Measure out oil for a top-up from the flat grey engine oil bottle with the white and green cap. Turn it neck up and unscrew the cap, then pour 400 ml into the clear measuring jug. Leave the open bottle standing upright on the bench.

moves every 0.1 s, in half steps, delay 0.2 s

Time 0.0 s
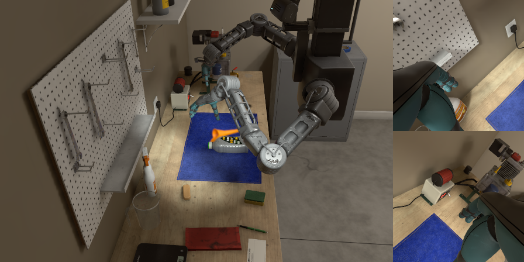C534 R499715705496600494489505599096t515488623i521606624m504606625r487607622e576649736 L495704590496600508592506462096t515512623i521394624m504394625r487393622e554704505

hold
Rt500499499i500502499
Rt500492497i500509496m500505498r500503499
Rt500484491i500518489m500514492r500510495
Rt500480487i500522484m500515489r500515490
Rt498484487i500518486m500515488r500516488
Rt500491492i500509492m500512490
Rt500496496r500510492
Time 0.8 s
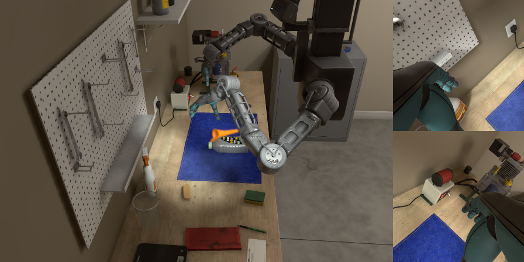C534 R499715705496600494489505599096t515470613i521624612m504620616r487619615e576649736 L495704590496600508592507462096t515512623i521394624m504394625r487393622e554704505

Rt501499498r500506495
hold
Rt500500499 Lm500502500
Li498500500m500519499r500511501
Li496500500m500544485r500542494
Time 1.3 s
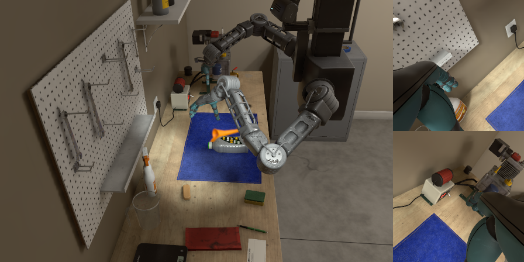C534 R499715705496600494489505599096t515464606i521630607m504630608r487631605e576649736 L495704590496600508592507462096t515512623i521394624m504394625r487393622e554704505

Li495500500m501555462r502563467
Lm502540457r503550448
Li498500500m502517470r502522456
Lm501504488r501502478
Lm500501494r500500492
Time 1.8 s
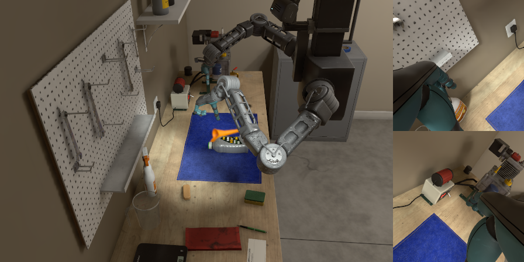C534 R499716705496600494489505599096t515464606i521630607m504630608r487631604e576649736 L495704590496600508592507462071t515512623i516396624m506456582r490460574e554704505

Lm500500495
hold
R503506495498500498500
R506516489493500497500
R508526480487500495500
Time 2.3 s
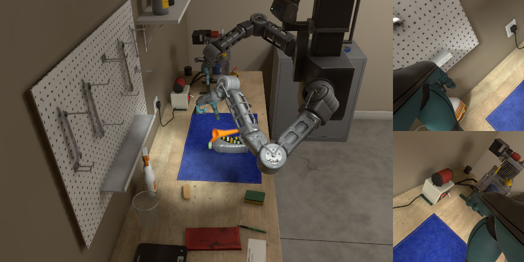C534 R499716705496600494489506599096t515464606i521630607m504630608r487631604e576649736 L495704590496600508592507462072t515512623i515394624m506456575r490460566e554704505

R512536471482500493500e496510501
R519544461478502490500e496510501
R525550452473504487500e494514499
R529556443467504486500e494522501
R533560434462506485500e495526503
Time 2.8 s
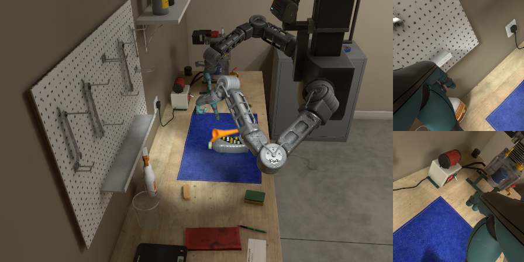C534 R503726696503597476491524597096t515464606i521630607m504630608r487631604e575653736 L495704590496600508592506462072t515512623i515394624m506456574r490460566e554704505

R540560424458510482500e495528503
R544556417455514481500e495530503
R547552411451518479500e497534505
R550546404448524476500e497538505
R551540400447528472500e496536503
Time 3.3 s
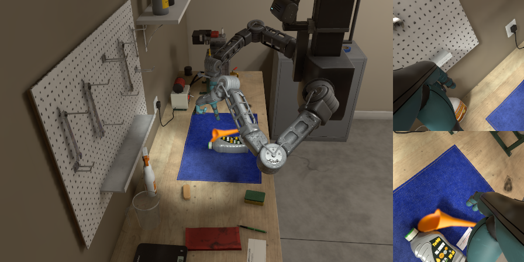C534 R514740673512579440507559580096t515464606i521630607m504630608r487631604e574660737 L495704590496600508592506462072t515512623i515394624m506456574r490460566e554704505

R548530396447534470500e499538504
R544520397446540468500e501546506
R537512401446546464500e502548508
R526508409449552461500e503546504
R514504420452556457500e505548503
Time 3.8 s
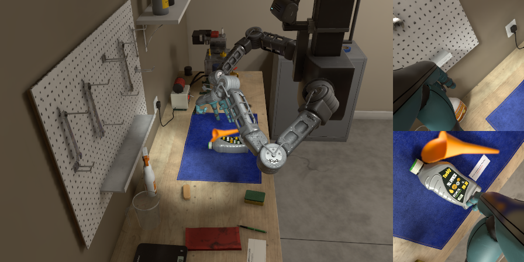C534 R525746645502539408547581535096t515464606i521630607m504630608r487631604e573671737 L495704590496600508592506462072t515512623i515394624m506456574r490460566e554704505

R504504430455560452500e507550503
R492506442461566449500e511552504
R479512455467570448500e513552503
R459516470471572447500e513550502
R434516487474576452500e512546500
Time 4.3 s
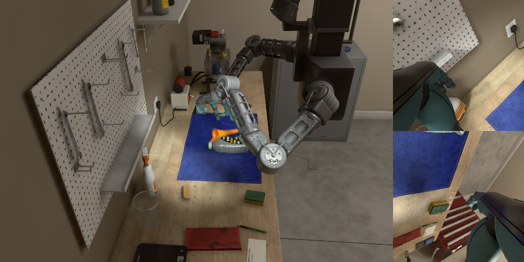C534 R523747628458512410579554470096t515464606i521630607m504630608r487631604e575684738 L495704589496600508592506462072t515512623i515394624m506456574r490460566e554704505

R407514505479580459500e512544498
R387514527485582464500e512542498
R377514548491584467500e509540494
R385522565497580464500
R405534577500576459500
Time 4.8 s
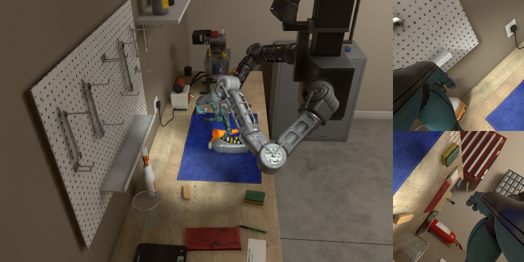C534 R497752633413523457548518414096t515464606i521630607m504630608r487631604e577695737 L495704589496600508592506462072t515512623i515394624m506456574r490460566e554704505

R431546583503570454500e513538493
R460556584504562448500e513538493
R487562576502552442500e513536493
R513562565500544441500e513534493
R533558552500536439500e513530493
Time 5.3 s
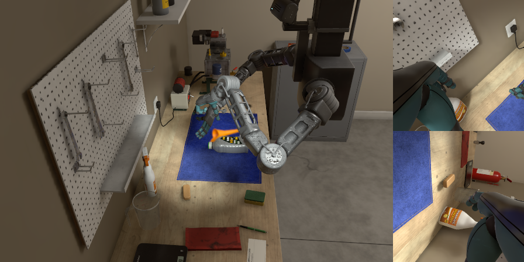C534 R483767656422562510496510401096t515464606i521630607m504630608r487631604e580704735 L495704590496600508592506462072t515512623i515394624m506456574r490460566e554704505

R549552539497528437500e513528493
R561544526493520438500e515528493
R567534519492514442500e515524495
R570522512489510445500e513522495
R568512504487506448500e511520496
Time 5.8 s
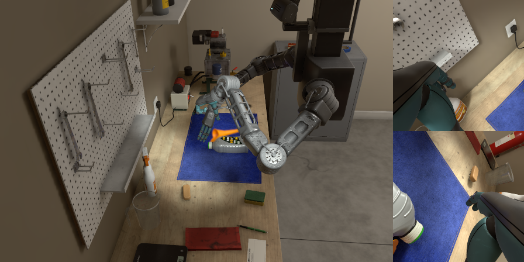C534 R498781666471594519479513403096t515464606i521630607m504630608r487631604e584711734 L495704590496600508592507462072t515512623i515394624m506456574r490460566e554704505

R565502499486502452500e511520494
R561496498485498458500e511518494
R555490497485496464500e509514496
R546488497485496468500e507512496
R538486498486496472500e507512496
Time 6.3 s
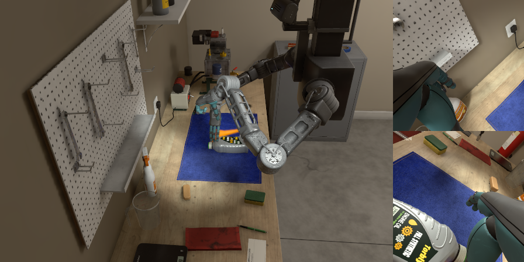C534 R517781665511599506483508402096t515464606i521630607m504630608r487631604e587716733 L495704590496600508592507462072t515512623i515394624m506456574r490460566e554704505

R532486497489496478500e505510497
R526488499491496484500e506506499
R518490498493498487500e504504497
R510496500496498493500
R504498499
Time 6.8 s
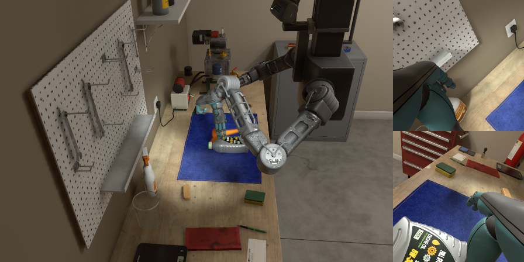C534 R526778664529596497487501401096t515464606i521630607m504630608r487631604e589718732 L495704590496600508592507462072t515512623i515394624m506456574r490460566e554704505

hold
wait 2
R502506500t500504505i500493505m500495504r500495505
R504516499
R506532501500502500500i500494505m500495504r500494505
R508548500t500503503i500496504m500496504r500495504
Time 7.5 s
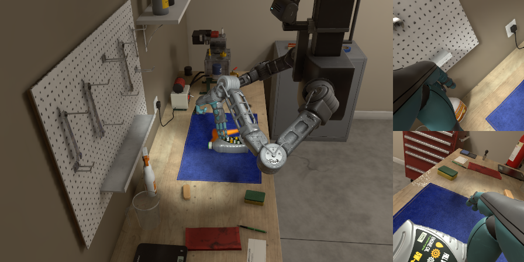C534 R527778664530595496488500401096t515466609i521626610m504628610r487629607e589719732 L495704590496600508592507462072t515512623i515394624m506456574r490460566e554704505

R514562499t500503502i500497502m500496503r500496503
R516570499t500504502i500498501
R516570499500502500500i500498501m500499500
R514566499t500508504i500494503m500497501
R512552500t500501501i500501500m500501500
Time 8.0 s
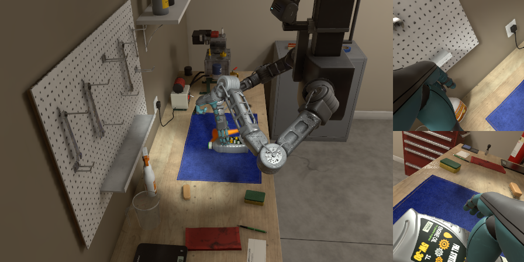C534 R530793664531595496487500401096t515471613i521621614m504622615r487622612e592724729 L495704589496600508592506462072t515512623i515394624m506456574r490460566e554704505

R510536498t500506503i500496501m500498501
R506522501t500497498i500503498m500501500
R504512501
Rt500496498
R500502498
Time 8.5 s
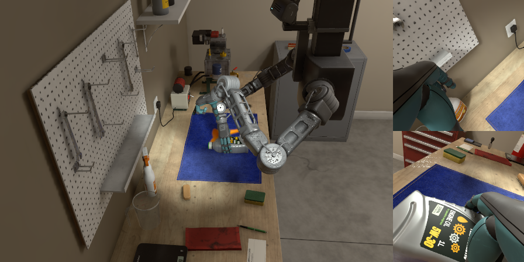C534 R532803664531595496486500401096t514475615i521618615m504621616r487622612e593727726 L495704590496600508592507462072t515512623i515394624m506456574r490460566e554704505

hold
Rt501499500
hold
Rt501500500
Ri500497503m500496504r500494504 Lt500495501i500505501
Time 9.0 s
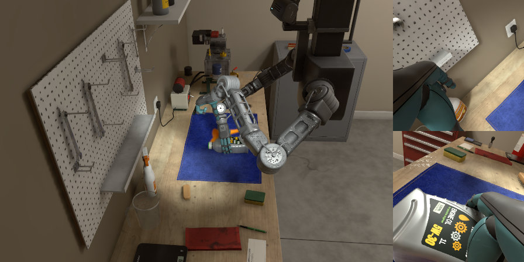C534 R533804664530595496486500401096t515471614i521620614m504621616r487622612e593727726 L495704590496600508592507462072t515512623i515394624m506456574r490460566e554704505

Rt499500500 L500502500500502502500t500488501i500511501
Rt499500500i500496504m500495504r500494504 L502504502499504504500t500486501i500514501
Ri500494504m500494504r500495503 L503506504499506506500t500487500i500513500
Ri500493504m500494503r500495503 L503508504500508508500t500490500i500506500
Ri500497501m500494503r500495503 L505510505498510513500i500506500
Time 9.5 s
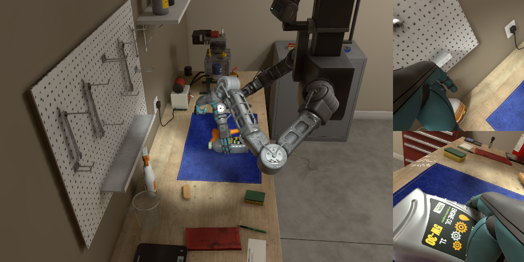C534 R533804664530595496486500401096t515471613i521617618m504616620r488616617e593727726 L496704590495600508591508460052t515499624i515408625m506456574r490460566e555704505

Rm500494503r500495503 L507514507499512515500t500494500i500506500
Rm500495503r500495503 L508518509499514516500t500486499i500516499m500500497r500499498
Rm500495502r500500499 L508520509500516518500t500499500i499500500m500500499r500499500
Rm500494501r500501499 L508520511499518523500t500503500m500500501
Rm500499500r500499500 L508522511499518523500r500500501
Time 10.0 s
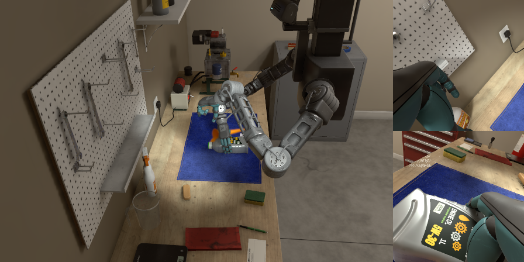C534 R532804664530595496486500401096t516471613i521614619m504607625r488610621e593727726 L497708591483598508585519450030t515484624i515423625m506456573r490460565e560706501

Rt500520508i500489504m500493501 L510524510499518523500t500503500i500498500m500500501
Rt502542512i499475506m500485501r500494502 L510524508499520523500
Rt504558509i499465505m500477501r500491502 L510524508499520523500
Rt504551505i499467504m500476500r500489503 L508522511499520523500
Rt504549500i499466504m500473499r500486503 L508524511499520523500
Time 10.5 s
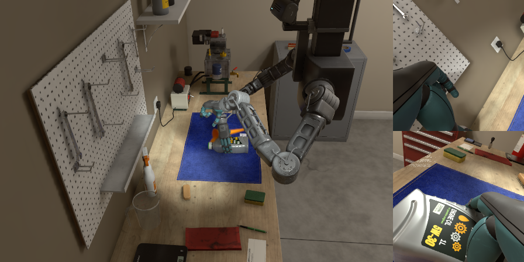C534 R532803664530595496486500401096t515487620i521607622m504605626r488607621e593727726 L498713594464593511569534436039t515490624i515416625m506456574r490459566e568708495

Rt502546499 L508524509499520523500
Rt500545499 L510524508499518523500
Rt499545499 L510524508499518525500
L508524509499520525500
Rt498545499m501475499 L508524509499520523500
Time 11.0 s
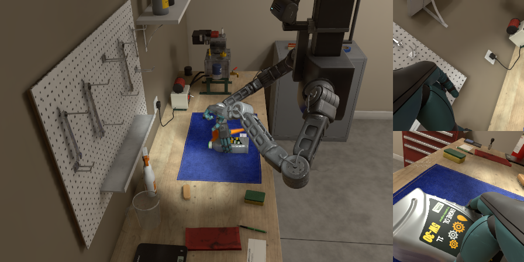C534 R532803664530595495486499401094t519494623i521604622m504602626r487601622e593727726 L500719597448584517548546425039t515490624i515416625m506456574r490459566e576709490

L508524509499520523500
L508524509499520523500
R504498499502500502500t497544499i500467504m501474499r501490501 L507524507497518523500
R505490497501500506500 L507524507497518523500
R505476495502500512500t496544498 L508526509499520523500
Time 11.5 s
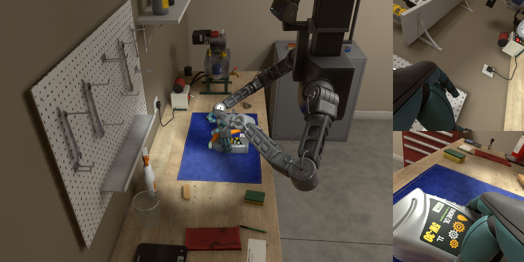C534 R532803664530595495486499401094t519494623i521605622m504602626r487602622e593727727 L501725600435571527523552418039t515490624i515416625m506456574r490459566e581709487

R502460491502500518500 L506524509499520523500
R498448488503500524500 L504524509499520523500
R497446486502498528500e519474535 L506524509499520523500
R490444480503498534500 L506524507499518523500
R483452475503498536500i499465503m501472498r501487502 L506524507499518523500
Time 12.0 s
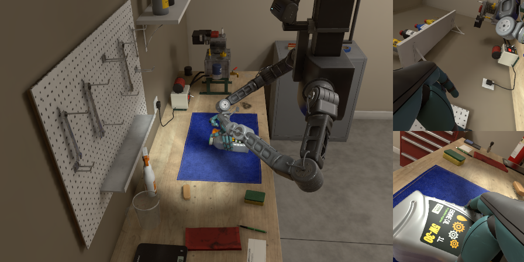C534 R533796662515599498486500401094t516495624i522605622m504603626r488602622e599723734 L503731602427557538497553415039t515490624i515416625m506456574r490459566e583709486

R476460470501498536500 L506526509499520523500
R473470469502498538500 L504524507497520523500
R471472469502498538500 L504524507497520523500
R471474467502498538500 L504524509499520523500
R471474467502498538500 L506524509499520523500
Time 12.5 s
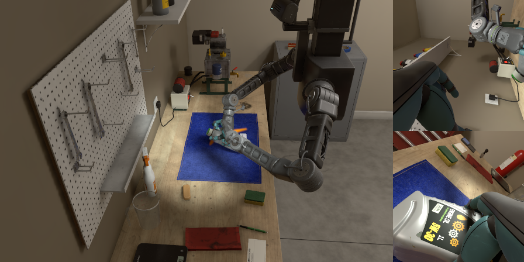C534 R526786655481598501489499401095t517495624i521606622m503603626r487603622e601722736 L504737605424542550471547417039t515490624i515416625m506456574r490459566e581709487

R471474467502498538500 L504524509499518523500
R471478469502498538500 L504524507499518523500
R473482469502498538500 L504524509499520523500
R473488469504498540500 L504524507497520523500
R476494470504498540500i499464504m502471499 L504524507497520523500
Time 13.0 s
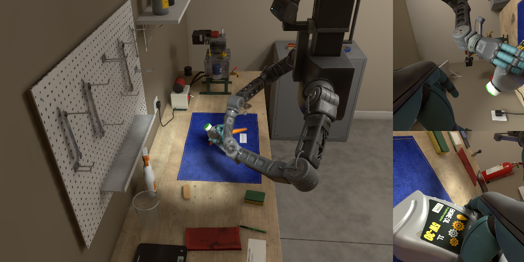C534 R516781647448585503491498400095t518495624i521606622m503603626r487603622e603726733 L506742607427527563448538424039t515490624i515416625m506456574r490459566e578711490

R476502470502498538500 L504524507499520523500
R476506472502498538500 L502524510499520523500
R476508474504498540500 L502524510499518523500
R476510474504498540500 L502522508499518523500
R476512474504498538500 L504522507498518521500
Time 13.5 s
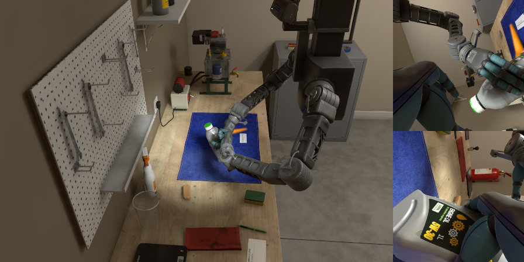C534 R509780640421561504494498400095t518495624i522606622m504604627r488603622e609737724 L507748610436513575428523435039t515490624i515416625m506456574r490459566e574715495

R477512476503500536500 L502520508498518521500
R480512480502500530500 L502518508498516519500
R487516484501500522500 L501516506497512517500
R490514490501498514500 L499514504498510513500
R494514493502500508500 L499510504498508511500
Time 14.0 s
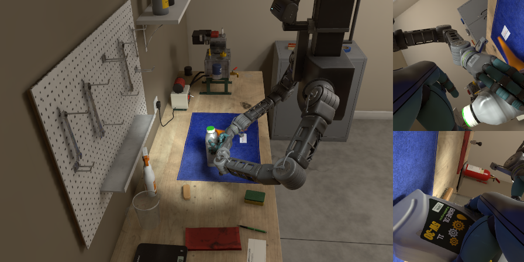C534 R503783633406533504496500400095t519495624i522607622m504604627r488603622e616746710 L508753612447503585416507447039t515490624i515416625m506456574r490459566e570717500

R498510498501500504500 L499506504500506508500
R500510500 L500504502499504504500
hold
hold
L500500500500500500500
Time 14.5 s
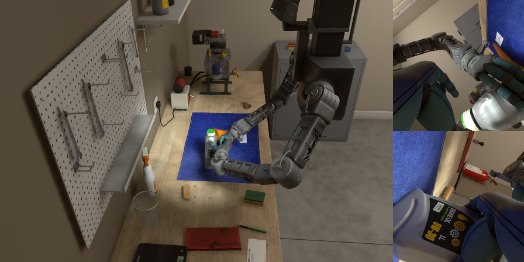C534 R501785632404528504496500400095t515495624i522607622m505604627r488603621e617748707 L509755613452500588412500452039t515490624i515416625m506456574r490459566e568718502

hold
hold
L497498507
Rt500543498i499463504r502486502 L493496514
L485492526
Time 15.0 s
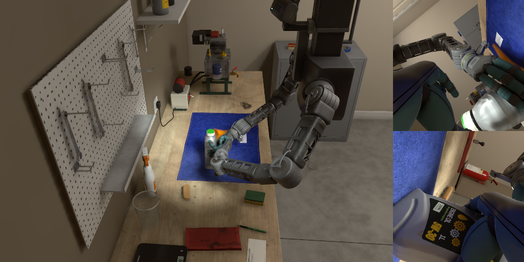C534 R501785632404528504496501400095t515495624i522607622m505604627r488604621e617748707 L508755613452500588412500452039t515490624i515416625m506456574r490459566e568718502

L479490535
L475490540
L475494540
Rt501544498i498462504m500471499r501485503 L479498537
L484500530
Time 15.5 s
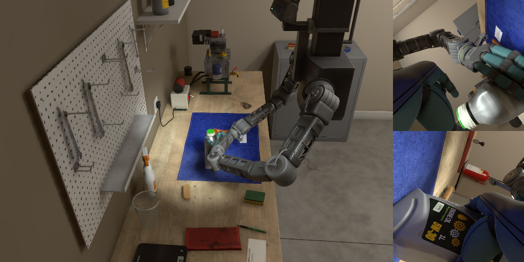C534 R501785632404528504496501400095t515495624i522607622m505604627r488604621e617748707 L504753621452500588412500452039t515490624i515416625m506456574r490459566e563720509

L490500518
L494498511
L497500505
Rm501472498r502487502
hold
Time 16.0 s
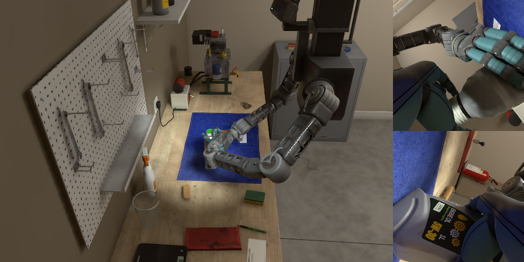C534 R501785632404528504496501400095t516495624i521607622m504604627r487603622e617748707 L500753627452500588412500452039t515490624i515416625m506457574r490459566e560721513

hold
Lt500494500i500505500
hold
Li500505500
Lt500496500i500505500
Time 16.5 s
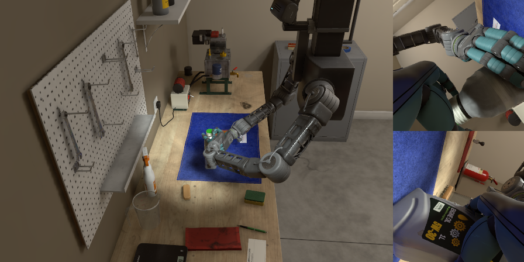C534 R501785632404528504496501400095t516495624i521607622m504604627r487603622e617748707 L500753627452500588412500452035t515488624i515419625m506457574r490459566e560721513

Li500505500
Lt500497500i500505500
Lt500496500i500505500
Lt500496500i500505500
Lt500496500i500505500
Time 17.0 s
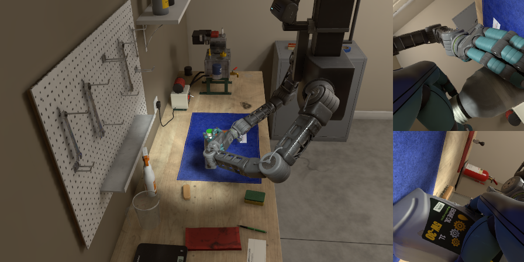C534 R501785632404528504496501400095t516495624i521607622m504604627r488603622e617748707 L500753627452500588412500452026t515482624i515426625m506457574r490459566e560721513

Lt500496500i501500500
Lt500496500i500499500
Lt500490498i501512497r500500499
Lt503468488i505535487m500500497r500500497
Lt506450474i509550472
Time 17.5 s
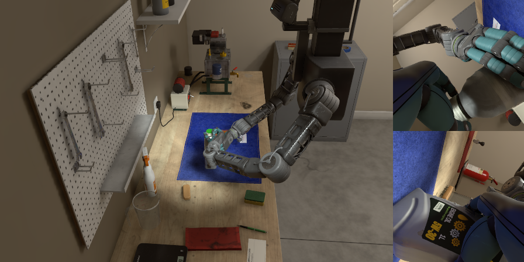C534 R501785632404528504496501400095t516495624i521607622m504604627r488603622e617747707 L500753627452500588412500452020t515477624i515428625m506456574r490459566e560721513

L500500500500492500500t508446468i512552467m500500497r500500497
L500498502500478500500i512553466m500500497r500500497
L504500501500466500500m500500497
L504500501500462500500t507451470m500500497r500500497
L502500502500460500500m500500497
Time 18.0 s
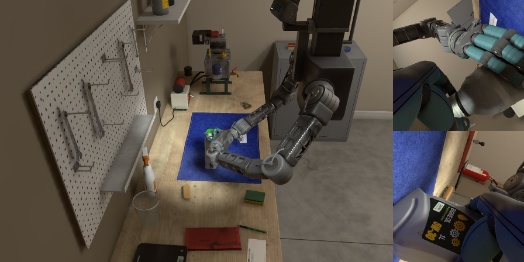C534 R501785632404528503497501400095t516495624i521607622m504604627r488604622e617747707 L500753627440500580420500440015t515472623i515427623m506456568r490459561e564723510

L502500502500460500500m500499498r500499497
L504500501502460500500m500500498r500499497
L504500501502460498500
Rt502544497m500472498 L504500501500458498500
L502500502500456498500i511554469r500499499
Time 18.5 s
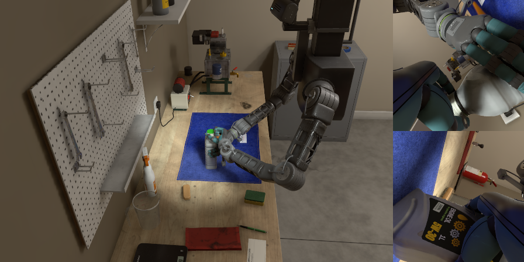C534 R502785632404528502498501400095t515495624i521607622m505604627r488604622e616747708 L500753627417499556444500417014t516471623i515429622m506454561r490458557e577731509

L503500504500456498500
L503500504500456498500
L503498504500456500500
L503498504500456500500
L503498504502456498500
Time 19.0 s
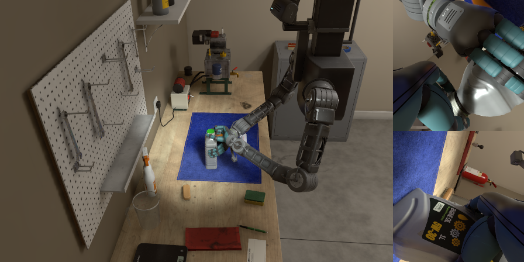C534 R501785632404528502498501400094t516496624i521607622m504604627r488604622e616747709 L499753626403499525475500403014t516471623i515430623m506454561r490457556e596745520

L503498504502456498500
L502500502502466498500
hold
hold
hold
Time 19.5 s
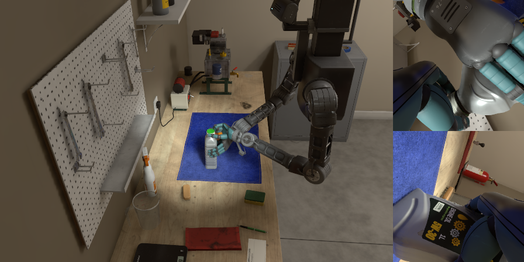C534 R501785632404528503497501400094t516496624i521607622m504604627r488604622e616747707 L500753625400499496504500400014t516471623i515430623m506453562r490457556e617753544

hold
L500498500t502472489i505531489m500501501
Lt501500500i500501500m500500501
Lt500502500i500497500
Lt500503500i500495500
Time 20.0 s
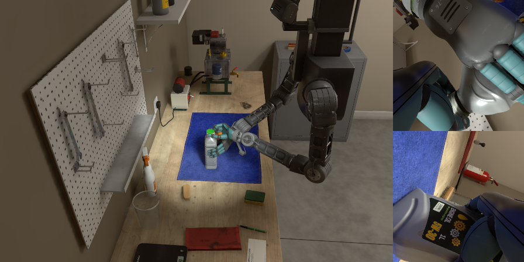C534 R501785632404528504497502400094t516496624i521607622m505604627r488604622e617747707 L500753625400499496504500400016t516472623i515430624m506453562r490457556e617753545

Lt499515500i500489501m500501503r500501502
Lt499519500i500484501m500501504r500501505
Lt499513501i500489501m500502506r500503506
Lt499504500i500499500m500504509r500502506
L502500502498500498500t500499500i500505500m500503509r500501505
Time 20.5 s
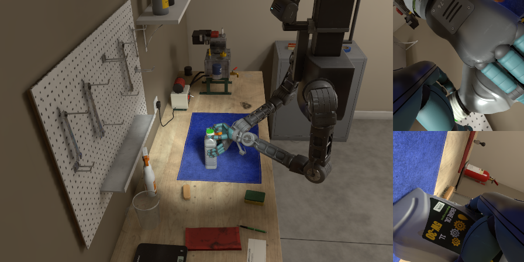C534 R501785632404529504496501400094t516496624i521607622m504604627r488604622e617747707 L500753625400500496504500400041t515490624i515413625m506455567r490459561e617753544

L504498501497502495500m500501509
L508494500492508489500m500499507
L516488499487514484500m500498506
L520488496483518479500m500499504r500500501
L520490496483520475500m500499497e402458412
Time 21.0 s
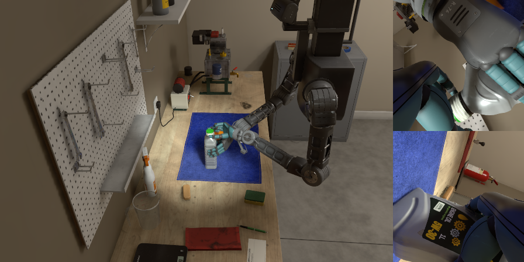C534 R501785632404529504496501400094t516496624i521607622m504604627r488604622e617747707 L502752625400507501499495400037t515489624i515417625m506457579r490460565e608752533

L513492495480520473500m500500495
L509492496480520473500m500500495
L505492495480522473500
L501492496480522473500
L499492494480520473500
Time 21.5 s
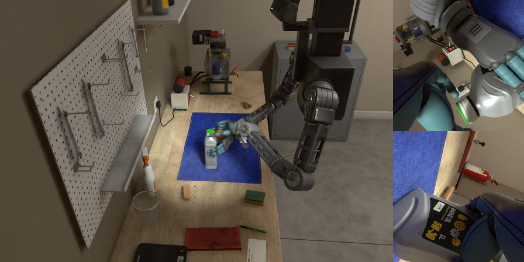C534 R501785632404528504496501400094t516496624i521607622m504604627r488604622e617748707 L506751625406530515478480405037t515489624i515417625m506456575r490460566e583738515

L497490496482520473500
L495490497482522473500
Rt502543497r500486503 L493492497482522473500
L496492499480520473500
L496492501480520473500
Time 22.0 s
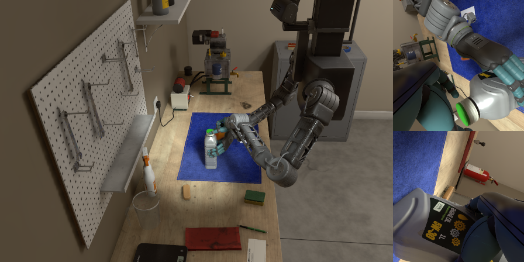C534 R501785632404528504496501400094t516496624i521607622m504604627r488604622e617748707 L505749624420554524455472415037t515489624i515417625m506456574r490460566e564723511

L494492501482520473500
L494494499482520473500
L494496501480520473500
L493496504480522473500
L491496504481522475500
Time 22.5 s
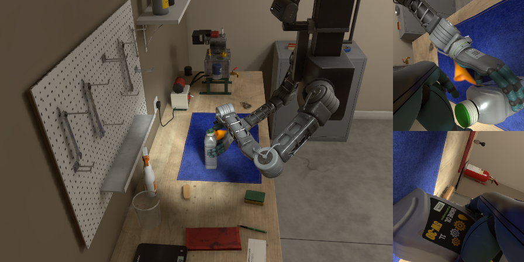C534 R501785632404528504496501400094t517496624i521607622m504604627r487604622e617748707 L505748624440576526434471431037t515489624i515417625m506456574r490460566e552715517

L490496502481520475500
L490498502480518473500
L491498504480520473500
L493500504481520475500
L493502504481520475500
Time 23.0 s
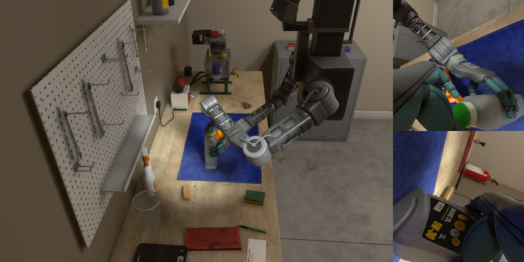C534 R501785632404528504496501400094t517496624i521607622m504604627r487604622e617748707 L503748625464591520416478450037t515489624i515417625m506456574r490460566e543710531

L491506504481520475500
L491508506481520475500
L493510504481520475500
L493508504481518477500
L495508503484514481500e488470560
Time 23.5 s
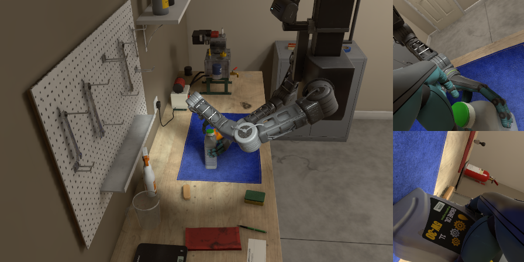C534 R501785632404528504496501400094t517496624i521607622m504604627r487604622e617748707 L502750625489599508405492469037t515489624i515417625m506456574r490460566e537704548

L496504503489510488500e490472541
L498502500494506493500
Rt501543497i500461503m500472498r502486502
hold
hold
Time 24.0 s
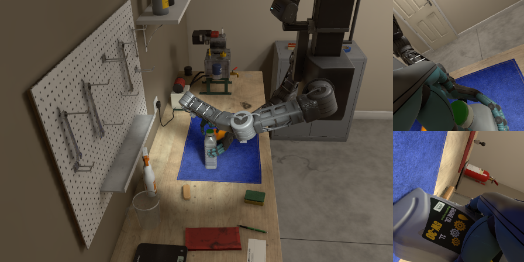C534 R501785632404528504496501400094t517496624i521607622m504604627r487604622e617748707 L502751626500600500402500478037t515489624i515417625m506456574r490460566e535700559

L497500507t500495500i500505500
L495500513
L496500511i500505500
Lt500496500i500505500
L500500500
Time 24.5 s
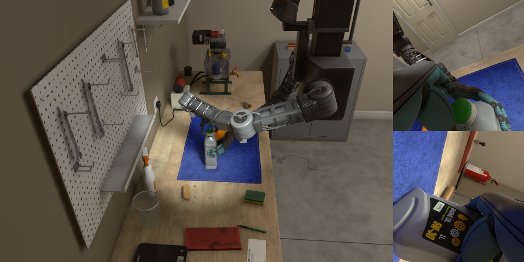C534 R501785632404528504496501400094t516496624i521606622m504604627r488604622e617748707 L501751627500600500402500478030t515484624i515422625m506456574r490460566e535699561

Lt500497500i500505500
Lt500497500i500504500
Lt500497500i500504500
Lt500497500i500504500
hold
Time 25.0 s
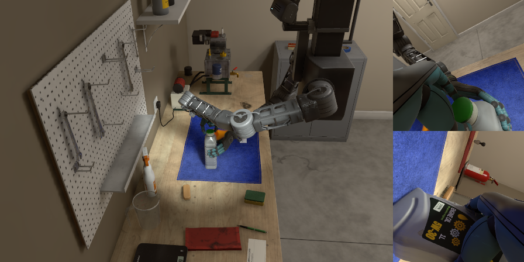C534 R501785632404528504496501400094t516496624i521606622m504604627r488604622e617748707 L501751627500600500402500478023t515481624i515428625m506457574r490460566e535699561

Lt501489498i502511497m500500498r500499498
L500500500500492500500t501481496i502519495m500500497r500500497
L500500500500454500500t502479495i503520494m500500497r500500497
L500500500500414500500t502479495i503520495m500500497r500500497e509528412
L500500498500392500500t503478495m500500497r500500497
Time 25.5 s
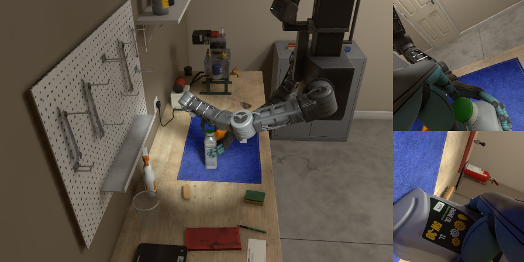C534 R501785632404528504496501400094t517496624i521606622m504604627r488604622e617748707 L501751628500600500406500465021t515479624i515430625m506457571r490460564e535701557

L500500498500386500500m500500497r500500497
L502500500502388500500m500500497r500500497e531524394
L502500500502390500500
L502500500502398500500m500500497r500499497
L502500502502404500500e528518449
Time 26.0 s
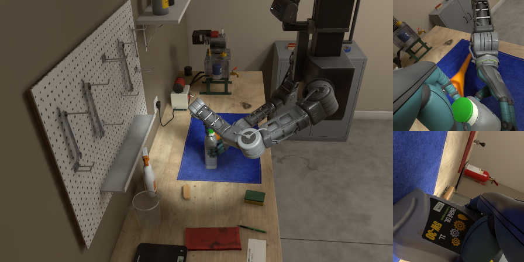C534 R501785632404528504496501400094t516496624i521606622m504604627r488604622e617748707 L501751627500600499478499403020t514479624i516430625m506456567r490460559e542707531

L502500502502408500500t505478495m500500497
L502500502500408500500m500499498r500499499
L502502502500408500500
L503502504500402500500
L503502504500396502500t507478495i501520494m500499499r500499499
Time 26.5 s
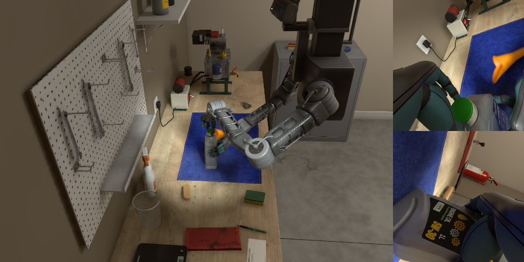C534 R501785632404528504496501400094t517496624i521606622m504604627r488604622e617748707 L501751627501600500558499419021t513479624i516430625m506456563r490458556e547711523

L503500504498390502500
L503502504498388500500
L501502504500386500500
L503500504498388500500
L505502503498410500500
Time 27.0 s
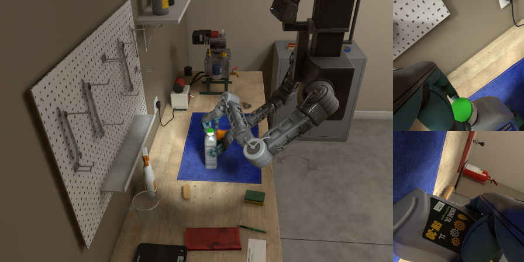C534 R501785632404528504496501400094t517496624i521606622m504604627r488604622e617748707 L500751627500600501600500503021t515479624i514430625m506455562r490457556e547721540

L503502505498440500500e499504564
L503502505498460500500e467454527
L503502504498464500500e445416511
L500502500500464498500e447412511
L500502500500464498500e459420519
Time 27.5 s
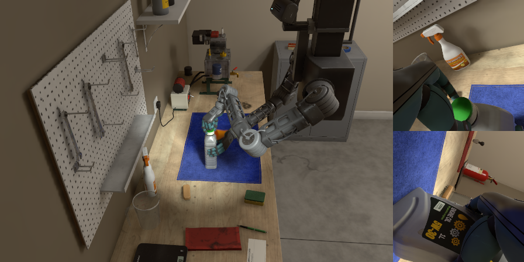C534 R501785632404528504496500400094t518496624i521606622m504604627r488603622e617747707 L501750627499600500583501556021t515478624i514429625m506455562r490457555e542715553

L500502502500452498500e464414534
L500502502500426498500e467398558
L500502502500404498500e478402574
L498500502500392500500e493424577
L500500502500400500500e503450563
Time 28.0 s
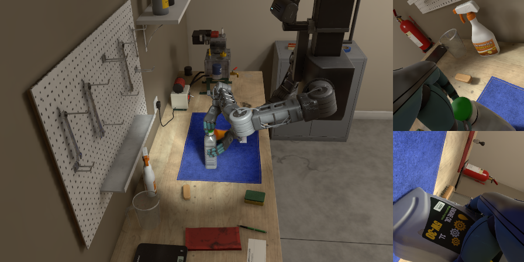C534 R501785632404528504496501400094t517496624i521606622m504604627r488603622e617747707 L501751627500600500540500591021t516478624i514429625m506455562r490457555e533691564

L500500500500440500500t503480495
hold
hold
hold
Lt502486497i502514497
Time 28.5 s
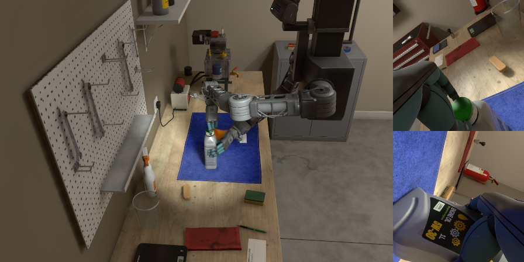C534 R501785632404529504496501400094t517496624i521606622m504604627r488604622e616748707 L501750627500600500496500600021t516478624i514430625m506455562r490457555e533685572

Lt500497500i500503500
Lt500502500i500499500
Lt500503500i500497500
Lt501506500i500494500m500500501r500500501
Lt501507500i501493500m500501505r500501505
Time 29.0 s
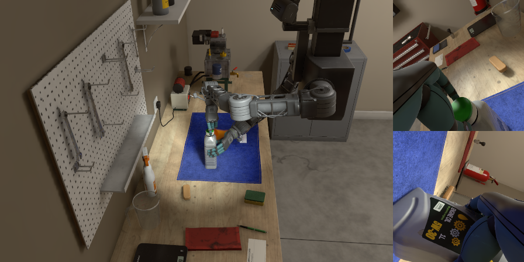C534 R501785632404528504496501400094t517496624i521606622m504604627r488604622e617748707 L501750627500600500496500600024t515480624i514427625m506455562r490457555e533685572

Lt500504500m500502507
Li501498500m500502508r500501505
L500500502500512500500m500500506r500501505e498482498
L498500500500554500500m500500504r500501505e491456484
L498500498500592500500r500501504
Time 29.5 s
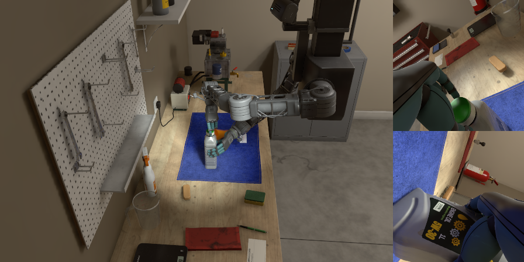C534 R501785632404528504496501400094t517496624i521606622m504604627r488604622e617748707 L501751627500600500499500600032t515486624i515420625m506457572r490459562e533684572

L502500498500608500500m500500502e487452446
L502500500500610498500
L500500500500612498500
L500500498500612500500
L502500498502610500500
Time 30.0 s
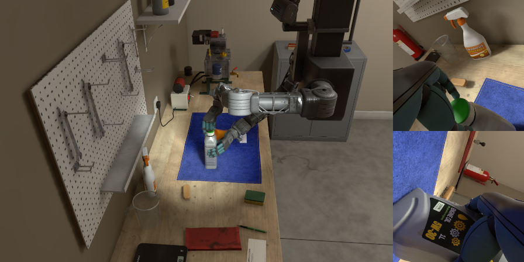C534 R501785632404528504496501400094t517496624i521606622m504604627r488604622e617748707 L501751628500600500580500560032t515486624i515420625m506457574r490460566e530672558

L502500500502610500500e508474411
L500500500500610500500
L500500500500610500500e517474423
L500502498502604498500
L500500498502596498500e515472456
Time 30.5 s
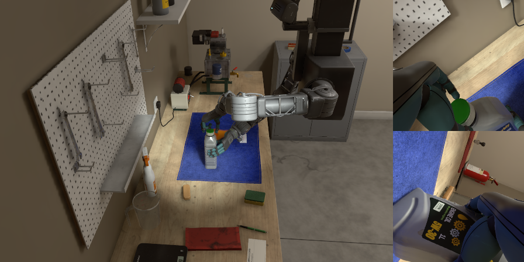C534 R501785632404528504496501400094t517496624i521606622m504604627r488604622e617747707 L501751627500600499593500464032t515486624i515420625m506457575r490460566e533665535

L496498499502578500500
L496498501502558500500
L498500500502546500500
L498500500500544500500
L496498501500544500500
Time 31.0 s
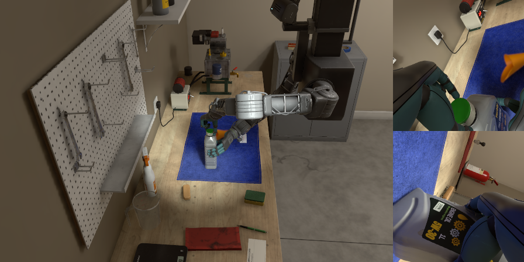C534 R501785632404528504496501400094t517496624i521606622m504604627r488604622e617748707 L501751627500600500551500414032t515486624i515420625m506457575r490460566e535659530

L498500500500546500500e498552480
L500502500500548500500e501586465
L502502498500550500500e501592475
L500500500500552500500e502584491
L500500500500562500500e502586508
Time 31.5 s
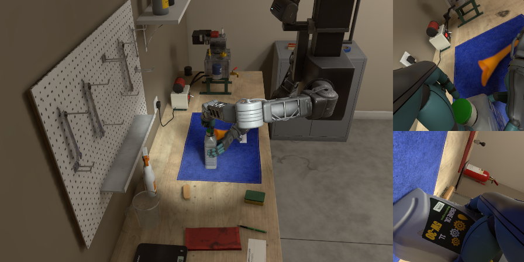C534 R501785632404528504496501400094t517496624i521606622m504604627r488604622e617748707 L501751627500600500512500401032t515486624i515420625m506457575r490460566e535671526

L500500500500580500500e499592535
L500502500500594500500
L500502500500604500500
L500500500500610500500
L500498502500614500500
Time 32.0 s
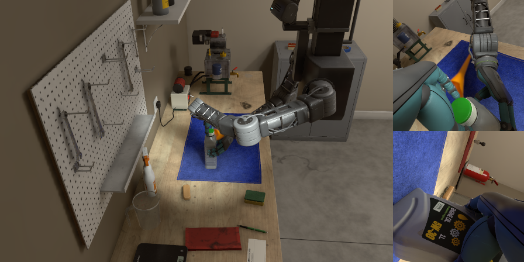C534 R501785632404528504496501400094t517496624i521606622m504604627r488604622e617747707 L501751627500600500441500419032t515486624i515420625m506457575r490460566e534690538

L500498502500600500500e492486610
L500498500498558502500
L498498498498520502500
hold
hold
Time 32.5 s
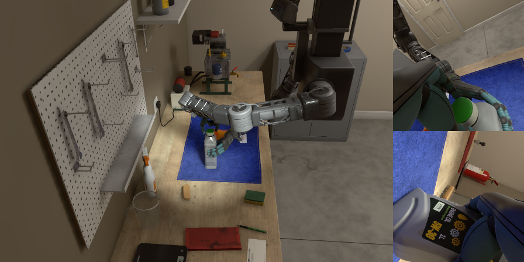C534 R501785632404528504496501400094t517496624i521606622m504604627r488604622e617748707 L501751627500600501404500473032t515486624i515420625m506457575r490460566e532689558

Lt500495500i500505500
hold
Lt500495500i500505500
Lt500496500i500505500
Lt500496500i500505500
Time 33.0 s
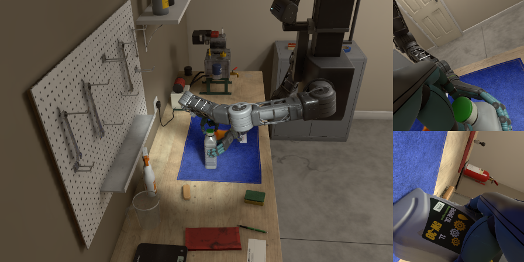C534 R501785632404528504496501400094t517496624i521606622m504604627r488604622e617748707 L501751627500600500404500473025t516481625i515425625m506457575r490460566e532688558

Lt500496500i500505500
Lt500496499i501505499m500500499
Lt500488497i501513497m500500497r500500497
Lt501480495i502520495
Lt501479494i502521494m500500497r500500497
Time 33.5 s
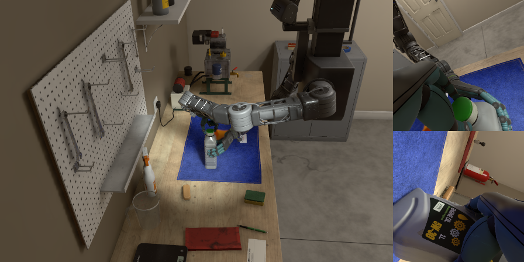C534 R501785632404528504496501400094t517496624i521606622m504604627r488604622e617748707 L501751627500600500404500473021t516479624i515429625m506456573r490460565e532688558

L500500500500486500500t501478495i503522494m500500497r500500497
L500500500500446500500m500500497
L500500498500408500500m500500497r500500497
L501500496500392500500t503478494m500500497r500499497e513502383
L502500500500390500500
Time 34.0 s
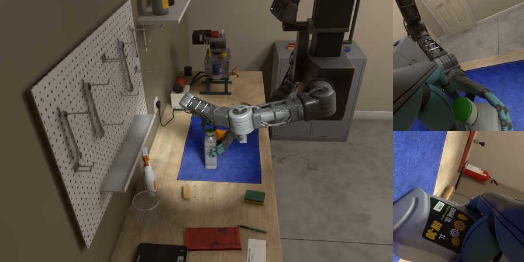C534 R501785632404528504496501400094t517496624i521606622m504604627r488604622e617748707 L501751627500600500419499441020t514478624i515430625m507456568r490460561e532690547

L500500500500396500500m500500497r500499497e520482406
L500500500502404500500e515462425
L502500500502416500500
L502500500502426500500t504478494m500499498r500499499
L502500502500432500500
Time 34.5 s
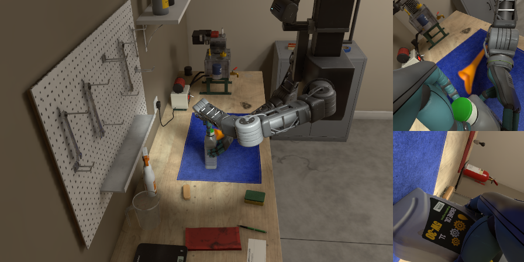C534 R501785632404528504496501400094t517496624i521606622m504604627r488604622e617748707 L501750627500600499496499400020t514478624i515430625m507456565r490458557e536683525

L502500502500434500500e503484487
L502500502502432500500
L502502500502430498500
L500502500500428498500
L500500502500418500500
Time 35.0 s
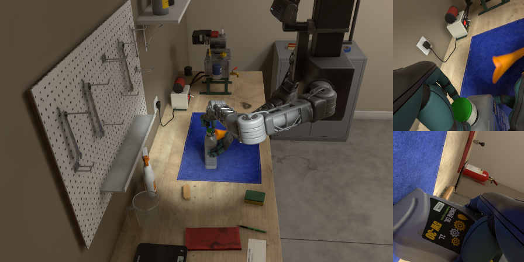C534 R501785632404528504496501400094t517496624i521606622m504604627r488604622e617748707 L501750627500600500554500416021t514478624i515430625m507455563r490457556e537679522

L500500502498408500500t506478494i503520494
L500502502498398500500
L500502502498390500500e481530577
L500500502500386500500
L500500502498386500500e486528603
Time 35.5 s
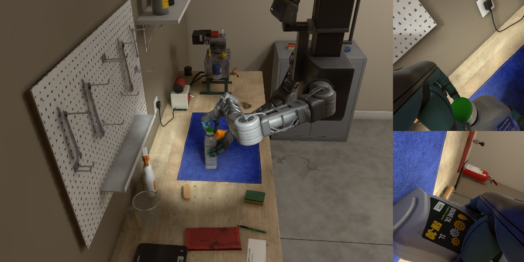C534 R501785632404528504496501400094t517496624i521606622m504604627r488603622e617748707 L501750627500600500599500484020t514478624i516430625m507455563r490457556e534686533

L502502502498386498500
L502502502498386498500e497516603
L504502501498386498500e496482601
L502500502498386498500e497456597
L502500502499386496500e502450587
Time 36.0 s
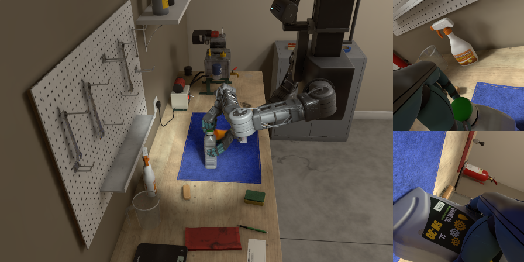C534 R501785632404528504496501400094t517496624i521606622m504604627r488603622e617748707 L501750627499600501565500576020t514478624i516430625m507455563r490457556e532690558

L502500500499390496500e505454576
L500494502500422498500e506466550
L500490502
L502492500500492498500e500486510
hold
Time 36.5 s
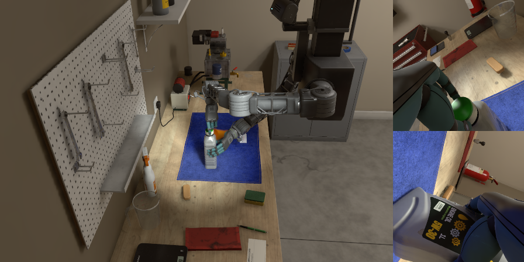C534 R501785632404529504496501400094t517496624i521606622m504604627r488604622e616748707 L501749627499600500496500600020t516478624i516429625m507455563r490457556e533680573

hold
hold
L500494500502502498500
L500488500502506498500e498480498
L501480496500512498500e497464495
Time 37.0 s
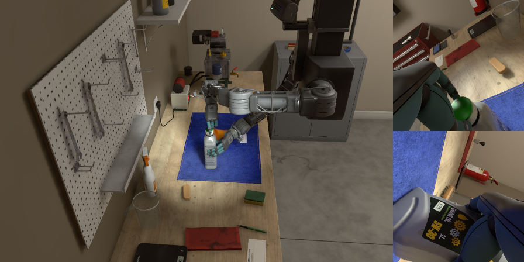C534 R501785632404528504496501400094t517496624i521606622m504604627r488604622e616747707 L501748627499600500496500600020t516478624i516429625m507455563r490457556e533679573

L502472487500518498500e493464485
L501474473500526498500e492466463
L499484457500532498500
L500496441500534498500
L500504429500536498500
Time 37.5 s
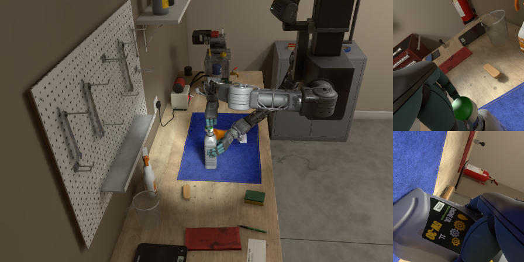C534 R501785632404528504496501400094t517496624i521606622m504604627r488604622e617747707 L501743622499600500515500599020t518478624i516429625m507455563r490457556e531670565

L498512421500536498500
L496514421500538500500
L498518423500538500500e509480416
L499522427500538498500e514486418
L499532437500536498500e515504423
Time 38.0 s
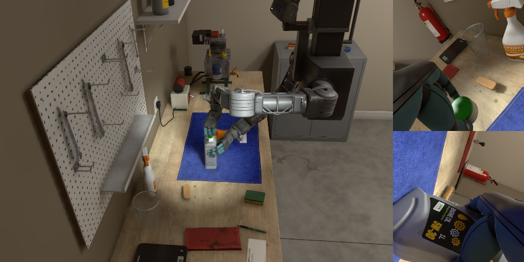C534 R501785632404528504496501400094t517496624i521606622m504604627r488604622e617747707 L500746602500600500548500588020t518478624i516429625m507455563r490457556e531665543

L499544447500536500500
L500558461500538500500
L500570471500538500500
L500576480500538500500
L500578482500536500500t501478494i502521494
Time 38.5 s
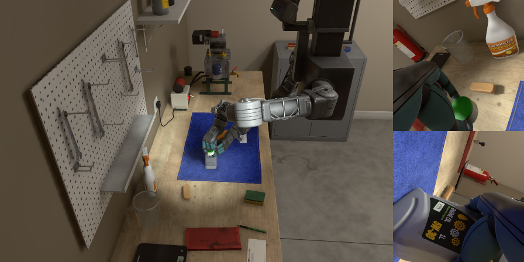C534 R501785632404528504496501400094t517496624i521606622m504604627r488604622e617747707 L500759589500600500575500566020t518478624i516429625m507455563r490457556e535669527

L500580482500536500500e511544473
L500580482500538502500e516554466
L500580482500538502500e519558465
L500580482500538500500e522558467
L498578482502536500500t500478494e523552471
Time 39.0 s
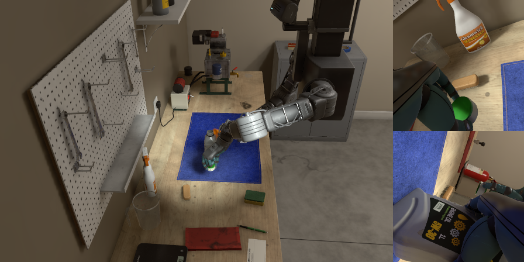C534 R501785632404528504496501400094t517496624i521606622m504604627r488604622e617748707 L499780585500600499593500537020t518478624i515429625m507455563r490457556e538681520

L501578484502534500500e525552472
L501570485502530502500
L500560488500524502500
L498546492500516500500
L499532496500508500500e508524498
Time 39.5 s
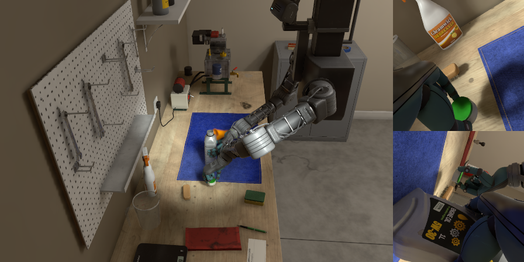C534 R501785632404528504496501400094t517496624i521606622m504604627r488604622e617747707 L499799581500600500600500509020t517478624i515429625m507455563r490457556e543693515

L502520498e511524494
L502510500e509516494
L498504500e505508497
hold
hold
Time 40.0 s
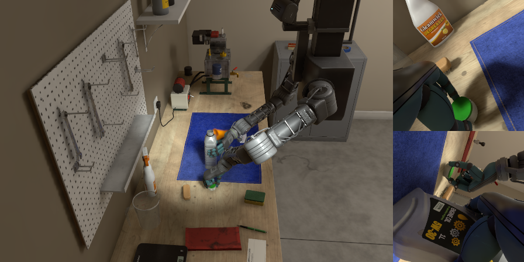C534 R501785632404528504496501400094t517496624i521606622m504604627r488604622e617748707 L499804580500600500600500505020t517478624i515429625m507455563r490457556e545697514

Lt500478494
Lt500484496i502516496
Lt500494499i501506499
Lt501501500i500499500
Lt501503500i500497500
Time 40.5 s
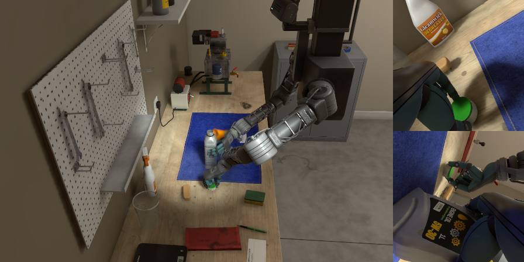C534 R501785632404528504496501400094t517496624i521606622m504604627r488604622e617748707 L499804580500600500600500505021t516478624i515429625m507455563r490457556e545698514

Lt501505500i500495500
L502500500500502500500t499509500i500490500m500501505r500502504
Lt499507500i500493500m500502507r500501505
L500500500t499504500m500501507r500501505
Lm500500506r500501506
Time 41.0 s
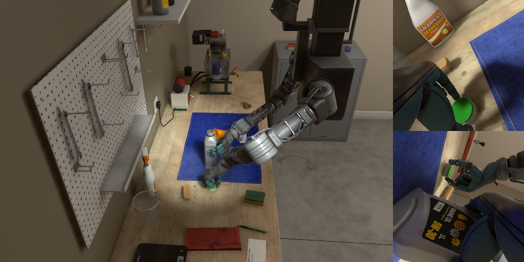C534 R501785632404528504496501400094t517496624i521606622m504604627r488604622e617748707 L499804580500600500600500505034t516487624i515419625m507457567r490459559e545698514

Lt499500500
Lm500499503
L500492500r500500501
L500482500r500500501
R502502502 L498466500502500502500
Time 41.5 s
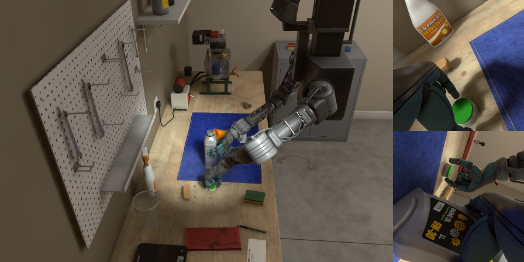C534 R501785632404528504496501400094t517496624i521606622m504604627r488604622e617748707 L499804580500600500600500504035t515488624i515419625m507456574r490460565e545697514

R502494502 L496456503503502504500
R502480502 L491448506503508505500e501470484
R500464502 L486444511502512510500
R495446505496502503500 L479450517505518515500
R493438514498504502500 L474460522508522519500
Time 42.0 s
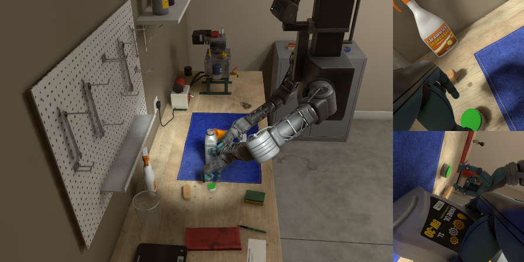C534 R502782632404529504496501400094t522496624i521607622m504604627r488603622e617747709 L497792581495600502600505500035t515488624i515419625m507456574r490460566e546691510

R492438528500508500500 L468470525508526521500
R486440544500512500500 L465476528509528523500
R478448564500518500500t494544498i500464504m501474499 L462482526509528525500e504504497
R473456575500522500500 L462484526510528527500
R467462588500526500500 L462486526510530527500
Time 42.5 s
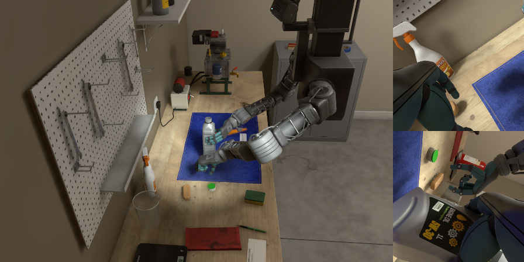C534 R498767642405528513487500401093t522495623i522604622m504602627r488601622e618745714 L488784588478597512594525478035t515488624i515419625m507456574r490460566e547690507

R464464595500528502500 L462490526509530525500
R465466597502530502500 L463494528509530525500
R464466595502530500500 L463498528510528527500
R466468593500528500500t494544498i499464503e500506490 L464500526509528525500
R469470586500524502500e498506490 L466502523509526523500e513544512
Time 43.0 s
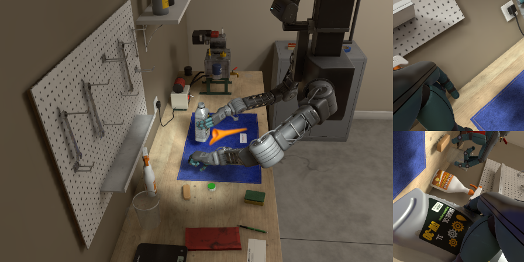C534 R490758667411528536462501407094t521495623i523605623m505602627r489601622e620745714 L478781596461588528577547457035t515488624i515419625m507456574r490460566e550698507

R474476571500520500500 L471504518508522519500e507538515
R479478557502518500500 L478504515505518515500e507530513
R485484538502512500500 L484502511504512511500
R492490522500506502500 L491502506504508507500
R496494511
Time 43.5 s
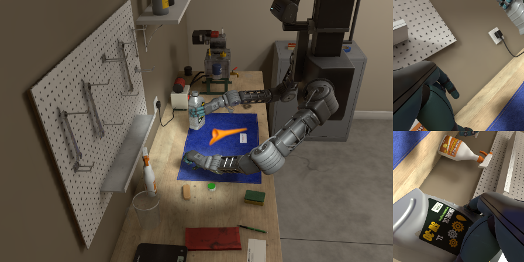C534 R484753685419528551447502415093t520495623i523604623m505602627r489601622e619745712 L471781601455580540560561448035t515488624i515419625m507456574r490460566e552707510

R499496504500502500500 L498498502
hold
hold
hold
hold
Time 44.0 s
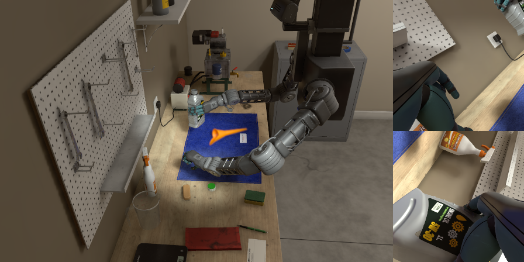C534 R484752687420527553446502416093t520495623i523604623m505602627r489601622e619746712 L471781601454579542558562447035t515488624i515419625m507456574r490460566e552707511

L496498501
hold
hold
hold
hold
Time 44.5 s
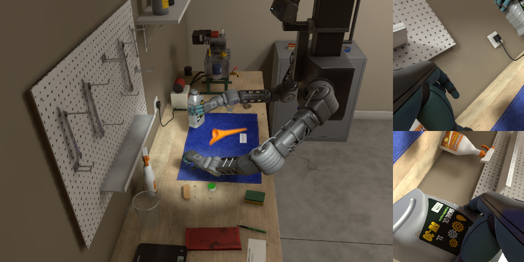C534 R484752687419527553446502416093t520495623i523604623m505602627r489601622e619746712 L470781602454578542558562447035t515488624i515419625m507456574r490460566e552707511

B500504500
B500512500
B500521500
B500530500
B500538500
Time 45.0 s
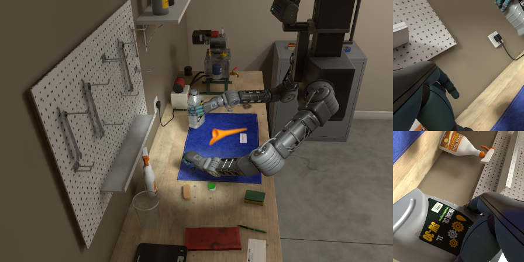C534 R483752683419527553446502416094t519495623i523604623m505602627r489601622e618746708 L470781598454578542558562447035t515488624i515419625m507456574r490460566e551707506

B500545500
B500551500
B500557499
B500562499
B500566500
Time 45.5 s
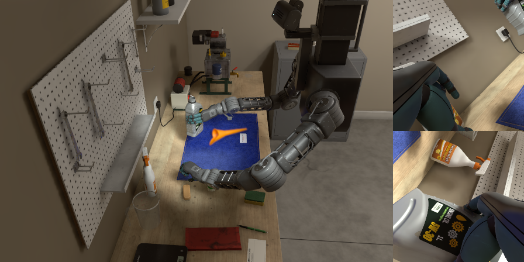C534 R480752659419527553446502416093t519495623i523604623m505602627r489601622e615746683 L467781573454578542558562447035t515488624i515419625m507456574r490460566e548707482

B500569500
B500571500
B500573500
B500573500
B500571499
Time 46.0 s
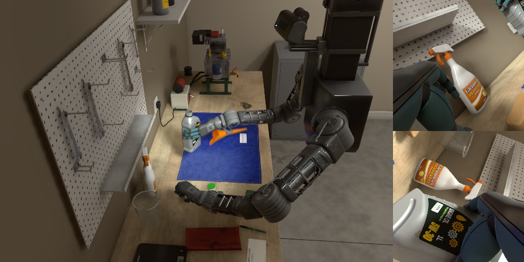C534 R476752622420527553446502416093t519495623i523604623m505602627r489601622e611746647 L462781537454578542558562447035t515488624i515419625m507456574r490460566e543707446

B500568499
B500565500
B500561500
B499556500
B499550500
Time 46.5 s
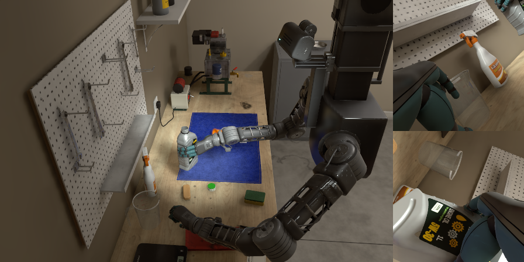C534 R471752586420527553446502416093t519495623i523604623m505602627r489601622e606746612 L457781501454579542558562447035t515488624i515419625m507456574r490460566e538707410

R500498502 L501500504 B500544500
B501536500
B500528499
B499519500
B500511500
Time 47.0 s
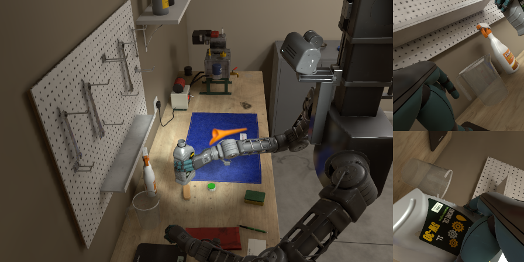C534 R468752565420527553445502416093t519495623i523604623m505602627r489601622e604746590 L454781479454578542558562447035t515488624i515419625m507456574r490460566e536707389

hold
hold
hold
hold
hold
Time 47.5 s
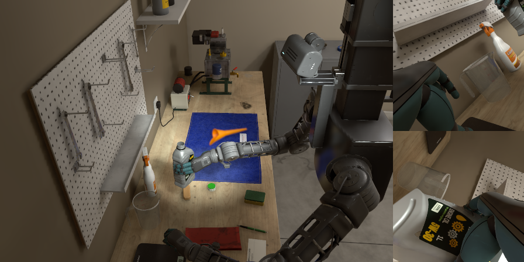C534 R468752563420527553445502416093t519495623i523604623m505602627r489601622e603746587 L455781477454578542558562447035t515488624i515419625m507456574r490460566e535707386

hold
hold
R496498499502500498500 L497500505
R487496497507500494500 L493500507
R476494493513500491500 L490500510
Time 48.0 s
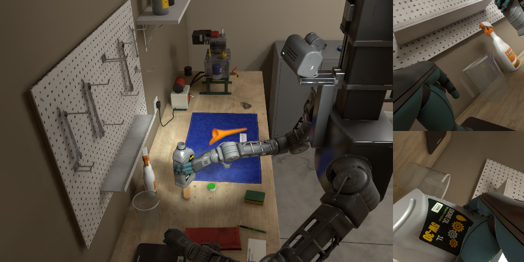C534 R468752562420528553446502416093t519495623i523604623m505602627r489601622e603746587 L454781477454579542558562447035t515488624i515419625m507456574r490460566e535707386

R465496489518498486500 L488500511
R454496483523498481500 L487502515
R447494482528498478500 L484502520
R445494481530498477500 L482502520
R445496481530498477500 L481502518
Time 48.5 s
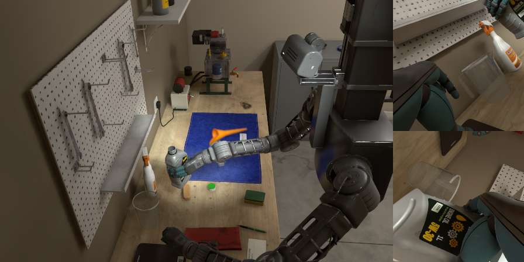C534 R458752559423529557448525418093t519495623i523604623m505602627r489601622e587741588 L451782481454578542558562447035t515488624i515419625m507456574r490460566e533709390

R443500479530498477500 L484502520
R445500481530498477500 L484502520
R452500483526498478500 L485502515
R460500486521498481500 L488502513
R471500490514498487500 L492500510
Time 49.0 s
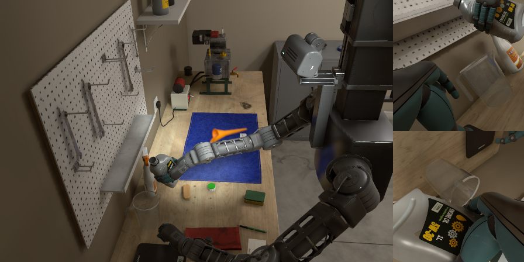C534 R444752555428528564458556428093t520495623i523604623m505602627r489601622e566733581 L447783486454578542558562447035t515488624i515419625m507456574r490460566e531710396

R482500493509498494500 L494500509
R494498499505500497500 L495500505
hold
R498496500
hold
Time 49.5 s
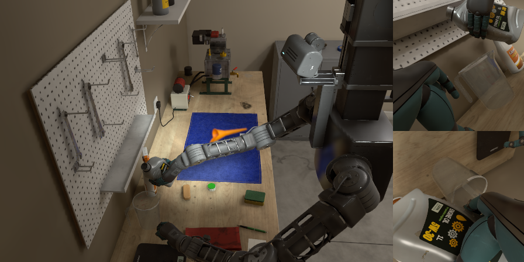C534 R441753553429528565463564433093t520495623i523605623m505602627r489601622e560730578 L446783488454579542558562447035t515488624i515419625m507456574r490460566e530711398

R500498500
R505504505507500494500
R508510509516500487500
R509512513525500481500
R509512514529500480500
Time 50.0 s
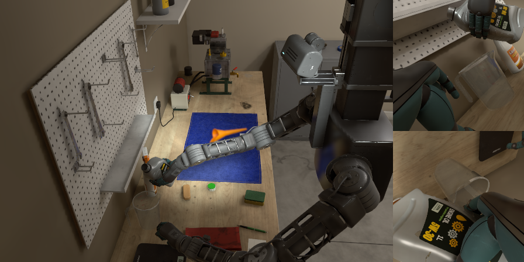C534 R442754554430527566465568436093t520495623i523605623m505602627r489601622e560730578 L446783487454579542558562447035t515488624i515419625m507456574r490460566e530711398

R509510514532500477500
R509508513532500477500
R506498509529500480500
R504494507523502481500
R501490504519502484500
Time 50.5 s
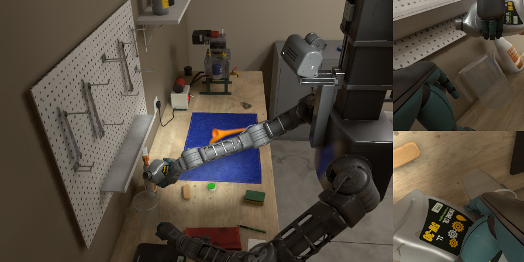C534 R444757558435522573481588457093t519495623i523605623m505602627r489601622e555726575 L446783487454578542558562447035t515488624i515419625m507456574r490460566e530711398

R500494502516500489500t501563494i498453500m500465494r499492501
R500496500511500492500t501567492
R500500502509500492500
R500500502507500494500
R500500500507500496500
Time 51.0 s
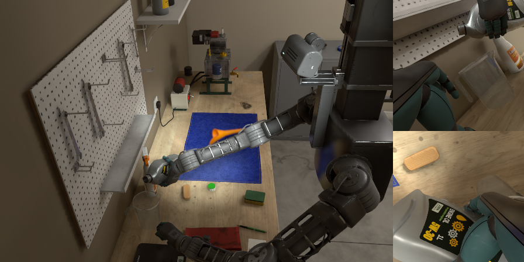C534 R445756558437519575491594468095t519493624i522604623m504602627r488601622e551723572 L446783487454579542558562447035t515488624i515419625m507456574r490460566e530711398

R500500500505500497500
R498500500505500495500
hold
hold
R500498500
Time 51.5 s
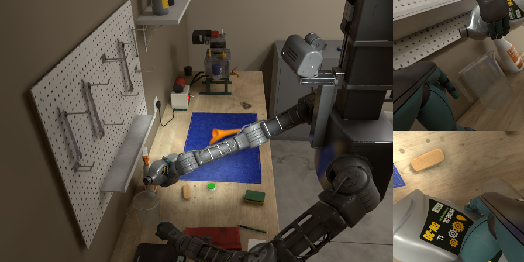C534 R445756559438518576494596473095t519493624i522604623m504602627r488601622e550722571 L446783487454578542558562447035t515488624i515419625m507456574r490460566e530711398

hold
hold
hold
hold
hold
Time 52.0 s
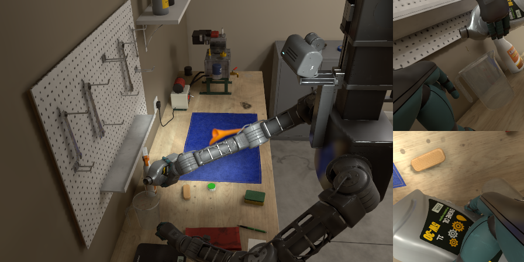C534 R445757559438518576494596472095t519493624i522604623m504602627r488601622e550722571 L446783487454579542558562447035t515488624i515419625m507456574r490460566e530711398

hold
R498500500504500499500
R498500500505500497500
R500500500505500495500
R500500500505500495500
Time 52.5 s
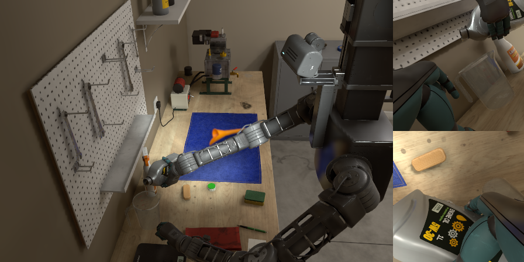C534 R445757559438517577495596474095t519493624i522604623m504602627r488601622e550722570 L446783487454579542558562447035t515488624i515419625m507456574r490460566e530711398

R498502500507500496500
R498500498507500496500
R498500498505500495500
R498500500505500495500
hold
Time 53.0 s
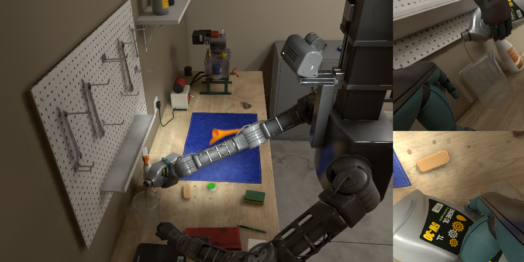C534 R445758559439516577499598479095t519493624i522604623m504602627r488601622e548721568 L446783487454579542558562447035t515488624i515419625m507456574r490460566e530711398

hold
hold
hold
hold
hold
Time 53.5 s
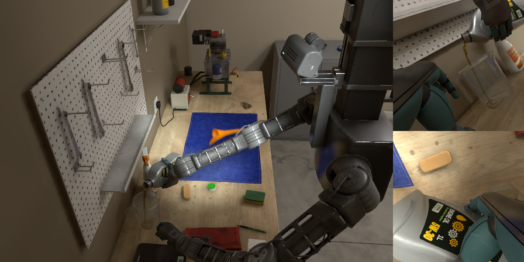C534 R445758559439515578500598480095t519493624i522604623m504602627r488601622e548721568 L446783487454579542558562447035t515488624i515419625m507456574r490460566e530711398

hold
hold
R500498500502500500500
R500498500504500497500
R498498500504500497500
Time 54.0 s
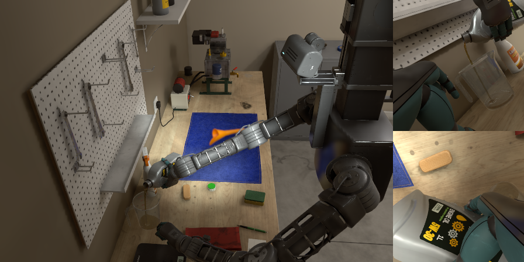C534 R445758559439515578500598481095t519493624i522604623m504602627r488601622e548721568 L446783487454579542558562447035t515488624i515419625m507456574r490460566e530711398

R498496498504500497500
R498494498504500497500
R500494498504500497500
R500496500504500497500
R498496500
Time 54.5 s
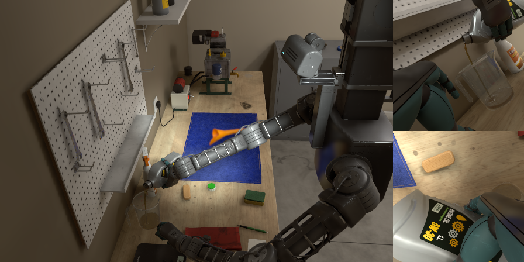C534 R445758559439514578502599484095t519493624i522604623m504602627r488601622e547720566 L446783487454579542558562447035t515488624i515419625m507456574r490460566e530711398

hold
hold
hold
hold
R500496500502500500500
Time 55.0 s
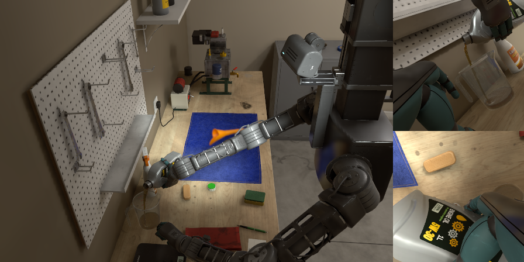C534 R445758559439514578503599485095t519493624i522604623m504602627r488601622e547720566 L446783487454579542558562447035t515488624i515419625m507456574r490460566e530711398

hold
hold
R498498500
hold
hold
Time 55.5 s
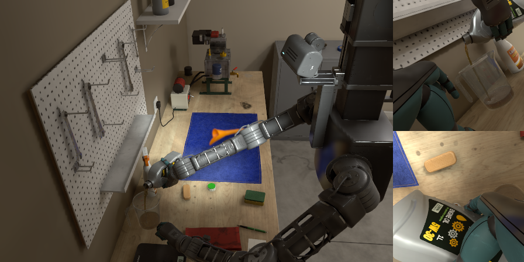C534 R445757559439513578503599485095t519493624i522604623m504602627r488601622e547720566 L446783487454578542558562447035t515488624i515419625m507456574r490460566e530711398

R500496500502500498500
hold
R498496500502500498500
hold
R498496500504500499500
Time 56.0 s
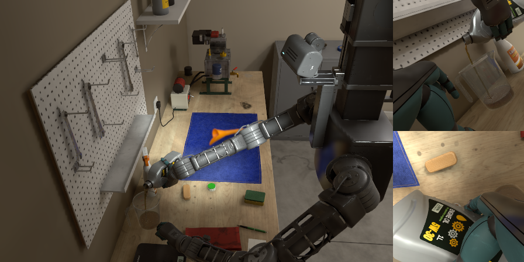C534 R445757559439514578504599486095t519493624i522604623m504602627r488601622e546719566 L446783487454578542558562447035t515488624i515419625m507456574r490460566e530711398

hold
R500496498502500498500
R500498500
hold
hold
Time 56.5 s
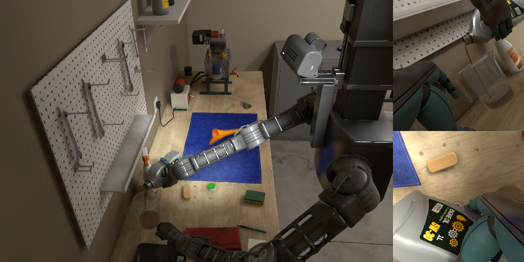C534 R445757558439513579505599488095t519493624i522604623m504602627r488601622e546719565 L446783487454578542558562447035t515488624i515419625m507456574r490460566e530711398

hold
hold
hold
hold
hold
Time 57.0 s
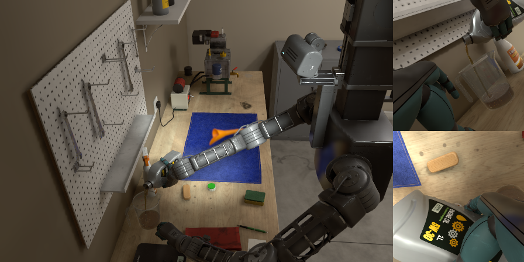C534 R445757558440513579505599488095t519493624i522604623m504602627r488601622e546719565 L446783487454578542558562447035t515488624i515419625m507456574r490460566e530711398

R498496500502500500500
R498496498504500497500
R498494498505500497500
R500494498505500497500
R500494498504500497500
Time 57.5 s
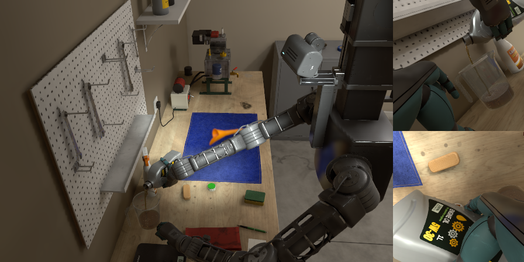C534 R445757558440512579507599490095t519493624i522604623m504602627r488601622e545718564 L446783487454578542558562447035t515488624i515419625m507456574r490460566e530711398

R498494498504500497500
R498494500505500497500
R498496500
R498496500502500498500
hold
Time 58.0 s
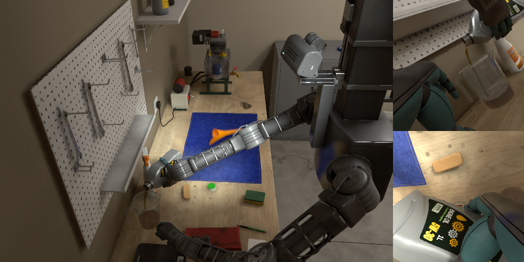C534 R444756558440511579509599494095t519493624i522604623m504602627r488601622e545717563 L446783487454578542558562447035t515488624i515419625m507456574r490460566e530711398

R500498500
hold
hold
hold
hold
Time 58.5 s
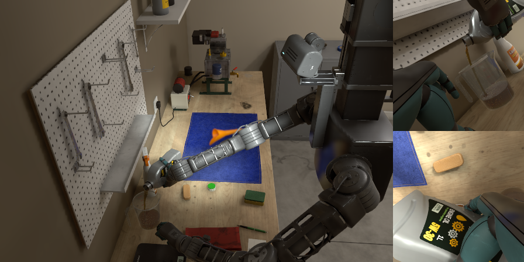C534 R445756558440511579510599494095t519493624i522604623m504602627r488601622e544717562 L446783487454579542558562447035t515488624i515419625m507456574r490460566e530711398

hold
hold
R498498500502500500500
hold
hold
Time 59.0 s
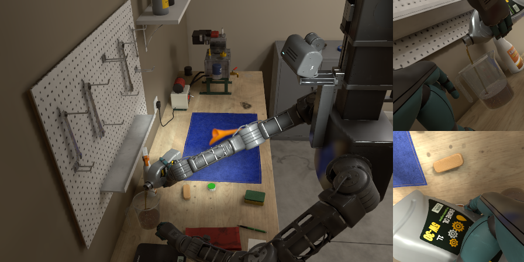C534 R444756558440511579510599494095t519493624i522604623m504602627r488601622e544717562 L446783487454578542558562447035t515488624i515419625m507456574r490460566e530711398

hold
hold
R500496498502500498500
hold
hold
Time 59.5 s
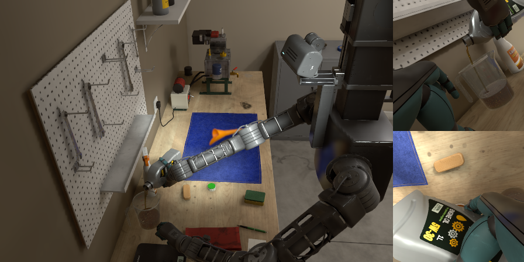C534 R444755558440511579511599495095t519493624i522604623m504602627r488601622e544717562 L446783487454578542558562447035t515488624i515419625m507456574r490460566e530711398

hold
hold
hold
hold
hold
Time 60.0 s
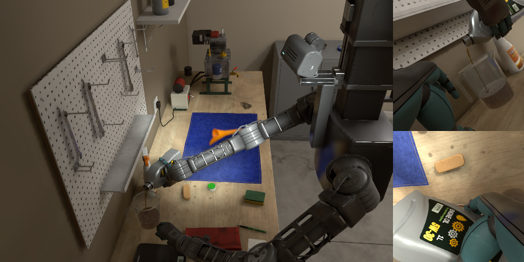C534 R444755558440511579511599495095t519493624i522604623m504602627r488601622e544717562 L446783487454578542558562447035t515488624i515419625m507456574r490460566e530711398

hold
hold
hold
hold
hold
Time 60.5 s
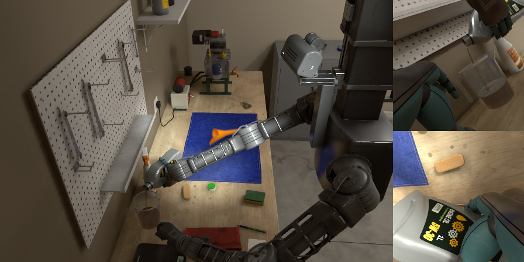C534 R444755558440511579511599495095t519493624i522604623m504602627r488601622e544717562 L446783487454578542558562447035t515488624i515419625m507456574r490460566e530711398

hold
hold
hold
hold
hold
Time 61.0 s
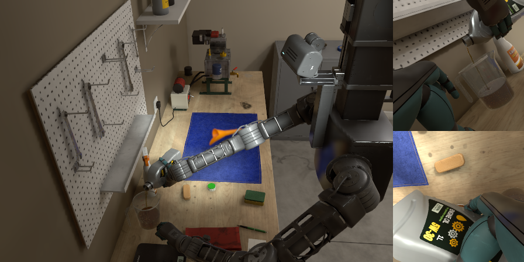C534 R444755558440511579511599495095t519493624i522604623m504602627r488601622e544717562 L446783487454578542558562447035t515488624i515419625m507456574r490460566e530711398

hold
hold
hold
hold
hold
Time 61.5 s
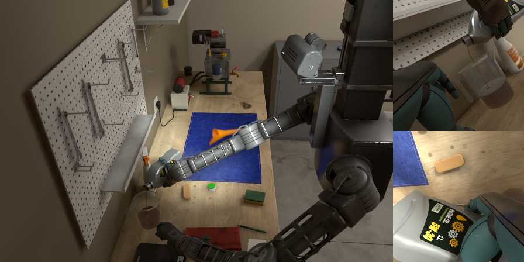C534 R444755558440511579511599495095t519493624i522604623m504602627r488601622e544717562 L446783487454578542558562447035t515488624i515419625m507456574r490460566e530711398

hold
hold
hold
hold
hold
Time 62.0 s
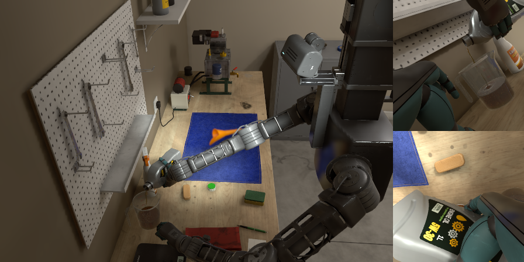C534 R444755558440511579511599495095t519493624i522604623m504602627r488601622e544717562 L446783487454578542558562447035t515488624i515419625m507456574r490460566e530711398

hold
hold
hold
hold
hold
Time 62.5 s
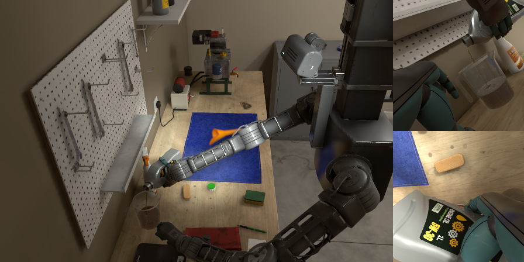C534 R444755558440511579511599495095t519493624i522604623m504602627r488601622e544717562 L446783487454578542558562447035t515488624i515419625m507456574r490460566e530711398

hold
R500504502493500506500
R501508504484500511500
R503510505477500517500 L500500502
R503504505472500522500
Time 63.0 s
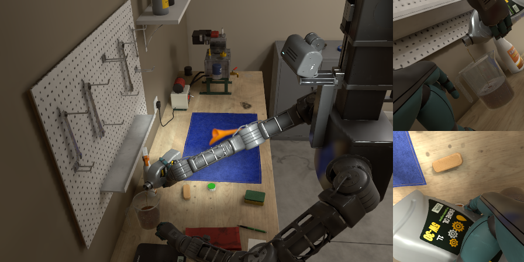C534 R445756558440513579507599490095t519493624i522604623m504602627r488601622e545718564 L446783487454578542558562447035t515488624i515419625m507456574r490460566e530711398

R503494504470500523500
R500486500470500523500
R495490497470500523500
R495500495472500522500
R494502493471500520500
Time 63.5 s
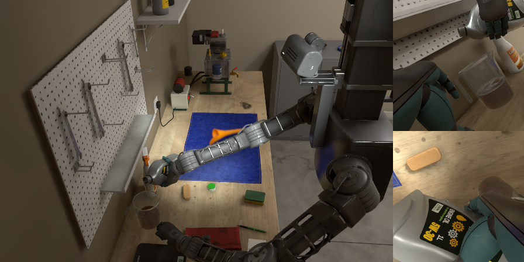C534 R444756558437520575487592464095t519493624i522604623m504601627r488601622e552724573 L446783488454578542558562447035t515488624i515419625m507456574r490460566e530711398

R494496491473500520500
R492492491475500519500
R492490489475498519500
R491490487477498517500
R492488489482500514500
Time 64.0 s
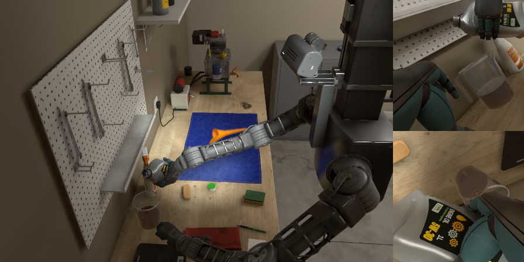C534 R443756556432526569471576442095t519493624i522604623m504601627r488601622e558728577 L446783488454578542558562447035t515488624i515419625m507456574r490460566e530711398

R492486489484500513500
R492486491486500511500
R495492495491500506500
R498496498496500503500
hold
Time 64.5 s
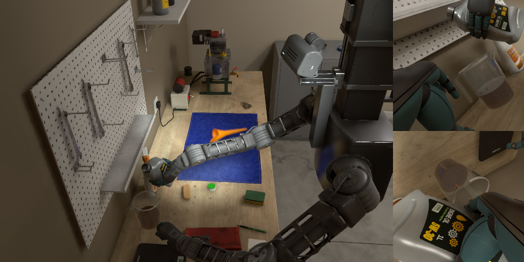C534 R441753553429528565463564432095t519493624i522604623m504601627r488601622e560730578 L446783488454578542558562447035t515488624i515419625m507456574r490460566e530711398

hold
R505506505511500492500
R508514511522500485500
R509516514527500480500
R509512516528500478500
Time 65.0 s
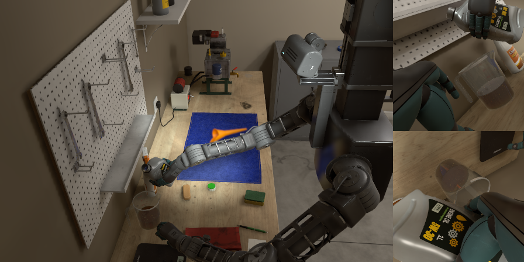C534 R442755554431527567466570437095t519493624i522604623m504601627r488601622e559729578 L446783488454578542558562447035t515488624i515419625m507456574r490460566e530711398

R509508514530500477500
R509508513532500477500
R508500509532500477500
R505494505530502477500
R501500504530502477500
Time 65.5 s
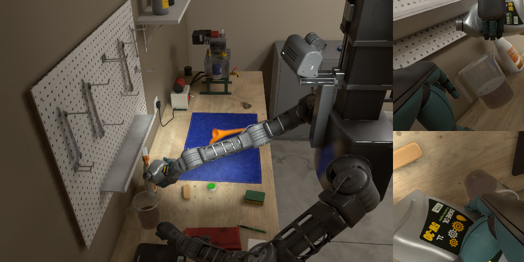C534 R444757558435521573483589459095t519493624i522604623m504601627r488601622e554725575 L446783488454578542558562447035t515488624i515419625m507456574r490460566e530711398

R500508502530500477500
R500510500530500477500
R498502498526500478500
R498494498523500483500
R498490498518500486500
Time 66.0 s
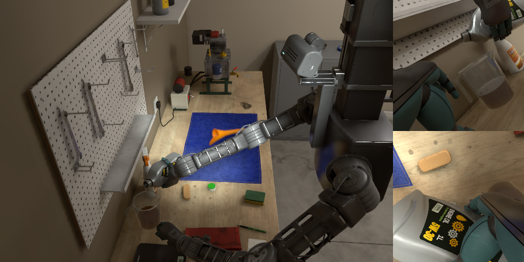C534 R445758559439514578502599484095t519493624i522604623m504601627r488601622e547720567 L446783488454578542558562447035t515488624i515419625m507456574r490460566e530711398

R498490498514500489500
R497490496511500492500
R497492496507502494500
R500496498504502497500
R500498498502500500500
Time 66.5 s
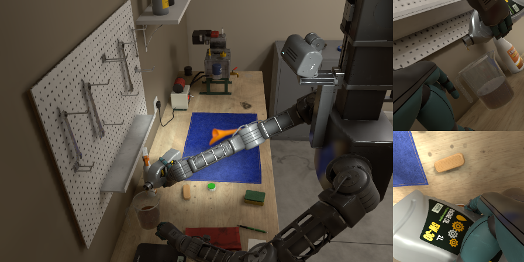C534 R444755558440510580511599496095t519493624i522604623m504601627r488601622e544717561 L446783488454578542558562447035t515488624i515419625m507456574r490460566e530711398

hold
hold
hold
hold
hold
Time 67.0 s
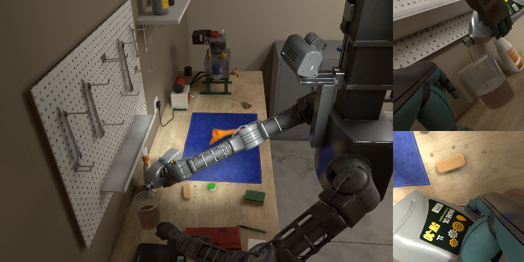C534 R444755558440510580512599497095t519493624i522604623m504601627r488601622e544716561 L446783488454578542558562447035t515488624i515419625m507456574r490460566e530711398

hold
hold
hold
R501504504493500506500
R501508506484500511500
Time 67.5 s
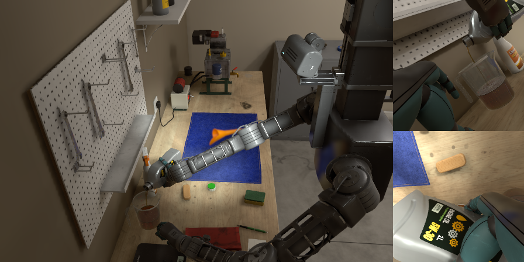C534 R444755558440510580512599497095t519493624i522604623m504601627r488601622e544716561 L446783488454578542558562447035t515488624i515419625m507456574r490460566e530711398

R503512505477500517500
R503508504471500520500
R502496502470498523500
R500484500470498523500
R498488498470500523500
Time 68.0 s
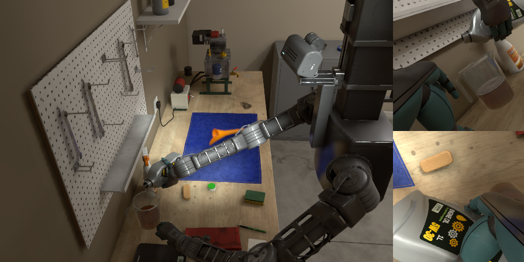C534 R445757559438517577496597476095t519493624i522604623m504601627r488601622e549722570 L446783488454579542558562447035t515488624i515419625m507456574r490460566e530711398

R495498495470500523500
R494502493470500523500
R494498491470500523500
R492494489472500522500
R489488486472500522500
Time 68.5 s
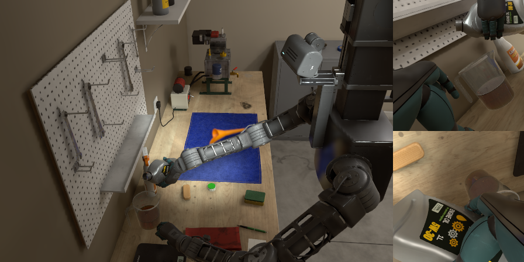C534 R444757557434524571476583450095t519493624i522604623m504601627r488601622e556727576 L446783488454579542558562447035t515488624i515419625m507456574r490460566e530711398

R488484482470500523500
R489480484471498520500
R492486491482498514500
R495492497495500505500
hold
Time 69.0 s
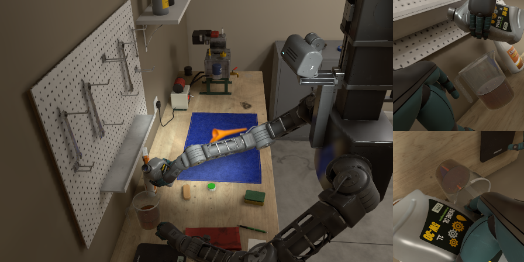C534 R441753553429528565463563432095t519493624i522604623m504601627r488601622e560730578 L446783488454578542558562447035t515488624i515419625m507456574r490460566e530711398

hold
R506502499498498500500 L502496498
R514504497494496501500 L507490494
R527508492491492504500 L516478487
R536510488485486507500 L523468481
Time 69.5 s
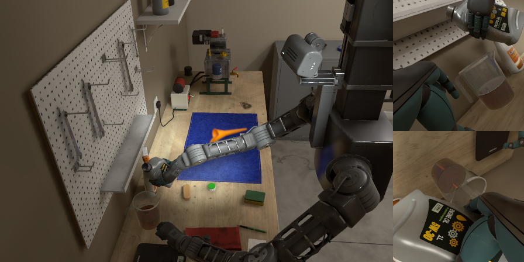C534 R442754553428529563463561430095t519493624i522604623m504601627r488601622e562731579 L446782487454578542558562447035t515488624i515419625m507456574r490460566e531710397

R551516488479482508500 L532458475e510468451
R560516486473480510500 L536454474e514462448
R564518483471480510500 L534456475e515466452
R565522480470478512500 L528466478e514470460
R565526480470478512500 L517476484e511482473
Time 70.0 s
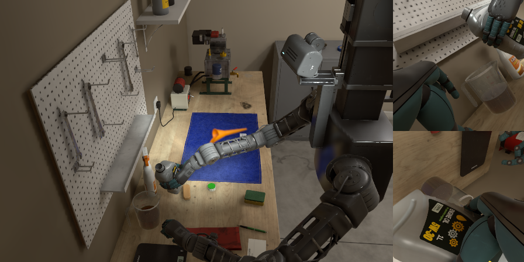C534 R455758548417533545471543414095t519493624i522604623m504601627r488601622e577736590 L454771481454578542558562447035t515488624i515419625m507456574r490460566e534703384

R568528482472478512500 L511484492e509490484
R566540482472478512500 Le505496493
R563552481473480510500
R558566482477482509500
R552568483479484508500
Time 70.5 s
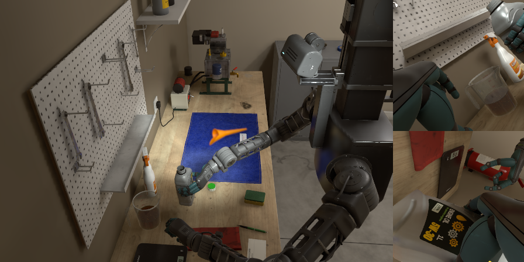C534 R472768542407532519485515402095t519493624i522604623m504601627r488601622e595735601 L457768479454578542558562447035t515488624i515419625m507456574r490460566e536700380

R541564490483488508500
R529554492489492504500 L500500500
R517540494494496501500
R507526496498498500500
R502514498
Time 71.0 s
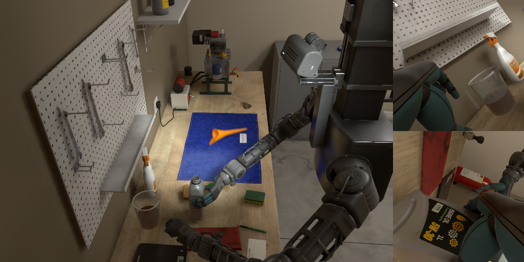C534 R482783538404529506494502400095t519493624i522604623m504601627r488601622e599734604 L457768479454578542558562447035t515488624i515419625m507456574r490460566e536700380

R500506498500498500500
R500504500
hold
hold
hold
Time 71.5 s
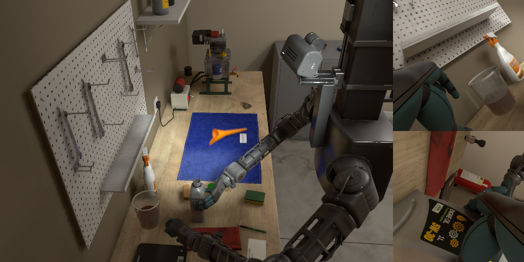C534 R482785538404529505495502400095t518493624i522604623m504602627r488601622e598734604 L457768479454578542558562447035t515488624i515419625m507456574r490460566e536700380

hold
hold
Rt504569492i498454500m500465494r500491501 L502500500
hold
hold
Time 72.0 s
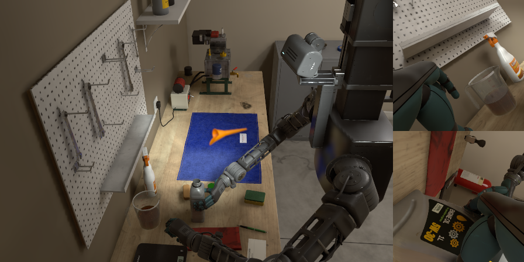C534 R482785538404529505495502400095t518493624i522604623m504601627r487601622e598734604 L457768479454578542558562447035t515488624i515419625m507456574r490460566e536700380

hold
R500504500t503553498i499465502m501473497r501493501
Rt501518503i500488503m500491500r500498500
Rt500499500i500501500m500501500r500501500
Rt500497500i500502500m500502499r500503500
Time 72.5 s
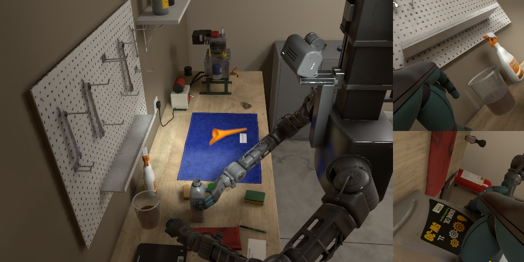C534 R482785538404529505495502400096t518492624i521605622m503603627r487602622e598734604 L457768479454578542558562447035t515488624i515419625m507456574r490460566e536700380

Rt500497500i500502501m500503498r500504500
Rt500490495i500512494m500516489r501510495
Rt500483489i500519486m501526480r501521486
Rt500481485i500516486m501521484r501525480
Rt500488489i500507493m501508494r500512491
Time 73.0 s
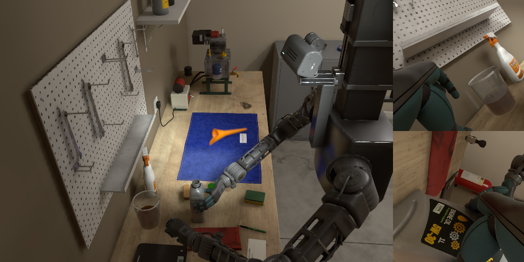C534 R482786538404529505495502400096t517475617i521621615m503620616r487616616e598734604 L457768479454578542558562447035t515488624i515419625m507456574r490460566e536700380

Rt500498498i500498501m500497503r500501500
Rt498503503i500496504m500495505
Rt498504503i500497503m500497503r500497503
hold
Rt500501501
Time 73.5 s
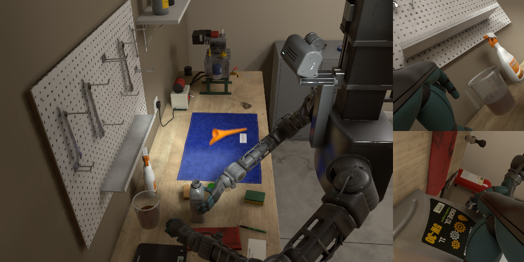C534 R482785538404528505495502400096t515467610i521626611m504626612r488627609e598734604 L457768478454578542558562447035t515488624i515419625m507456574r490460566e536700380

R502500500
R506498501
R512496500
R526490499
R540484498
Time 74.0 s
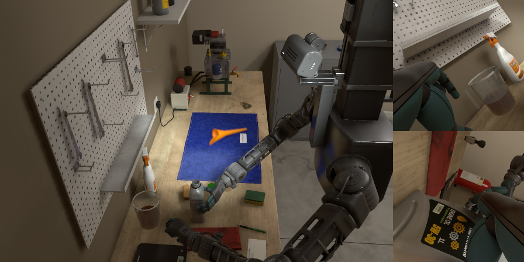C534 R483785538404529505495502400096t515468611i521625611m504625612r488626609e600734604 L457768478454578542558562447035t515488624i515419625m507456574r490460566e536700380

R559476498
R569468498
R569466498
R561468498498502502500
R542478497
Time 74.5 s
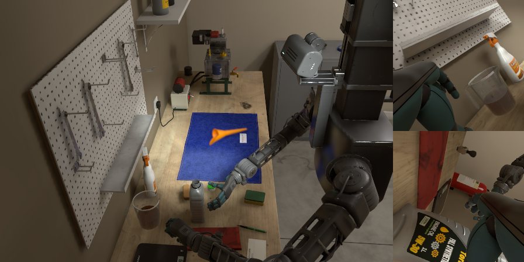C534 R498778537404529505495502400096t515468611i521625611m504625612r488626609e615733606 L457768479454578542558562447035t515488624i515419625m507456574r490460566e536700380

R526486499
R510492500
hold
hold
hold
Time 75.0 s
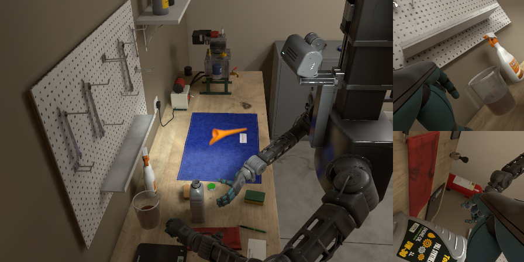C534 R505775537404528505495501400096t515468611i521625611m504625612r488626609e623732606 L457768478454578542558562447035t515488624i515419625m507456574r490460566e536700380

hold
hold
hold
hold
hold
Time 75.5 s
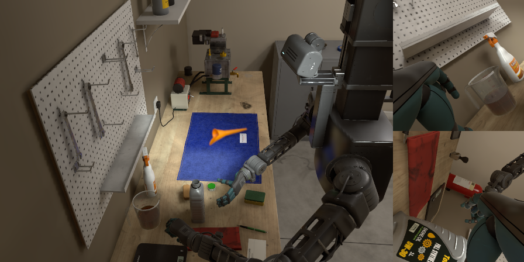C534 R505775537404528505495501400096t515468611i521625611m504625612r488626609e623732606 L457768478454578542558562447035t515488624i515419625m507456574r490460566e536700380

hold
hold
hold
hold
hold
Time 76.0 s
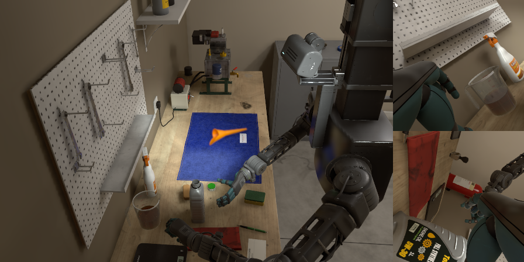C534 R505775537404528505495501400096t515468611i521625611m504625612r488626609e623732606 L457768478454578542558562447035t515488624i515419625m507456574r490460566e536700380

hold
hold
hold
hold
hold
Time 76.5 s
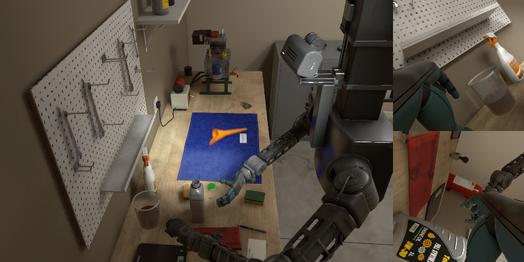C534 R505775537404528505495501400096t515468611i521625611m504625612r488626609e623732606 L457768478454578542558562447035t515488624i515419625m507456574r490460566e536700380

done
